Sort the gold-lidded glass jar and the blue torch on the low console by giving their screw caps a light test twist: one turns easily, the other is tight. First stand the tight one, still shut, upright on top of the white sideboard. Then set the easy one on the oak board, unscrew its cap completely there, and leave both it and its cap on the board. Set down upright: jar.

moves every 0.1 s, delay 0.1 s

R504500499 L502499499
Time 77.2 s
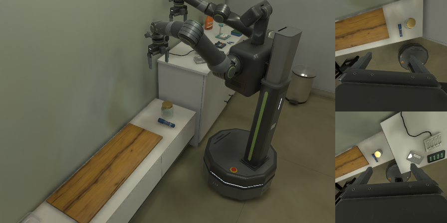C538 R518668694500600500575500566110e584640675 L487690601500600500575500566110e527617542

L502500499
L501505497499500500500
L500513492498500498500
L500521486498500497500
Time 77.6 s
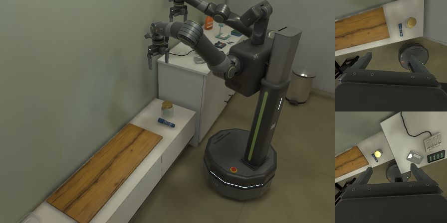C538 R518668694500600500575500566110e584640675 L487693600502600499575500566110e526619541

L500530482497500497500
L501538478496500496500
L503544476495500495500
L506548475495500495500
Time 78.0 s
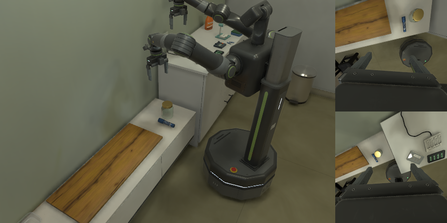C538 R517668693500600500575500566110e584640675 L487710591508599493575498566110e517633533

L510552473495501495500
L514554473496501496500
L517554475497500497500e490552479
L521553477498500497500e496551480
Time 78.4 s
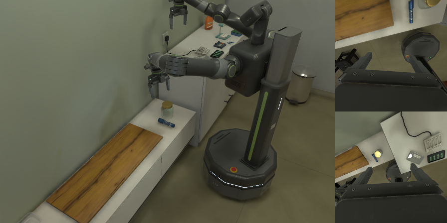C538 R517668693500600500575500566110e584640675 L492734580515598487575497566110e511655524

L523549479498499497500e501553479
L524545483
L524540487500499499500
L523534490501498500500
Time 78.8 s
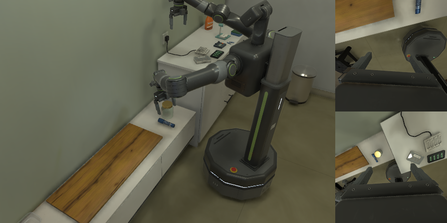C538 R517668694500600500575500566110e584641675 L503757573519597487574495567110e513677515

L522528492501498500500
L519522495501498500500
L514516497
L510510498500499500500
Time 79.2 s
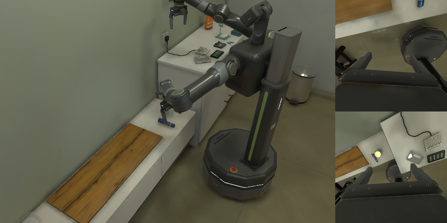C538 R518668694500600500575500566110e584641675 L510767571519597488572494569110e518691510

L505504499
L502501499
hold
hold
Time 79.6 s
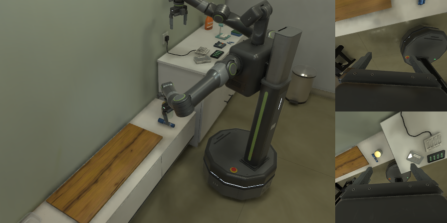C538 R518668694500600500575500566110e584641675 L511768571519597488572494569110e519694510

hold
hold
L501498500
L502497499
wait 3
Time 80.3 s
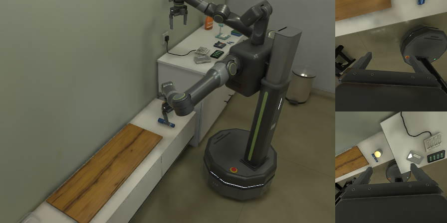C538 R518668694500600500575500566110e583641675 L511767571519597488572494569110e519692510

R504499499e500498498 L501497500
R504493499e500492498 L501492500e500495500
R504486499e500487500 L501485499e500488500
R504484500e499486501 L501483499e501487500
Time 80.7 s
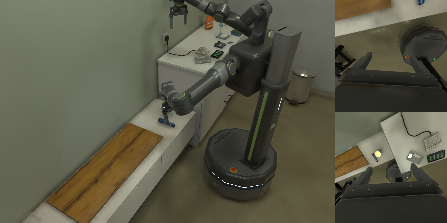C538 R518665693500600500575500566110e584637675 L511764571519597488572494569110e519688510

R504488500e499489501 L502487500e502492499
Re499496500 L501494500e501499500
Le501502500
hold
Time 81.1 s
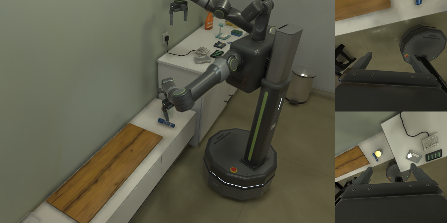C538 R518662694500600500575500566110e584634675 L511761571519597488572494569110e519686510

hold
hold
L501504502501499502460
L499511505503498504460
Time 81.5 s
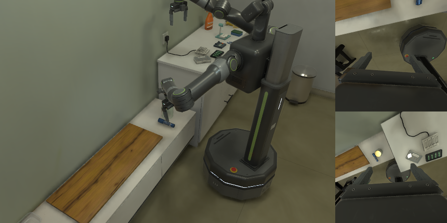C538 R518662694500600500575500566110e584634675 L511761571519598488572494569110e520687509

L498521511505497506460
L497529518507496508500
L498535524508494510500
L499537529508493510466
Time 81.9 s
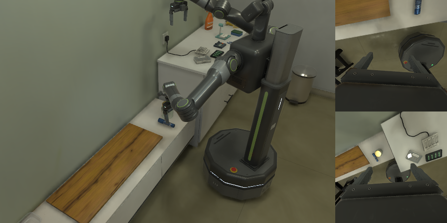C538 R518662693500600500575500566110e584634675 L509774578507600499567495574082e530712510

L500536533508493510500
L500534536507493510500
L502531538506492508500
L503529539505492507500
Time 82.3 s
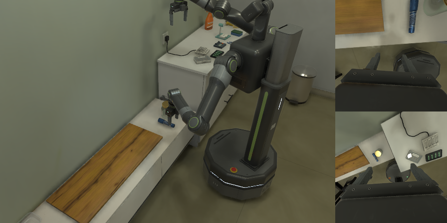C538 R518662694500600500575500566110e584634675 L509790594494599510559496580062e548742525

L505528539503493506500
L507527538501494506500
L509525535500495505500
L510521530500497504500
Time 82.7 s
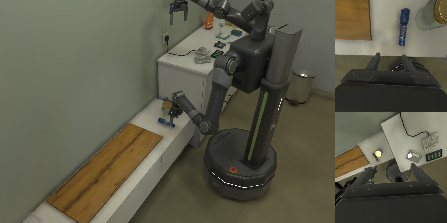C538 R518662694500600500575500566110e584634675 L512802611485598511552498586062e565758548

L508514521
L506508513500499502500
L503503506500499501500
hold
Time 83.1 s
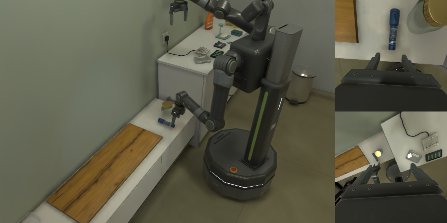C538 R518662694500600500575500566110e584634675 L514807617482598511550500586062e571761557

hold
hold
hold
L500503500500500500488
L499508501
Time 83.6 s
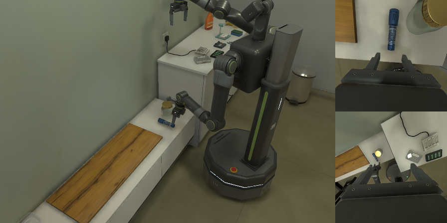C538 R518662693500600500575500566110e584634675 L514807617482598511550500586062e571761557

L498515501
L497520502
L496521502
L497520502
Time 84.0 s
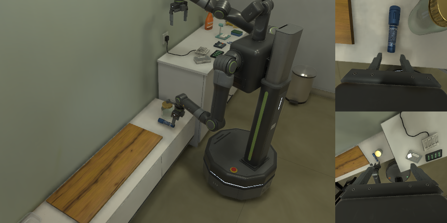C538 R518662694500600500575500566110e584634675 L512814618482598511550500587050e571761558

L498517501
L498513501
L499508501
L500504501
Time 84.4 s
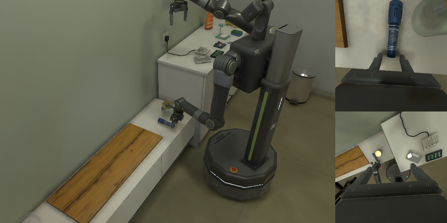C538 R518662694500600500575500566110e584634675 L511822619482598510550500586050e571762560

L500501500
L500500500
hold
hold
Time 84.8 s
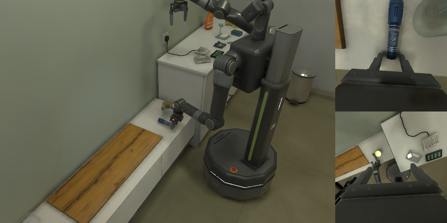C538 R518662694500600500575500566110e584634675 L511823619482598510550500586050e570762560

L501499500500500500460
L501499500500500500460
L501499500500500500460
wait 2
L500499500500500501463
hold
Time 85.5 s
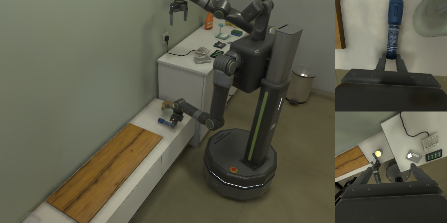C538 R518662694500600500575500566110e584634675 L511823619482598510550500586027e571762560

hold
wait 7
L500499501
hold
hold
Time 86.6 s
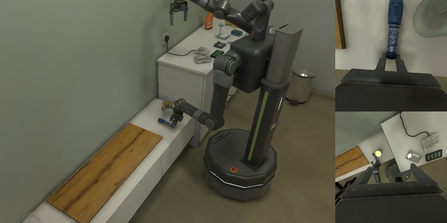C538 R518662694500600500575500566110e584634675 L511823619482598510550500586027e570762560

hold
R503500499500500500460 L501495500
R503501499500500500460e500499500 L500489500
R500504500499499501460e500505502 L496480500500500501500
R496508500499497503460e496514507 L491471500501500503500
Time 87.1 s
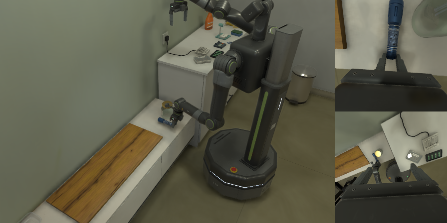C538 R517662694500600500575500566097e583635675 L511820619482598510550500586027e570761559

R490517500498495505465e493527513 L485463502502499505500
R485524500496494507500 L480459505504499505500
R482528499495492509500 L480456509505500505500
R481529498495490511500 L484454514506502505500
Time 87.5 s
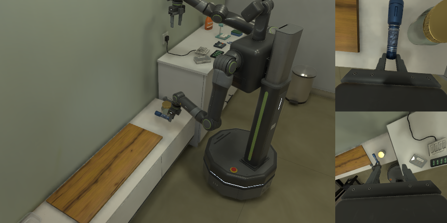C538 R511671694492600495569509572055e580648681 L503803620476596514549500587027e561760556

R483529498495490511500 L490454521507504503500
R485528498496491511500 L497455527509505501500
R488526497496491511500 L502457532510506500500
R491525497495491511500 L505459535511508499500
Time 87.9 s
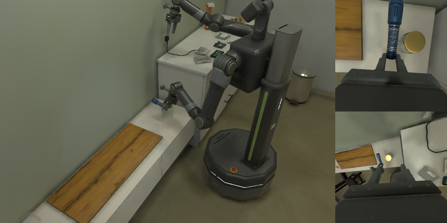C538 R503684693477596486555525580055e579665686 L499784630474593527555491583027e551758560

R494525497495492510500 L506460537512508500500
R497525495495493508500 L506460538513507500500
R499524494494494508500 L507459538514507500500
R500524494494494508500 L506458537515506501500
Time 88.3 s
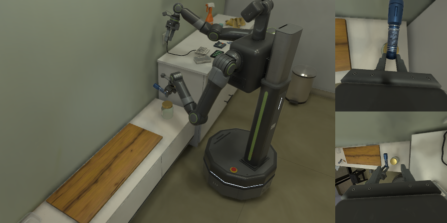C538 R499695691466591475541538583055e581682689 L501766647479586546564477573027e543756568

R501523493494494509500 L506457536515505501500
R502521492494494509500 L507456535515504501500
R505519493495494510500 L508456533515503500500
R506516494495494511500 L509455532515503499500
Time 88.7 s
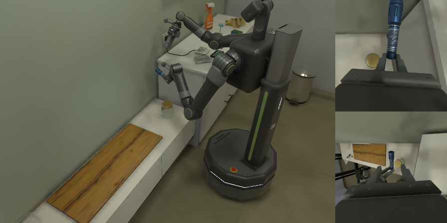C538 R500706688456582462525551582055e584697688 L504745664482572567569460560027e538754578

R506514495495494511500 L510457528514503498500
R506511495496495510500 L511462524512502498500
R506507496497497508500 L509472517509501498500
R505503498498498505500 L506482510506501499500
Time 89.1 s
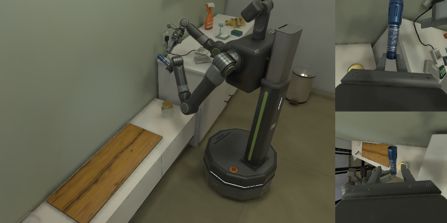C538 R502711686448572454511559580055e589709687 L508730675487559579569448550027e534751587

R503501499 L503491504
hold
hold
hold
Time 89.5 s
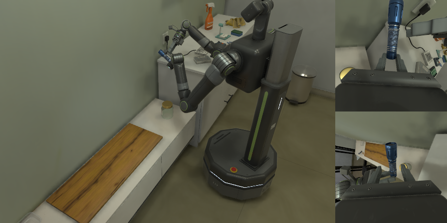C538 R502712686447571453509560580055e589710687 L508728676487558581569447549027e533751588

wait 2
R502499500
R503498500 L502499499
hold
R502499499
hold
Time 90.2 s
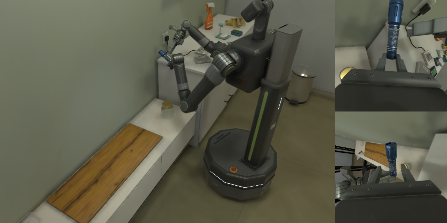C538 R502712686447571453509560580055e590710687 L509728676487558581569447549027e533751587

hold
R500501499500500501500
R497504498
R494508496
R492510494
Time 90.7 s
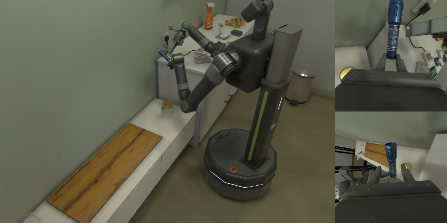C538 R501714685447570453509560580055e589711686 L509728676487558581569447549027e533751587

R490512493
R490512493
R492510494 L501499500501500500500
R495507495
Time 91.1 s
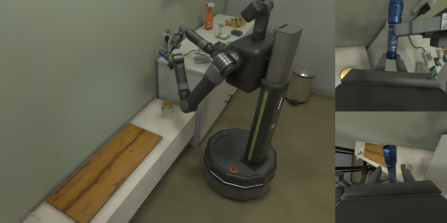C538 R496719682447570453509560580055e588710684 L509728676487557581569447549027e533751587

R498504496
R499502498
R500501499
hold
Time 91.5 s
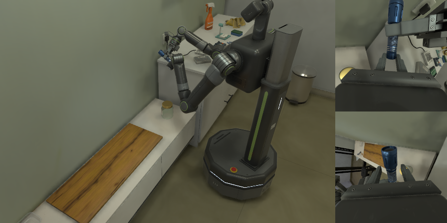C538 R495721681447570453509560580055e588710683 L509728676487557581569447548027e533751587

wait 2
R502499500500500500460
R502499500500500500460
R502499500500500500460
hold
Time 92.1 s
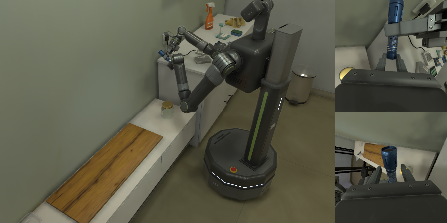C538 R495721681447570453509560580045e588710683 L509728676487557581569447548027e533751587

R502499499500500500460
R502499499500500500469
L501498500500500501500
hold
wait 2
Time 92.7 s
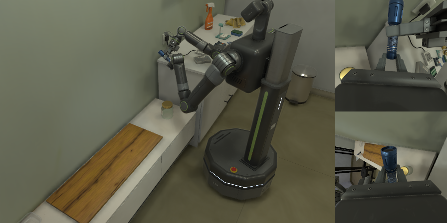C538 R495721681447570453509560579028e588710683 L509728676487557581569447549027e533751587

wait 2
R502499499498498502500 L501499501502502499500
R502499499495496503500 L502499501505504498500
R502499498492494505500 L502499500509506495500
R501497497489491508500 L502498500512508493500
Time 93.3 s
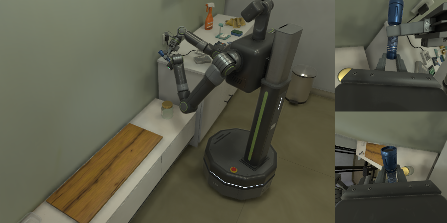C538 R495721681446565446503565576028e589710685 L509728676494552585569441541027e532751582

R501497497487490508500 L502498500513509492500
R502497497487491508500 L502497500513509492500
R502497498489493507500 L502497500511508494500
R502497498492495505500 L502497499508505496500
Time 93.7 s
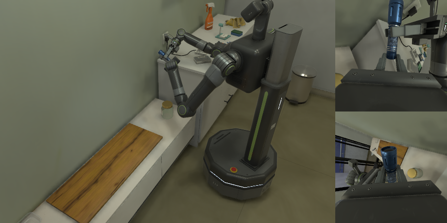C538 R495720680448546428485577561028e590708690 L509728676511535593565427520027e529749570

R502498499496497503500 L502497500505503498500
hold
hold
hold
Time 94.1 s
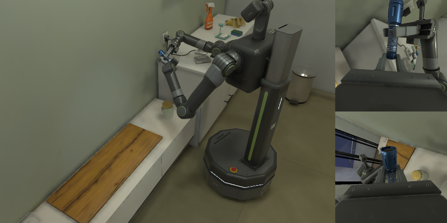C538 R495720680449542425481579558028e589706691 L509727676514532594564425516027e529749569

L501499500500500500540
L501499500500500500540
L501498499501500501540
L501499499500500501540
L501500500500500500540
L502499500500500500540
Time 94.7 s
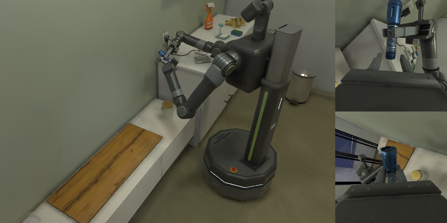C538 R494720680449543426481579558028e589707691 L509727676514531594564425516067e529749569

L502499500500500500535
hold
hold
hold
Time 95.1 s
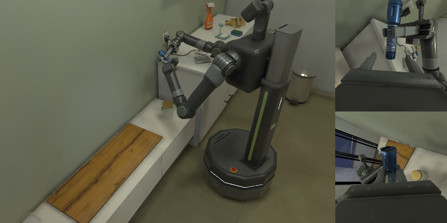C538 R494720680449543426481579558028e589707691 L509727676514531594564425516102e529749569

hold
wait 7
L501499497
L500497493
R502497500500500501500 L499497487500500501500
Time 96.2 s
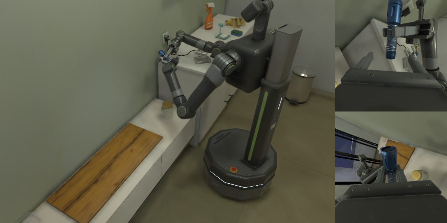C538 R494720680449543426481579558028e589707691 L509727675514531594564425516102e528748567

R501493501500500502500 L499498480499499502500
R500484503501500505500 L498506477498498504500
R498473506503501508500 L497519479496496507500
R496464508503501511500 L496532484494494510500
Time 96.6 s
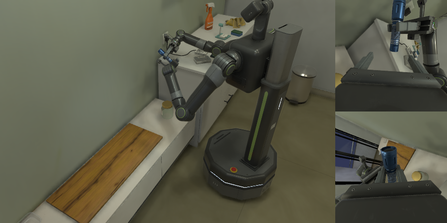C538 R494715681446541426477577559028e589705692 L507729667510534593567428519102e528746556

R496456509503501514500 L496542489493493512500
R496452509503501515500 L493547492491492513500
R497452508502500514500 L490548494490491513500
R499452507501501514500 L490546494490491512500
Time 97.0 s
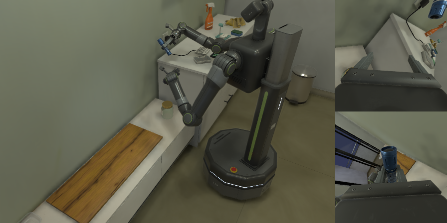C538 R491696685438532429463568563028e589700696 L504748662493545589575444535102e542754555

R502452509500502515500 L492543494490491512500
R505451511500502515500 L494538492489492512500
R507450512500502515500 L497534489489493512500
R509449513501503514500 L499531487489493513500
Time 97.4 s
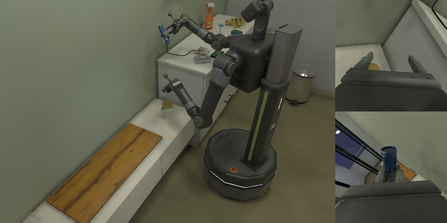C538 R492675690431518430451558564028e590696700 L501766659473556579578465551102e558760560

R510449512501503513500 L500529485488493513500
R511452509501502512500 L501527485488494511500
R510457506501501510500 L501525486489495510500
R508466504501501508500 L501521488491496508500
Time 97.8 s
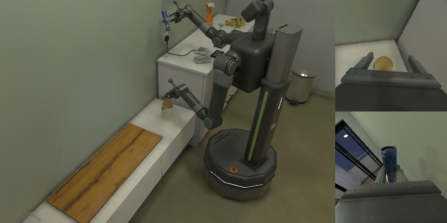C538 R495654695426506433443547567028e591690705 L501780653456562565577489563102e573762563

R506477502501501505500 L501514492493497505500
R504487501501500503500 L501507496496498503500
hold
hold
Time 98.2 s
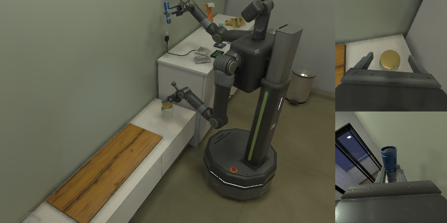C538 R497646696425502433440542568028e592687706 L501785650449564557575500566102e577762565

R502499499
L501499500
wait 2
L499502501
L498506503
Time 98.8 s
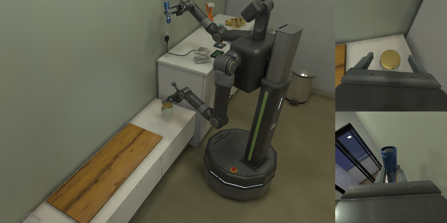C538 R497646696425502433440542568028e592687706 L501785650449564558575500566102e577762565

L496510505
L495514506
L495517506
L497517505
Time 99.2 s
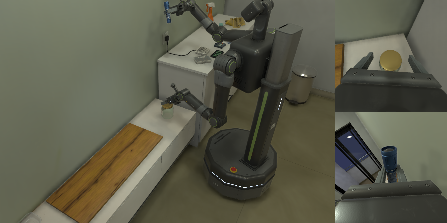C538 R497646696425502433440543568028e592687706 L498792653449564558575500566102e575763567

L499515503
L500511501
L501507500
L501504500
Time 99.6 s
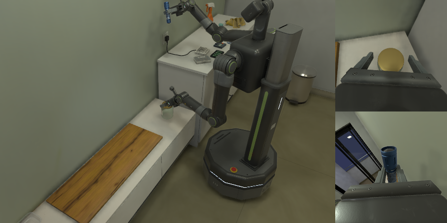C538 R497646696425502433440543568028e592687706 L498798653449564558575500566102e575763568

hold
hold
hold
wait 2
L500498500
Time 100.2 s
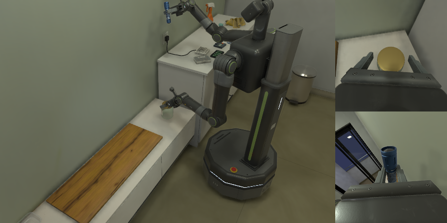C538 R497646696425502433440543568028e592687706 L498798653449564558575500566102e575763568

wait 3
L501499500500500500460
L501499500500500500460
L501499500500500500460
hold
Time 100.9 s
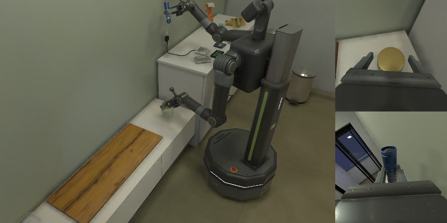C538 R497646696425502433440543568028e592687706 L498798653449564558575500566094e575763568

hold
L501499500500500500460
L500499500500500500460
L500499500500500500490
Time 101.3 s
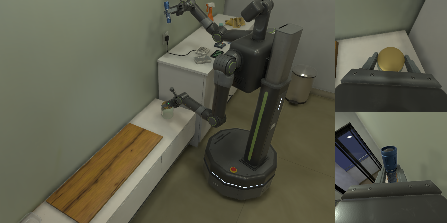C538 R497646696425502433440542568028e592687706 L498798653449564557575500566075e575763568

L501499500500500500490
L501499500500500500490
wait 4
L501501499
L501504499
L501506499
L501508499500499500500
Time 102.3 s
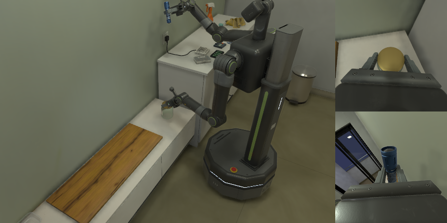C538 R497645696425502433440542568028e592687706 L498798654449564558575500566075e575763568

L501508499500497500500
L500508499500494500500
L500508499500491500500
L500508499500489500500
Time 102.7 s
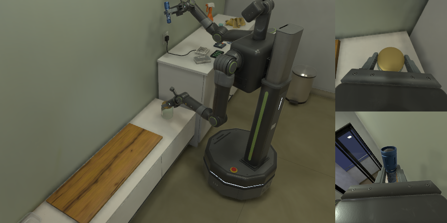C538 R497646696425502433440542568028e592687706 L497798653444564553568500573075e577763570

L501508499500490499500
L501508499500492499500
hold
L501508499500498499500
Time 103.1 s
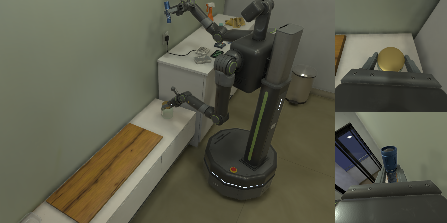C538 R497646696425502433440542568028e592687706 L497798653439563548562500579075e580763574

hold
hold
L501508499500502499500
L501508499499505499500
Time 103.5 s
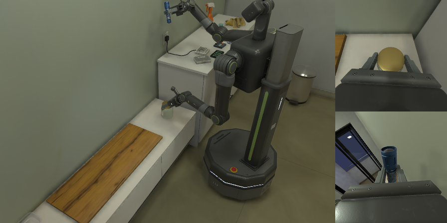C538 R497645696425502433440542568028e592687706 L497798653439563548562500578075e580763573

L502508499499510499500
L502507499499513499500
L502506498499514499500
L501502498499512499500
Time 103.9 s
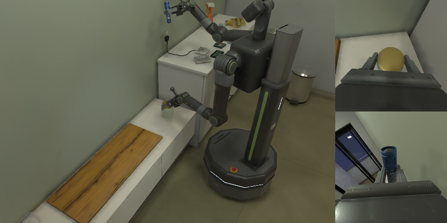C538 R497646696425502433440542568028e592687706 L498798654449563558575500567075e575763568

L501495498499508499500
L501485500
L500470504500502501500
L500461506
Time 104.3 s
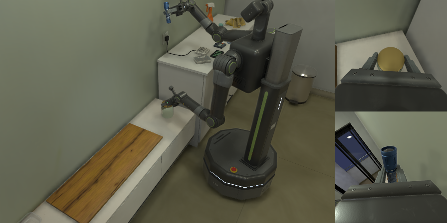C538 R497646696425502433440542568028e592687706 L498790655454564561580500560075e572762566

L500455510500503501500
L499451514500504501500
L499448516500504502500
L501448516500504502500
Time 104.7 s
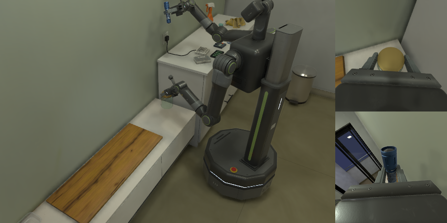C538 R497646696425502433440543568028e592687706 L497772660456564562582502557075e564762572

L501447516500505502500
L501447515499505503500
L500448515499504503500
L499448516500504502500
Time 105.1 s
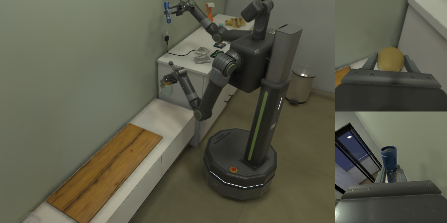C538 R497646696425502433440543568028e592687706 L497749666458564564586505551075e551759583

L498448517500505502500
L498448517501506502500
L499447518501507502500
L501448519501508502500
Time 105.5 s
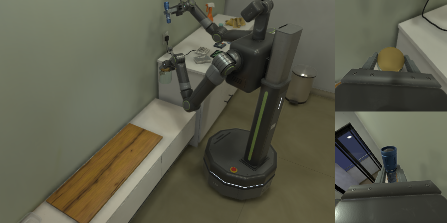C538 R497646696425502433440543568028e592687706 L496727674463563568590507543075e533749595

L505449520500509502500
L509451521500511502500
L516455525501514501500
L523463528500515499500
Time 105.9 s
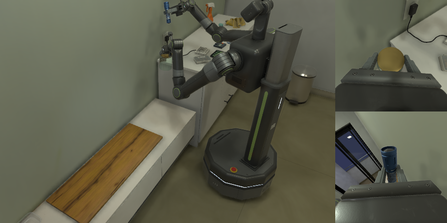C538 R497646696425502433440543568028e592687706 L500704686476562575597508524075e521735609

L532474530499516498500
L540483532500518497500
L544493532500517496500
L545500530499516496500
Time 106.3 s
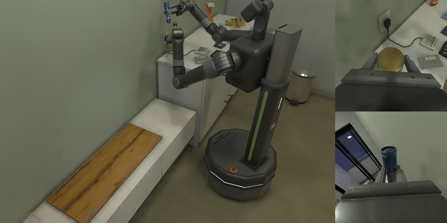C538 R497646696425502433440543568028e592687706 L515699698496564577600504502075e525729625

L539506524500513497500
L531510518500510498500
L519515509500506499500
L510515503500503499500
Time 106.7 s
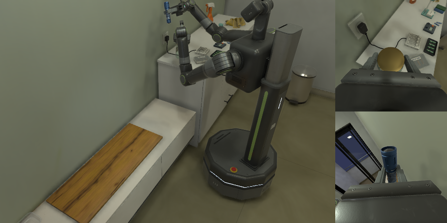C538 R497646696425502433440543568028e592687706 L528705707511564576599501485075e537731632

L504512500
L501508500
L500503499
hold
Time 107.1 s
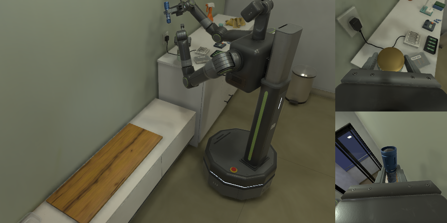C538 R497646696425502433440543568028e592687706 L529708707512564576599500485075e539734630

hold
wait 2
L501499499
L501501499
L501503499
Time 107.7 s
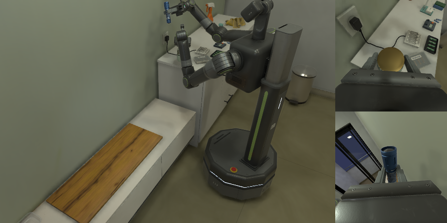C538 R497646696425502433440543568028e592687706 L528709707511564576599500485075e539734630

L502504500
L502504500
L501504499
L501504499
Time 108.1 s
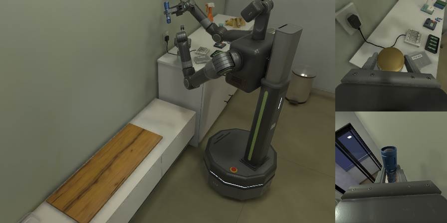C538 R497646696425502433440543568028e592687706 L529711707511564576599500485075e541736629

L501504499
L501504499
L501504499
L501504499
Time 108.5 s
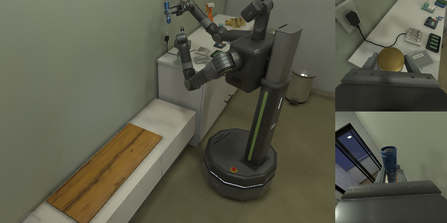C538 R497646696425502433440543568028e592687706 L529713707511564576599500485075e542737628

L501504499
L501498500
hold
hold
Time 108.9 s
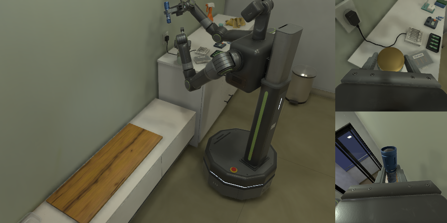C538 R497646696425502433440543568028e592687706 L528713707511564576599500485075e542737628

hold
hold
hold
L501499499
L501501499
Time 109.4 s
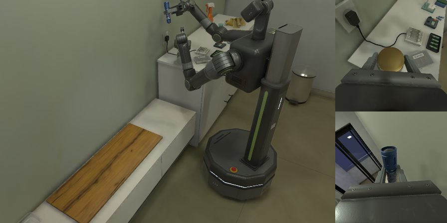C538 R497646696425502433440542568028e592687706 L529713707511564576599500485075e542737628

L501503499
L501498499
hold
hold
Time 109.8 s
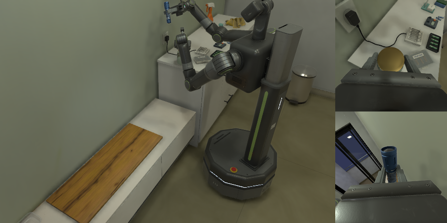C538 R497646696425502433440543568028e592687706 L528713707511564576599500485075e542737628

hold
hold
hold
L501499500500500500526
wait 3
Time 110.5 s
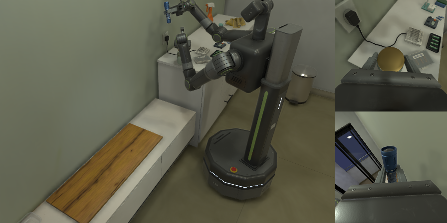C538 R497646696425502433440542568028e592687706 L529713707512564576599500485079e542737628

hold
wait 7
L501499499
L501496498
L501491497
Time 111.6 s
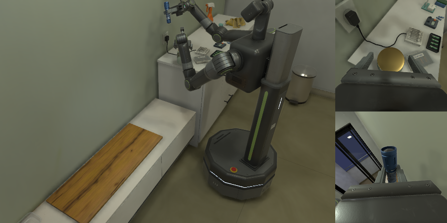C538 R497646696425502433440543568028e592687706 L529713707512564576599500485101e542737628

R502499499499500499500 L499483495501499501500
R501500499499500498500 L498477493503499501500
R501502500497500496500 L495476491506497502500
R501504500495500493500 L492478490509495503500
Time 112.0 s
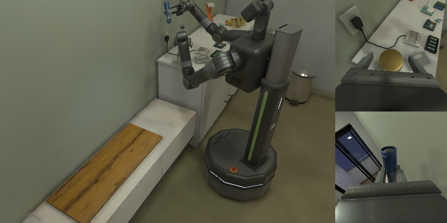C538 R497646696425503433441545567028e592687706 L528706705510562578599502487101e537734628

R501507501493500490500 L489480489512493505500
R501508501493499489500 L487482488514492506500
R501510501493500487500 L485485487515492507500
R502511500494501486500 L484487486515492508500
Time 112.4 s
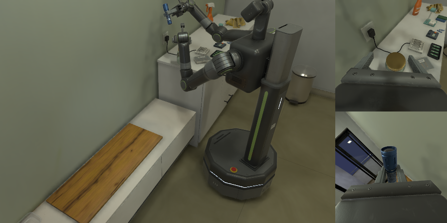C538 R497650697427507432449560562028e592686706 L522697700496547588599511499101e535738621

R503515499496501486500 L482490485514492509500
R503520498498501485500 L480495483513492510500
R502528496500501484500 L478501481513491510500
R501534492500502483500 L478507479512490509500
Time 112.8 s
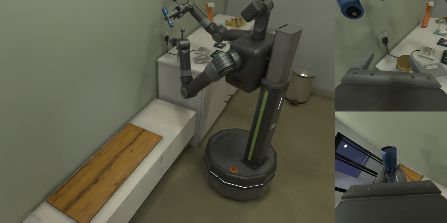C538 R497660696429523433468574559028e591687706 L512695692477523595595525517101e536746608

R499540488499503483500 L481511476512489507500
R497544486498503483500 L484512473512488506500
R494545482495504483500 L490512470512489506500
R492546480493506484500 L495511468513489505500
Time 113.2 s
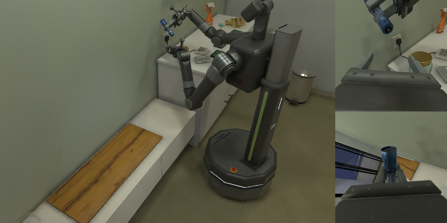C538 R495679690434539436492582557028e589694699 L505700680460503592588529537101e547757591

R490544480493507486500 L498511467513490503500
R488542481494508486500 L500511468512491503500
R488538484495509487500 L500512471511491503500
R489534487496509489500 L500514474509492502500
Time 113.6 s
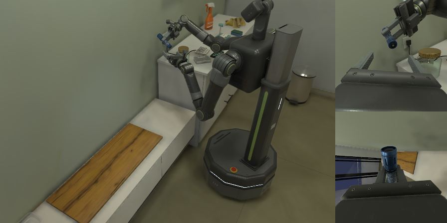C538 R490696682436546439514586549028e587702690 L504705667449487585581526553101e565762576

R492524491497507492500 L501512481506494502500
R495515494499505495500 L501508488504497502500
R499507498500503497500 L501504495502499501500
R501501499 L501501499501499500500
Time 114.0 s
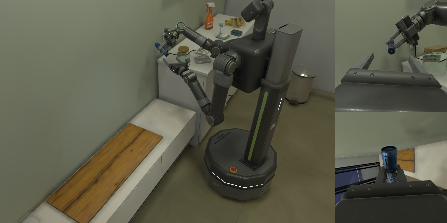C538 R486706679436551443529585544028e586704686 L504710660443479580576523560101e573763569

hold
hold
L500499502500500500460
L497498505500500500460
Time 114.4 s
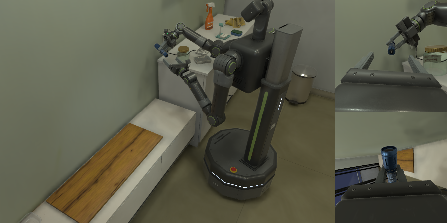C538 R486706679436552443529585544028e586704686 L504710660443478579576523561101e574763570

L494497510500500500460
L493496513
L492495514499500500460
L491495514
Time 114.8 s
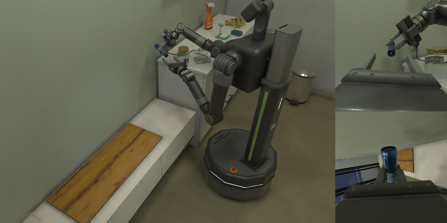C538 R486706679436552443529585544028e586704686 L500709665443479579576523561074e569763575

L492495512
L495496509
L498497506
L499498504
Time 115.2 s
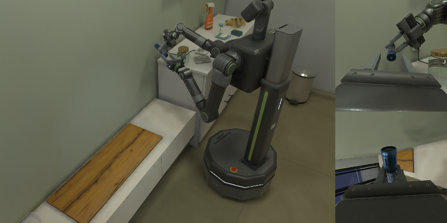C538 R486706679436551443529585544028e586704686 L497708670443479579576523561055e564762579

hold
L501499500
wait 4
L502499500
hold
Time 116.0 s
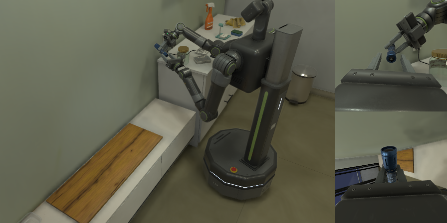C538 R486706679436551443529585544028e586704686 L496708670443479579576523561055e564762580

hold
L502499500500499500460
L502499500500499500460
L501499500500500500460
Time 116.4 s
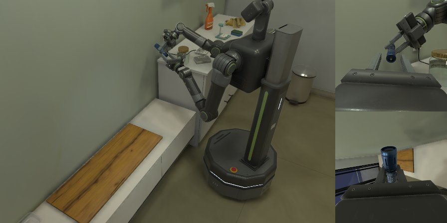C538 R486706679436551443529585544028e586704686 L497708670442479579575523562053e565762581

L501499499500500500460
L501499499500500500462
L502499500
hold
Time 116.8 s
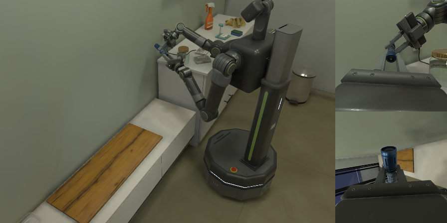C538 R486706679436552443529585544028e586704686 L496708670442479579575523562027e565762580

hold
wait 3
R502499500500500500526
hold
hold
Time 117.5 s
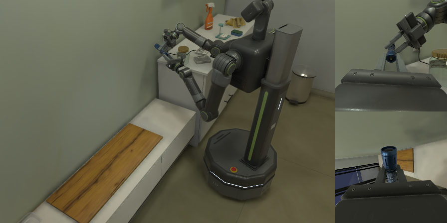C538 R486706679436552443529585544040e586704686 L496708670442480579576523562027e565762581

hold
L501498500501500501500
hold
hold
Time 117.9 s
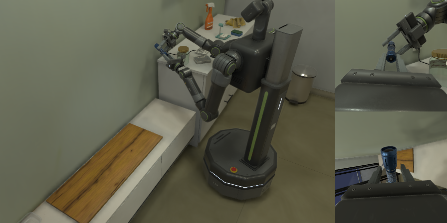C538 R486706679436552443529585544054e586704687 L496708670442479579575523562027e565762580

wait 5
R503497501
R506495503
R511492507 L501501499499501500500
R515489511 L501503499498501500500
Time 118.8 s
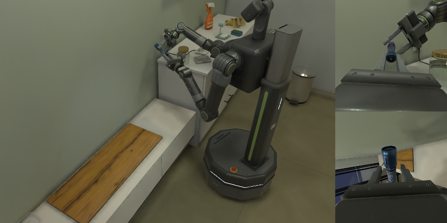C538 R488704681436552443529585544054e587704688 L496708670442480579576523561027e564762580

R515488511 L500509497495501500500
R512491509 L499518495491502500500
R508494505 L497526492488504499500
L496531490485505499500
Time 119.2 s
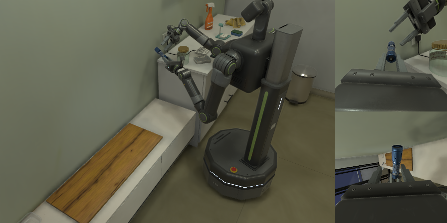C538 R493701685436552443529585544054e589705691 L495716668445491583578529555027e561761573

L496533488483505499500
L496534487483505499500
L496532487483505499500
L496530485483506498500
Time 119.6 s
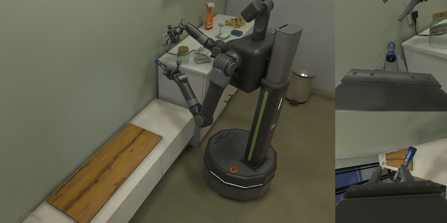C538 R493701685436552443529585544054e589705691 L493733662453517587583541537027e552758560

L495529484483506498500
L494527483483506499500
L493526482483506499500
L491525480483505498500
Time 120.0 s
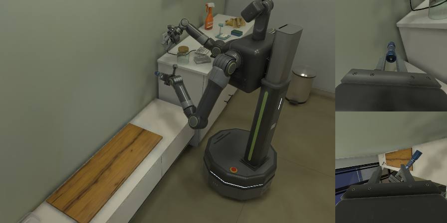C538 R493701685436552443529585544054e589705691 L490745654462541583587546517027e542752549

L490523478483505498500
L489522477483505498500
L488521476484505498500
L488520474484505497500
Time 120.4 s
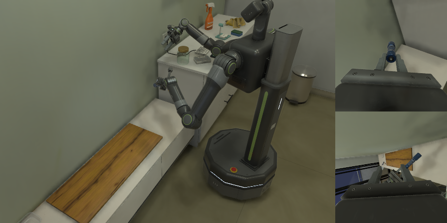C538 R493701685436552443529585544054e589705691 L485755645469560574590545501027e533744542

L487520471483505497500
L487520469483505498500
L487520466483505497500
L487520464483504497500
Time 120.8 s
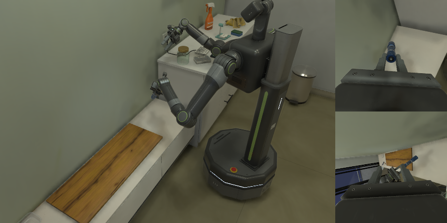C538 R493701685436552443529585544054e589705691 L479764631478579557591538483027e525735537

L488520462483504497500
L489520460483505497500
L489520457483505497500
L489519455483505496500
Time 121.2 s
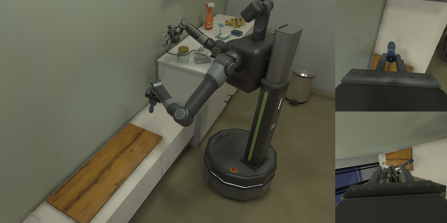C538 R493701685436552443529585544054e589705691 L473774613486592536591526468027e522730533

L489517453483505496500
L490515452483505496500
L492514452484505496500
L493514455485504496500
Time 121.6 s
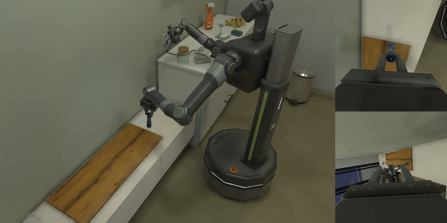C538 R493701685436552443529585544054e589705691 L469781592495599513589510456027e520725530

L495514464488503497500
L497515476492502498500
L500513487496501499500
L501509495
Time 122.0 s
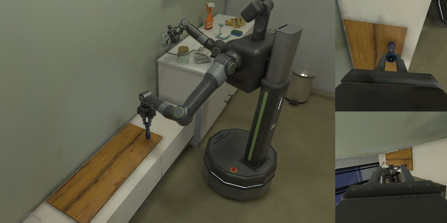C538 R493701685436552443529585544054e589705691 L467788581500600500588500452027e521727531

L501505499499504500500
L501501500499510500500
L500499500500519500500
L501498500501529500500
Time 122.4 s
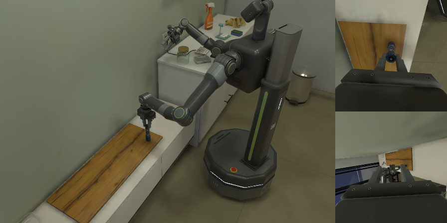C538 R493701685436552443529585544054e589705691 L467790580500600499575500434027e522728532

L501498500500537500500
L501498500500543500500
L501498501500545500500
L501498500500546500500
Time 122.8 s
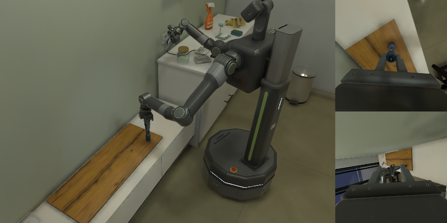C538 R493701685436552443529585544054e589705691 L467790580500600499520499402027e522728531

L501499500500546500500
L501499500500546500500
L501498500500542500500
L501498500500535500500
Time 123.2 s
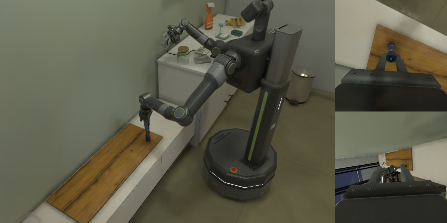C538 R493701685436552443529585544054e589705691 L467790580500600500456499410027e522728531

L501498499500524500500
hold
L501499500500502500500
hold
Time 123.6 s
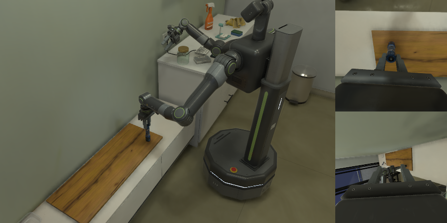C538 R493701685436552443529585544054e589705691 L467790580500600500443500418027e522728531

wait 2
L501499500
L501502500
L500504500
L501504500
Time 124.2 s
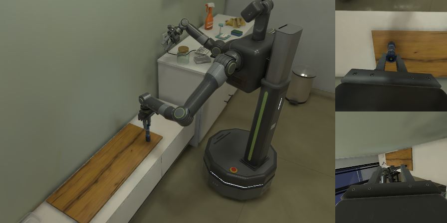C538 R493701685436552443529585544054e589705691 L467791580500600500443500418027e522729532

L501504500
L501504500
L501499500
hold
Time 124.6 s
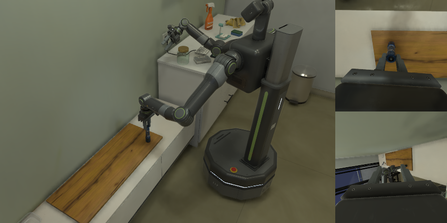C538 R493701685436552443529585544054e589705691 L467792580500600500443500418027e522729532

hold
hold
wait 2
L501501499
L501503499500499500500
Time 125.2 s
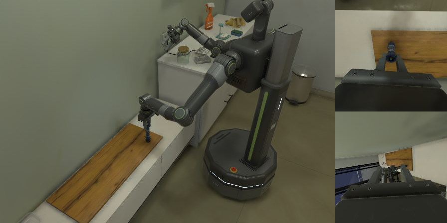C538 R493701685436552443529585544054e589705691 L467792580500600500443500418027e522729532

L501503500500495500500
L501503500499489500500
L501503499499479500500
L501503499500468500500
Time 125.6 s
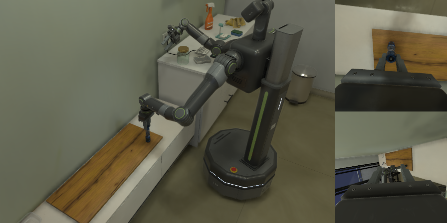C538 R493701685436552443529585544054e589705691 L467792581500600499458499409027e522729533

L501503499500457501500
L501503499500449501500
L501503499500446500500
L501503499500446500500
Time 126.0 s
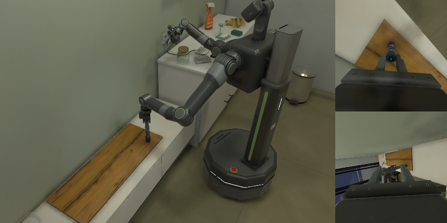C538 R493701685436552443529585544054e589705691 L467792580499600499528500404027e522729533

L502503500500445500500
L502503500500445500500
L502503499501445500500
L501503499501445500500
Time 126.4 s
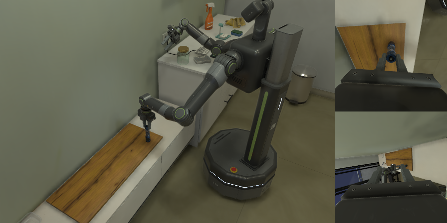C538 R493701685436552443529585544054e589705691 L467792580499600499593501464027e522729532

L501503499500445500500
L501503500500445500500
L502503500501445500500
L502503500501445501500
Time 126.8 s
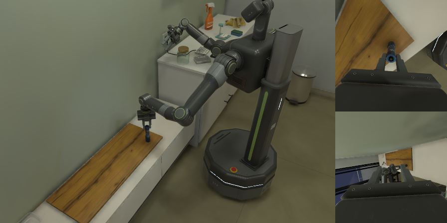C538 R493701685436552443529585544054e589705691 L467792580500600499590501544027e522729533

L501503500501445501500
L501503500501445500500
L501503499501445501500
L501503499501445501500
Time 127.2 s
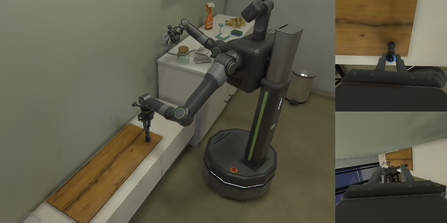C538 R493701685436552443529585544054e589705691 L467792580500600499538501592027e522729533

L501503499501445501500
L501503499500445501500
L501503499500445501500
L501503499500445501500
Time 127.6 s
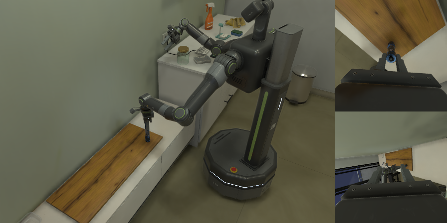C538 R493701685436552443529585544054e589705691 L467792581500600500458501591027e522729533

L501503499500445501500
L501503499500445501500
L501503498499445501500
L501503498499445501500
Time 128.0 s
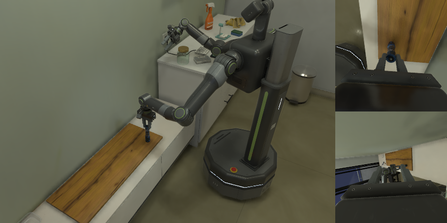C538 R493701685436552443529585544054e589705691 L467792581500600500405500531027e522729533

L501503499499445501500
L501503499499447501500
L501503498500454501500
L501503498500464500500
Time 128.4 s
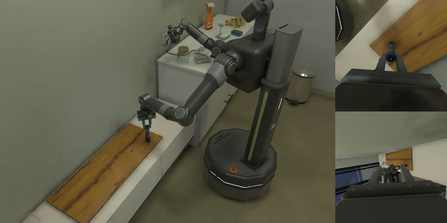C538 R493701685436552443529585544054e589705691 L467792581499600500410500457027e522729532

L501503498499480500500
L502503499
hold
L502503498499499500500
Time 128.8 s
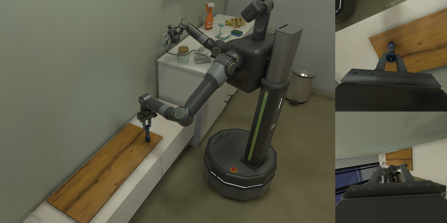C538 R493701685436552443529585544054e589705691 L467792581499600500419499442027e522729532

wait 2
L501501499499500500510
L501499499499500500509
hold
L502499499
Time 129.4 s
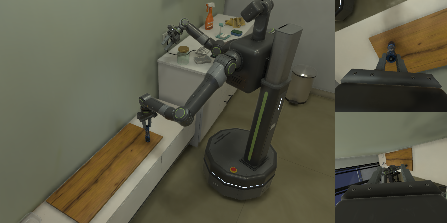C538 R493701685436552443529585544054e589705691 L467792580500600500419499442037e522729532

L502498499500504500500
L501498500500511500500
L500499500499521500500
L501499500499531500500
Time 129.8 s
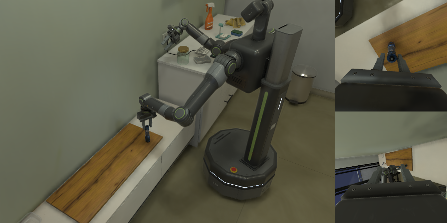C538 R493701685436552443529585544054e589705691 L467792580500600499407499462036e522729532

L501499500500542500500
L501499499500550500500
L501499499500553499500
L501499500500554499500
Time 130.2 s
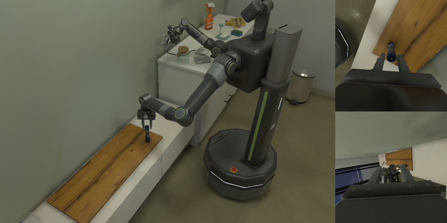C538 R493701685436552443529585544054e589705691 L467792580500600499407500536036e522729532

L501499500500555500500
L501499500500555500500
L501498500500554500500
L501498500500554500500
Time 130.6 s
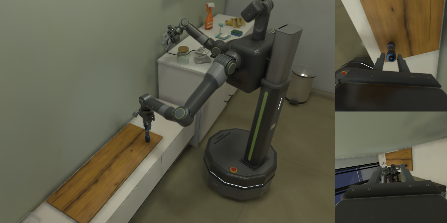C538 R493701685436552443529585544054e589705691 L467792580500600500454500589036e522729532

L501499500499554500500
L501499500499554500500
L501499500500554500500
L500499500500554500500
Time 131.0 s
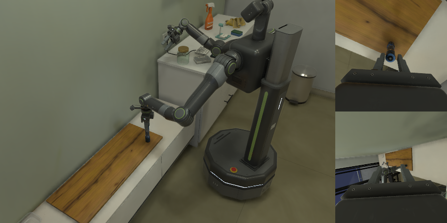C538 R493701685436552443529585544054e589705691 L467792580499600500534501594036e522729532

L501499500499554500500
L501499500499554499500
L501499500500554499500
L501499500500554500500
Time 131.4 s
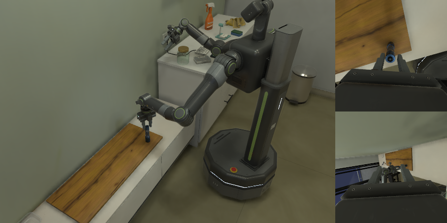C538 R493701685436552443529585544054e589705691 L467792580500600499592500539036e522729532

L501499499500554500500
L501499500500554500500
L501498500500554500500
L501498500500554500500
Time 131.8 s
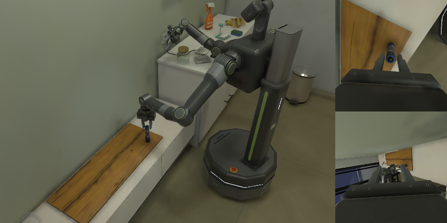C538 R493701685436552443529585544054e589705691 L467792580500600500591500459036e522729532

L501499499499554500500
L501499500499554500500
L501499500500554500500
L501499500500554500500
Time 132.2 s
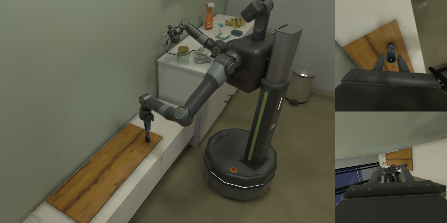C538 R493701685436552443529585544054e589705691 L467792580500600499532499405036e522729532

L501499500500554500500
L501499500500553500500
L500499499500545500500
L500498499500535500500
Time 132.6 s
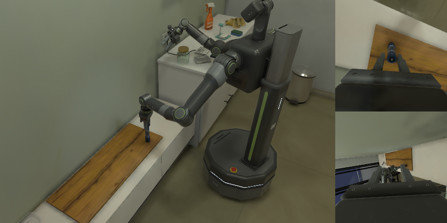C538 R493701685436552443529585544054e589705691 L467792580499600499452499412036e522729532

L501498500500519500500
L501499500500506500500
hold
L501499500
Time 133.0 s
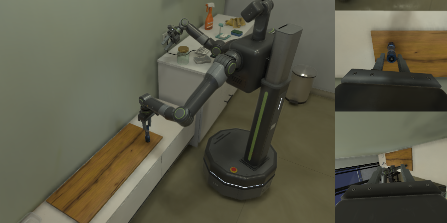C538 R493701685436552443529585544054e589705691 L467792580500600500442499418036e522729532

L501499501500500500464
hold
hold
L501498499
hold
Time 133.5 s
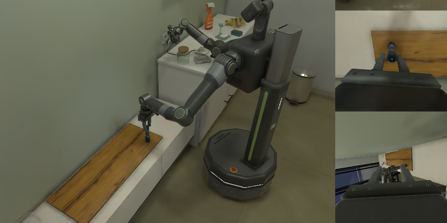C538 R493701685436552443529585544054e589705691 L467792580500600499442499418027e522729532

hold
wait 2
L501499500500499500500
L501501500500495500500
L501502500500489500500
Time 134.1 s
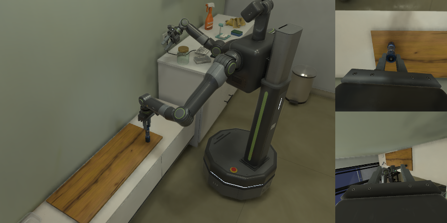C538 R493701685436552443529585544054e589705691 L467792580500600499447500415027e522729532

L501503500500479501500
L501503500500469501500
L501503500500458500500
L501503499500449500500
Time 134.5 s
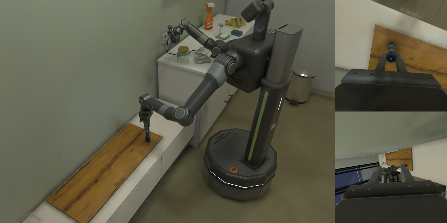C538 R493701685436552443529585544054e589705691 L467792580500600499496499400027e522729533

L502503499500445501500
L502503499500445501500
L501503500500445500500
L501503500500445500500
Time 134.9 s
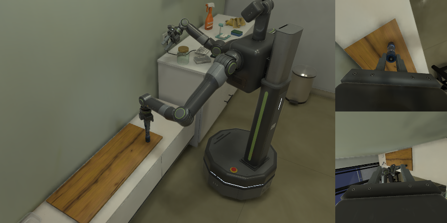C538 R493701685436552443529585544054e589705691 L467792580500600499571500429027e522729533

L502503500500445500500
L502503499500445500500
L502503499500445500500
L502502499500445500500
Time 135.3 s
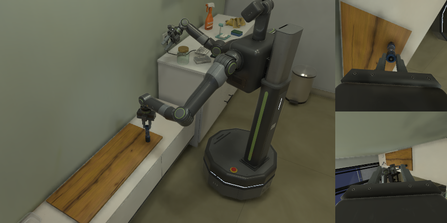C538 R493701685436552443529585544054e589705691 L467792580500600499600500504027e522729533

L502502499500445501500
L501502499500445500500
L501502499500445500500
L501502499500445501500
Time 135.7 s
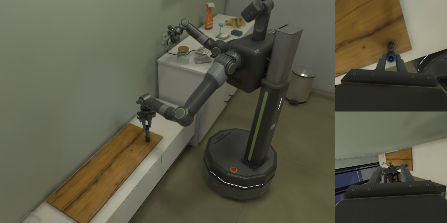C538 R493701685436552443529585544054e589705691 L467792580500600499565501576027e522729533

L502502499500445501500
L501502499500445500500
L501502499500445500500
L501502499500445501500
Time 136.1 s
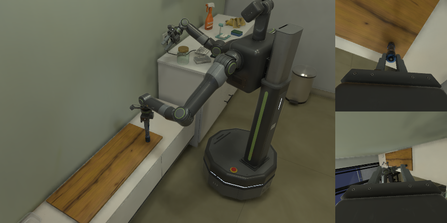C538 R493701685436552443529585544054e589705691 L467792580500600499488501599027e522729533

L502502499500445501500
L502502499500445501500
L501502499500445501500
L501502499500445501500
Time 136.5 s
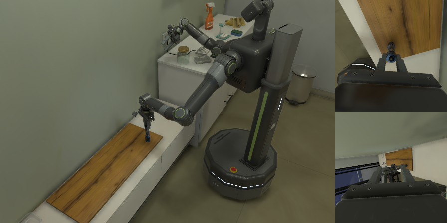C538 R493701685436552443529585544054e589705691 L467792580500600499419500559027e522729533

L501502499500445501500
L501502499500445501500
L501502499500445501500
L501502499500447501500
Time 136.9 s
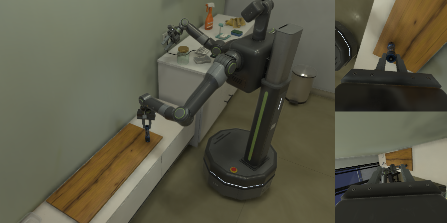C538 R493701685436552443529585544054e589705691 L467792580500600499402500481027e522729533

L501502499500454501500
L501502499500465501500
L502502499500480500500
hold
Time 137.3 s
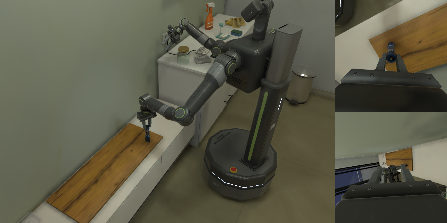C538 R493701685436552443529585544054e589705691 L467792580500600500418500442027e522729532

L501502499500498500500
hold
L502502499499499501510
L502500500499500501509
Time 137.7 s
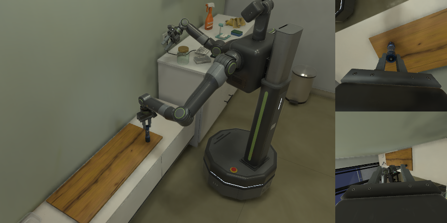C538 R493701685436552443529585544054e589705691 L467792580500600500419500442027e522729532

L501499499
L501498499500500500500
hold
L501498500500504500500
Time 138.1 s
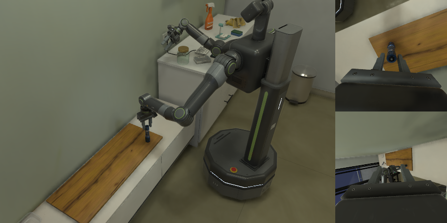C538 R493701685436552443529585544054e589705691 L467792580500600499418500443036e522729532

L501499500500511500500
L501499500500521500500
L501499500500531500500
L501499500500542500500
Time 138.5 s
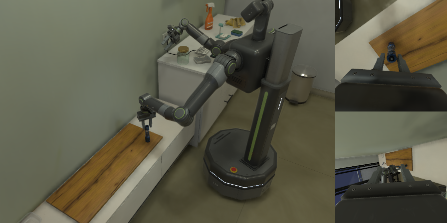C538 R493701685436552443529585544054e589705691 L467792580500600499403500477036e522729532

L501499500500550500500
L501499500500554500500
L501499500500554500500
L501499500499554500500
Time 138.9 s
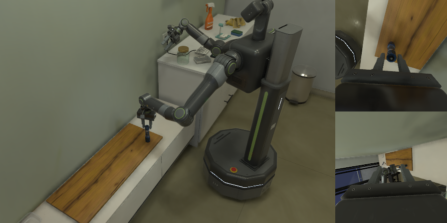C538 R493701685436552443529585544054e589705691 L467792580500600500416500555036e522729532

L501499500499554500500
L501498500500554500500
L501498499500554499500
L501499499500554499500
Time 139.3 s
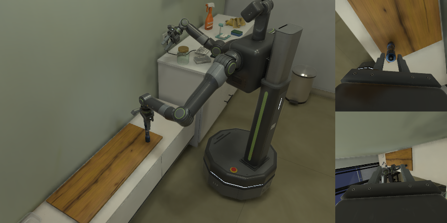C538 R493701685436552443529585544054e589705691 L467792580500600499473501596036e522729532

L501499500500554500500
L501499500500554500500
L501499500499554500500
L501499500499554500500
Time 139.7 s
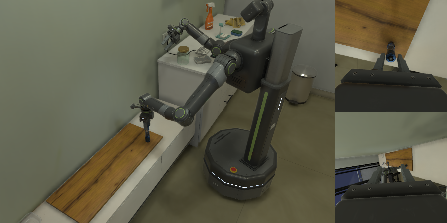C538 R493701685436552443529585544054e589705691 L467792580500600499561501579036e522729532

L501499500500554500500
L500499500500554500500
L501499500500554500500
L501498500500554500500
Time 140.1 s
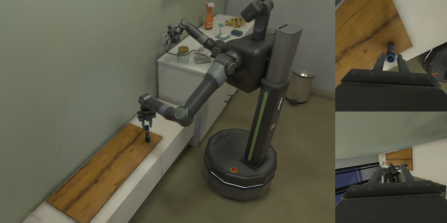C538 R493701685436552443529585544054e589705691 L467792580500600500600500509036e522729532

L501498499499554500500
L501499500499554500500
L501499500500554500500
L501499500500554499500
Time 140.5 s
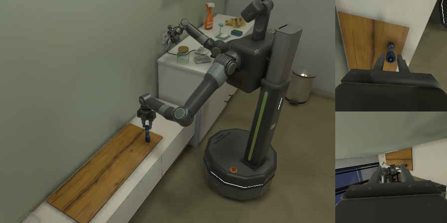C538 R493701685436552443529585544054e589705691 L467792580500600499575500433036e522729532

L501499500500554500500
L501499500500554500500
L501499499499554500500
L501499500500554500500
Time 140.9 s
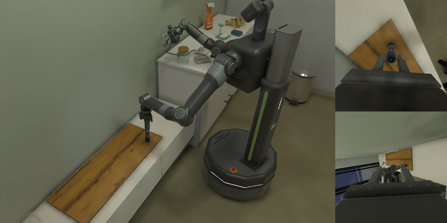C538 R493701685436552443529585544054e589705691 L467792580500600499512499401036e522729532

L501499500500553500500
L500498500500545500500
L501498500500534500500
L501499500500519500500
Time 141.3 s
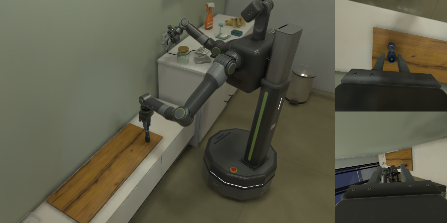C538 R493701685436552443529585544054e589705691 L467792580500600499445499417036e522729532

hold
hold
L501498500500500500500
hold
L501499500500500500464
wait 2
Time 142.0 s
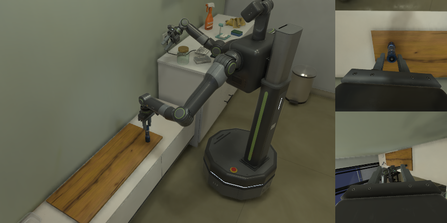C538 R493701685436552443529585544054e589705691 L467792580500600499443500418036e522729532

hold
hold
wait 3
L501499499500499500500
L501501499500495500500
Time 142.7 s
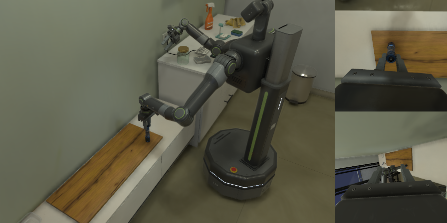C538 R493701685436552443529585544054e589705691 L467792580500600500443500418028e522729532

L501502500500490501500
L501503500500479501500
L501503500500468500500
L500503499500457500500
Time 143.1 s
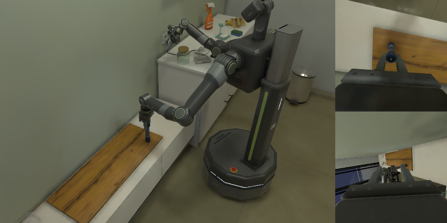C538 R493701685436552443529585544054e589705691 L467792580500600500470500405028e522729532

L501503499500450501500
L501503499500446501500
L501503499500445501500
L501503500499445500500
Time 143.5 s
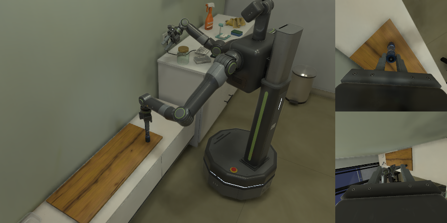C538 R493701685436552443529585544054e589705691 L467792580500600500555500417028e522729532

L501503500499445500500
L502503499500445501500
L502503499500445501500
L501503499500445500500
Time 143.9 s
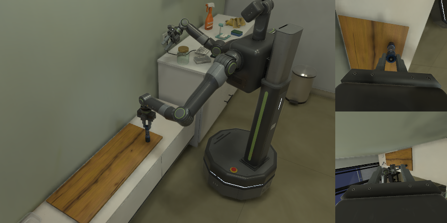C538 R493701685436552443529585544054e589705691 L467792580499600499599501484028e522729532

L501503499500445500500
L502503499500445500500
L502503499500446500500
L502503499500446500500
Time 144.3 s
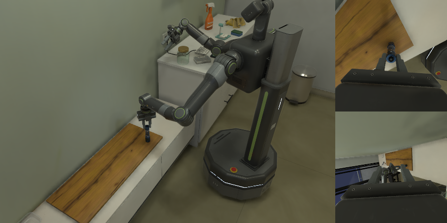C538 R493701685436552443529585544054e589705691 L467792580499600499579501561028e522729532

L502502500500445500500
L502503500500445500500
L502503500501445500500
L502503499501445501500
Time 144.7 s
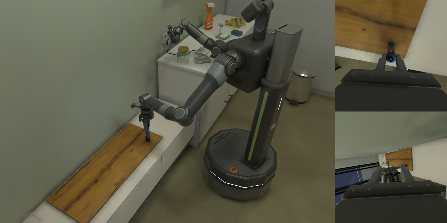C538 R493701685436552443529585544054e589705691 L467792580500600499509501600028e522729533

L501503499500445501500
L501502500500445500500
L501502500501445500500
L501502499501445501500
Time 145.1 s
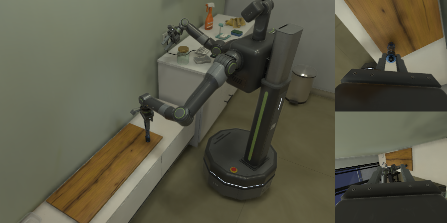C538 R493701685436552443529585544054e589705691 L467792580500600499433501574028e522729533

L502502499500445501500
L502502500500446501500
L501502500500445501500
L501502499500445501500
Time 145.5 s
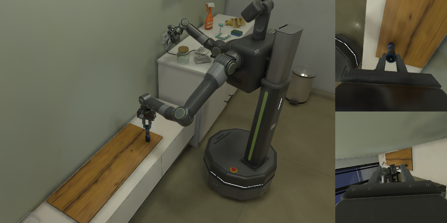C538 R493701685436552443529585544054e589705691 L467792580500600499401500512028e522729532

L501502499500447501500
L501502499500454500500
L501502499500465500500
L501502499500480501500
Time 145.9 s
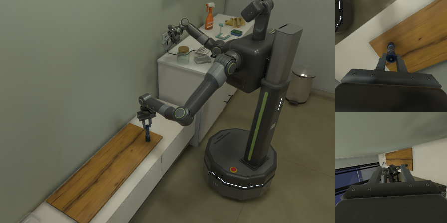C538 R493701685436552443529585544054e589705691 L467792580500600499417500445028e522729532

hold
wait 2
L501501500
L501499500500501500500
L501495500500502500500
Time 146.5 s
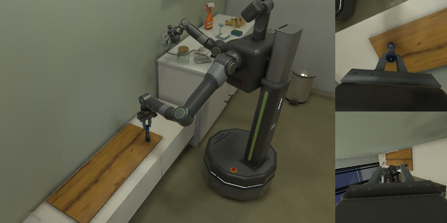C538 R493701685436552443529585544054e589705691 L467792580500600499418499443028e522729532

L501492499500503500500
L502492499500503500500
L502494500500502500500
L501496500
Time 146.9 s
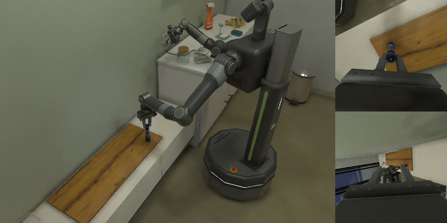C538 R493701685436552443529585544054e589705691 L467789580500600499416500446028e521727531

hold
hold
L501497500
L500495499500501500500
L498492497499502500500
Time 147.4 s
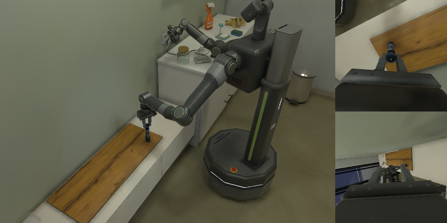C538 R493701685436552443529585544054e589705691 L467788580500600499416500446028e521726531

L494490494498503501500
L485492486498504501500
L478497478497504501500
L476509474498504501500
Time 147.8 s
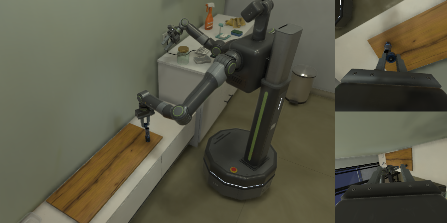C538 R493701685436552443529585544054e589705691 L461786574499600496413497451028e518723530

L478521471499504500500
L484532473501504500500
L490539477502504500500
L496541482502505500500
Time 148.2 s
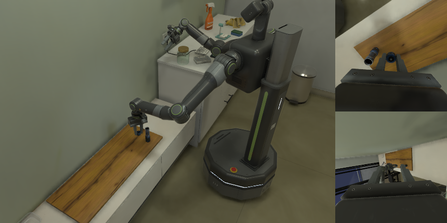C538 R493701685436552443529585544054e589705691 L453799563500600497410499457028e518726534

L500538487501504500500
L502531492501503501500
L503523496501502501500
L502514498
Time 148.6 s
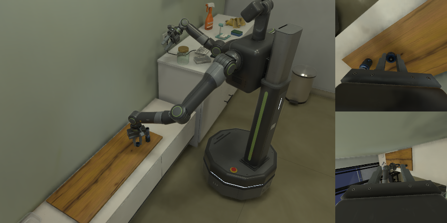C538 R493701685436552443529585544054e589705691 L453813559500600499408499461028e519731539

L501507500
L501502500
hold
hold
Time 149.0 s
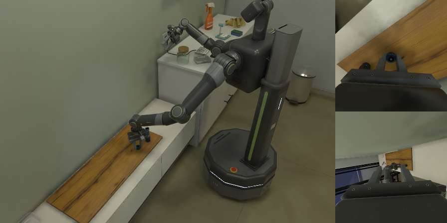C538 R493701685436552443529585544054e589705691 L453816558499600499408499461028e519732541

hold
L501500500
L501502500
L501504500
L501504501
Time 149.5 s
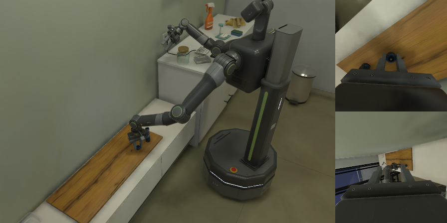C538 R493701685436552443529585544054e589705691 L453817558500600499408499461028e519732542

L501504501
L501504500
L501504499
L501505499
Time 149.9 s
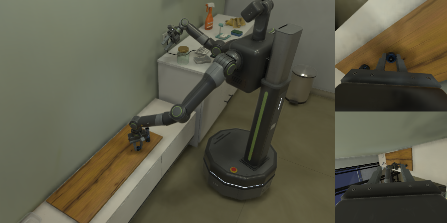C538 R493701685436552443529585544054e589705691 L453819559499600499408499461028e518733544

L501499500
hold
hold
hold
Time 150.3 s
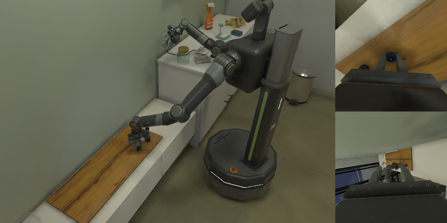C538 R493701685436552443529585544054e589705691 L453819559500600499408499461028e518733544

hold
hold
L502500499500500500521
hold
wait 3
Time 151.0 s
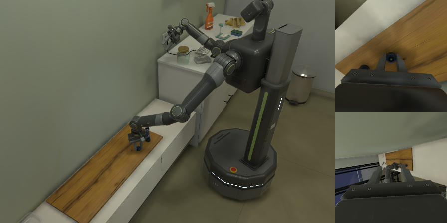C538 R493701685436552443529585544054e589705691 L453819559500600499408499461042e518733544

hold
hold
hold
hold
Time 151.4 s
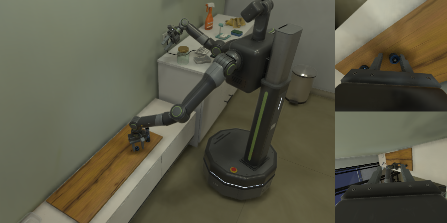C538 R493701685436552443529585544054e589705691 L453819559500600499408499461049e519733544

hold
hold
L501498500
hold
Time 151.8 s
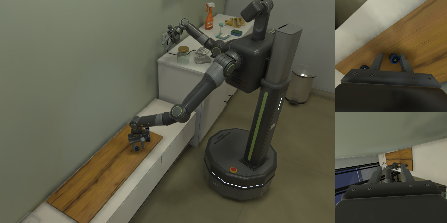C538 R493701685436552443529585544054e589705691 L453819559500600499408499461049e519733544

L501496500
L501493500
L501487499
L501481498
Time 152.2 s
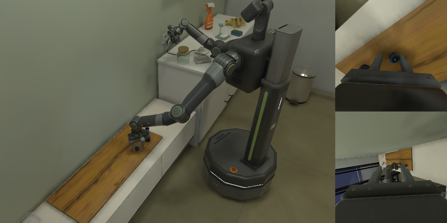C538 R493701685436552443529585544054e589705691 L453817559500600499408499461049e519732542

L500474495
L500468490
L500463485
L500460481501500501500
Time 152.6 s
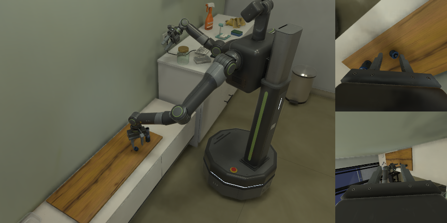C538 R493701685436552443529585544054e589705691 L453803554499600499408499461049e519725531

L501461481
L501465484
L501473489
L501482493
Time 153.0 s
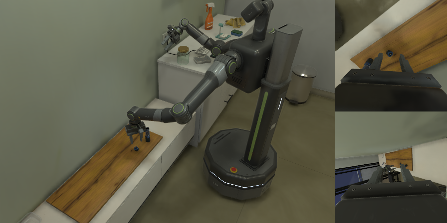C538 R493701685436552443529585544054e589705691 L453790548498600500408498461049e519712520

L501490496
hold
hold
R499493500
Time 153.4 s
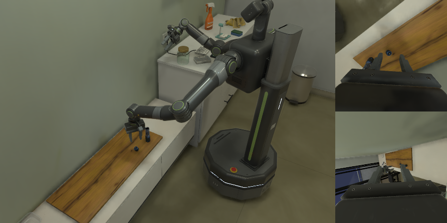C538 R493701685436552443529585544054e589705691 L453786546499600500408499461049e518710519

R495487501
R490479502
R487475502
R489478501
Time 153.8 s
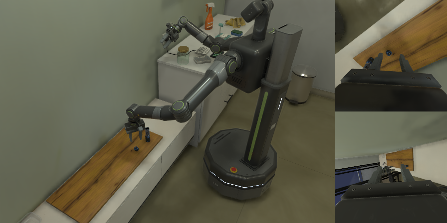C538 R489694686436552443529585544054e586695693 L453787546499600500408499461049e518710519

R493484501
R497492501
hold
hold
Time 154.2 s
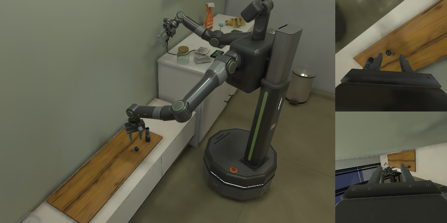C538 R485689686436552443529585544054e584689694 L453787546499600500408499461049e518710519

hold
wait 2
R503499499
hold
R502499499
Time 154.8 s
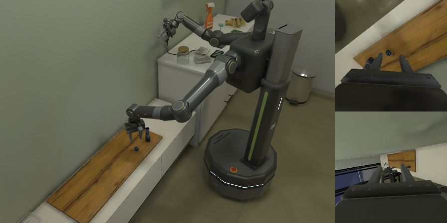C538 R486689686436552443529585544054e585689693 L453787546499600500408499461049e518710519

hold
hold
hold
hold
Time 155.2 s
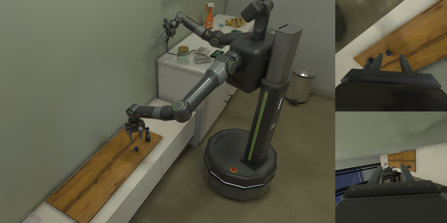C538 R486689686436552443529585544054e584689693 L453787546499600500408499461049e518710519

hold
hold
hold
hold
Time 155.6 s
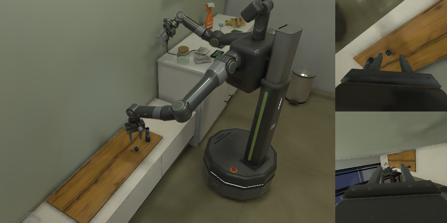C538 R486689686436552443529585544054e584689693 L453787546499600500408499461049e518710519

done
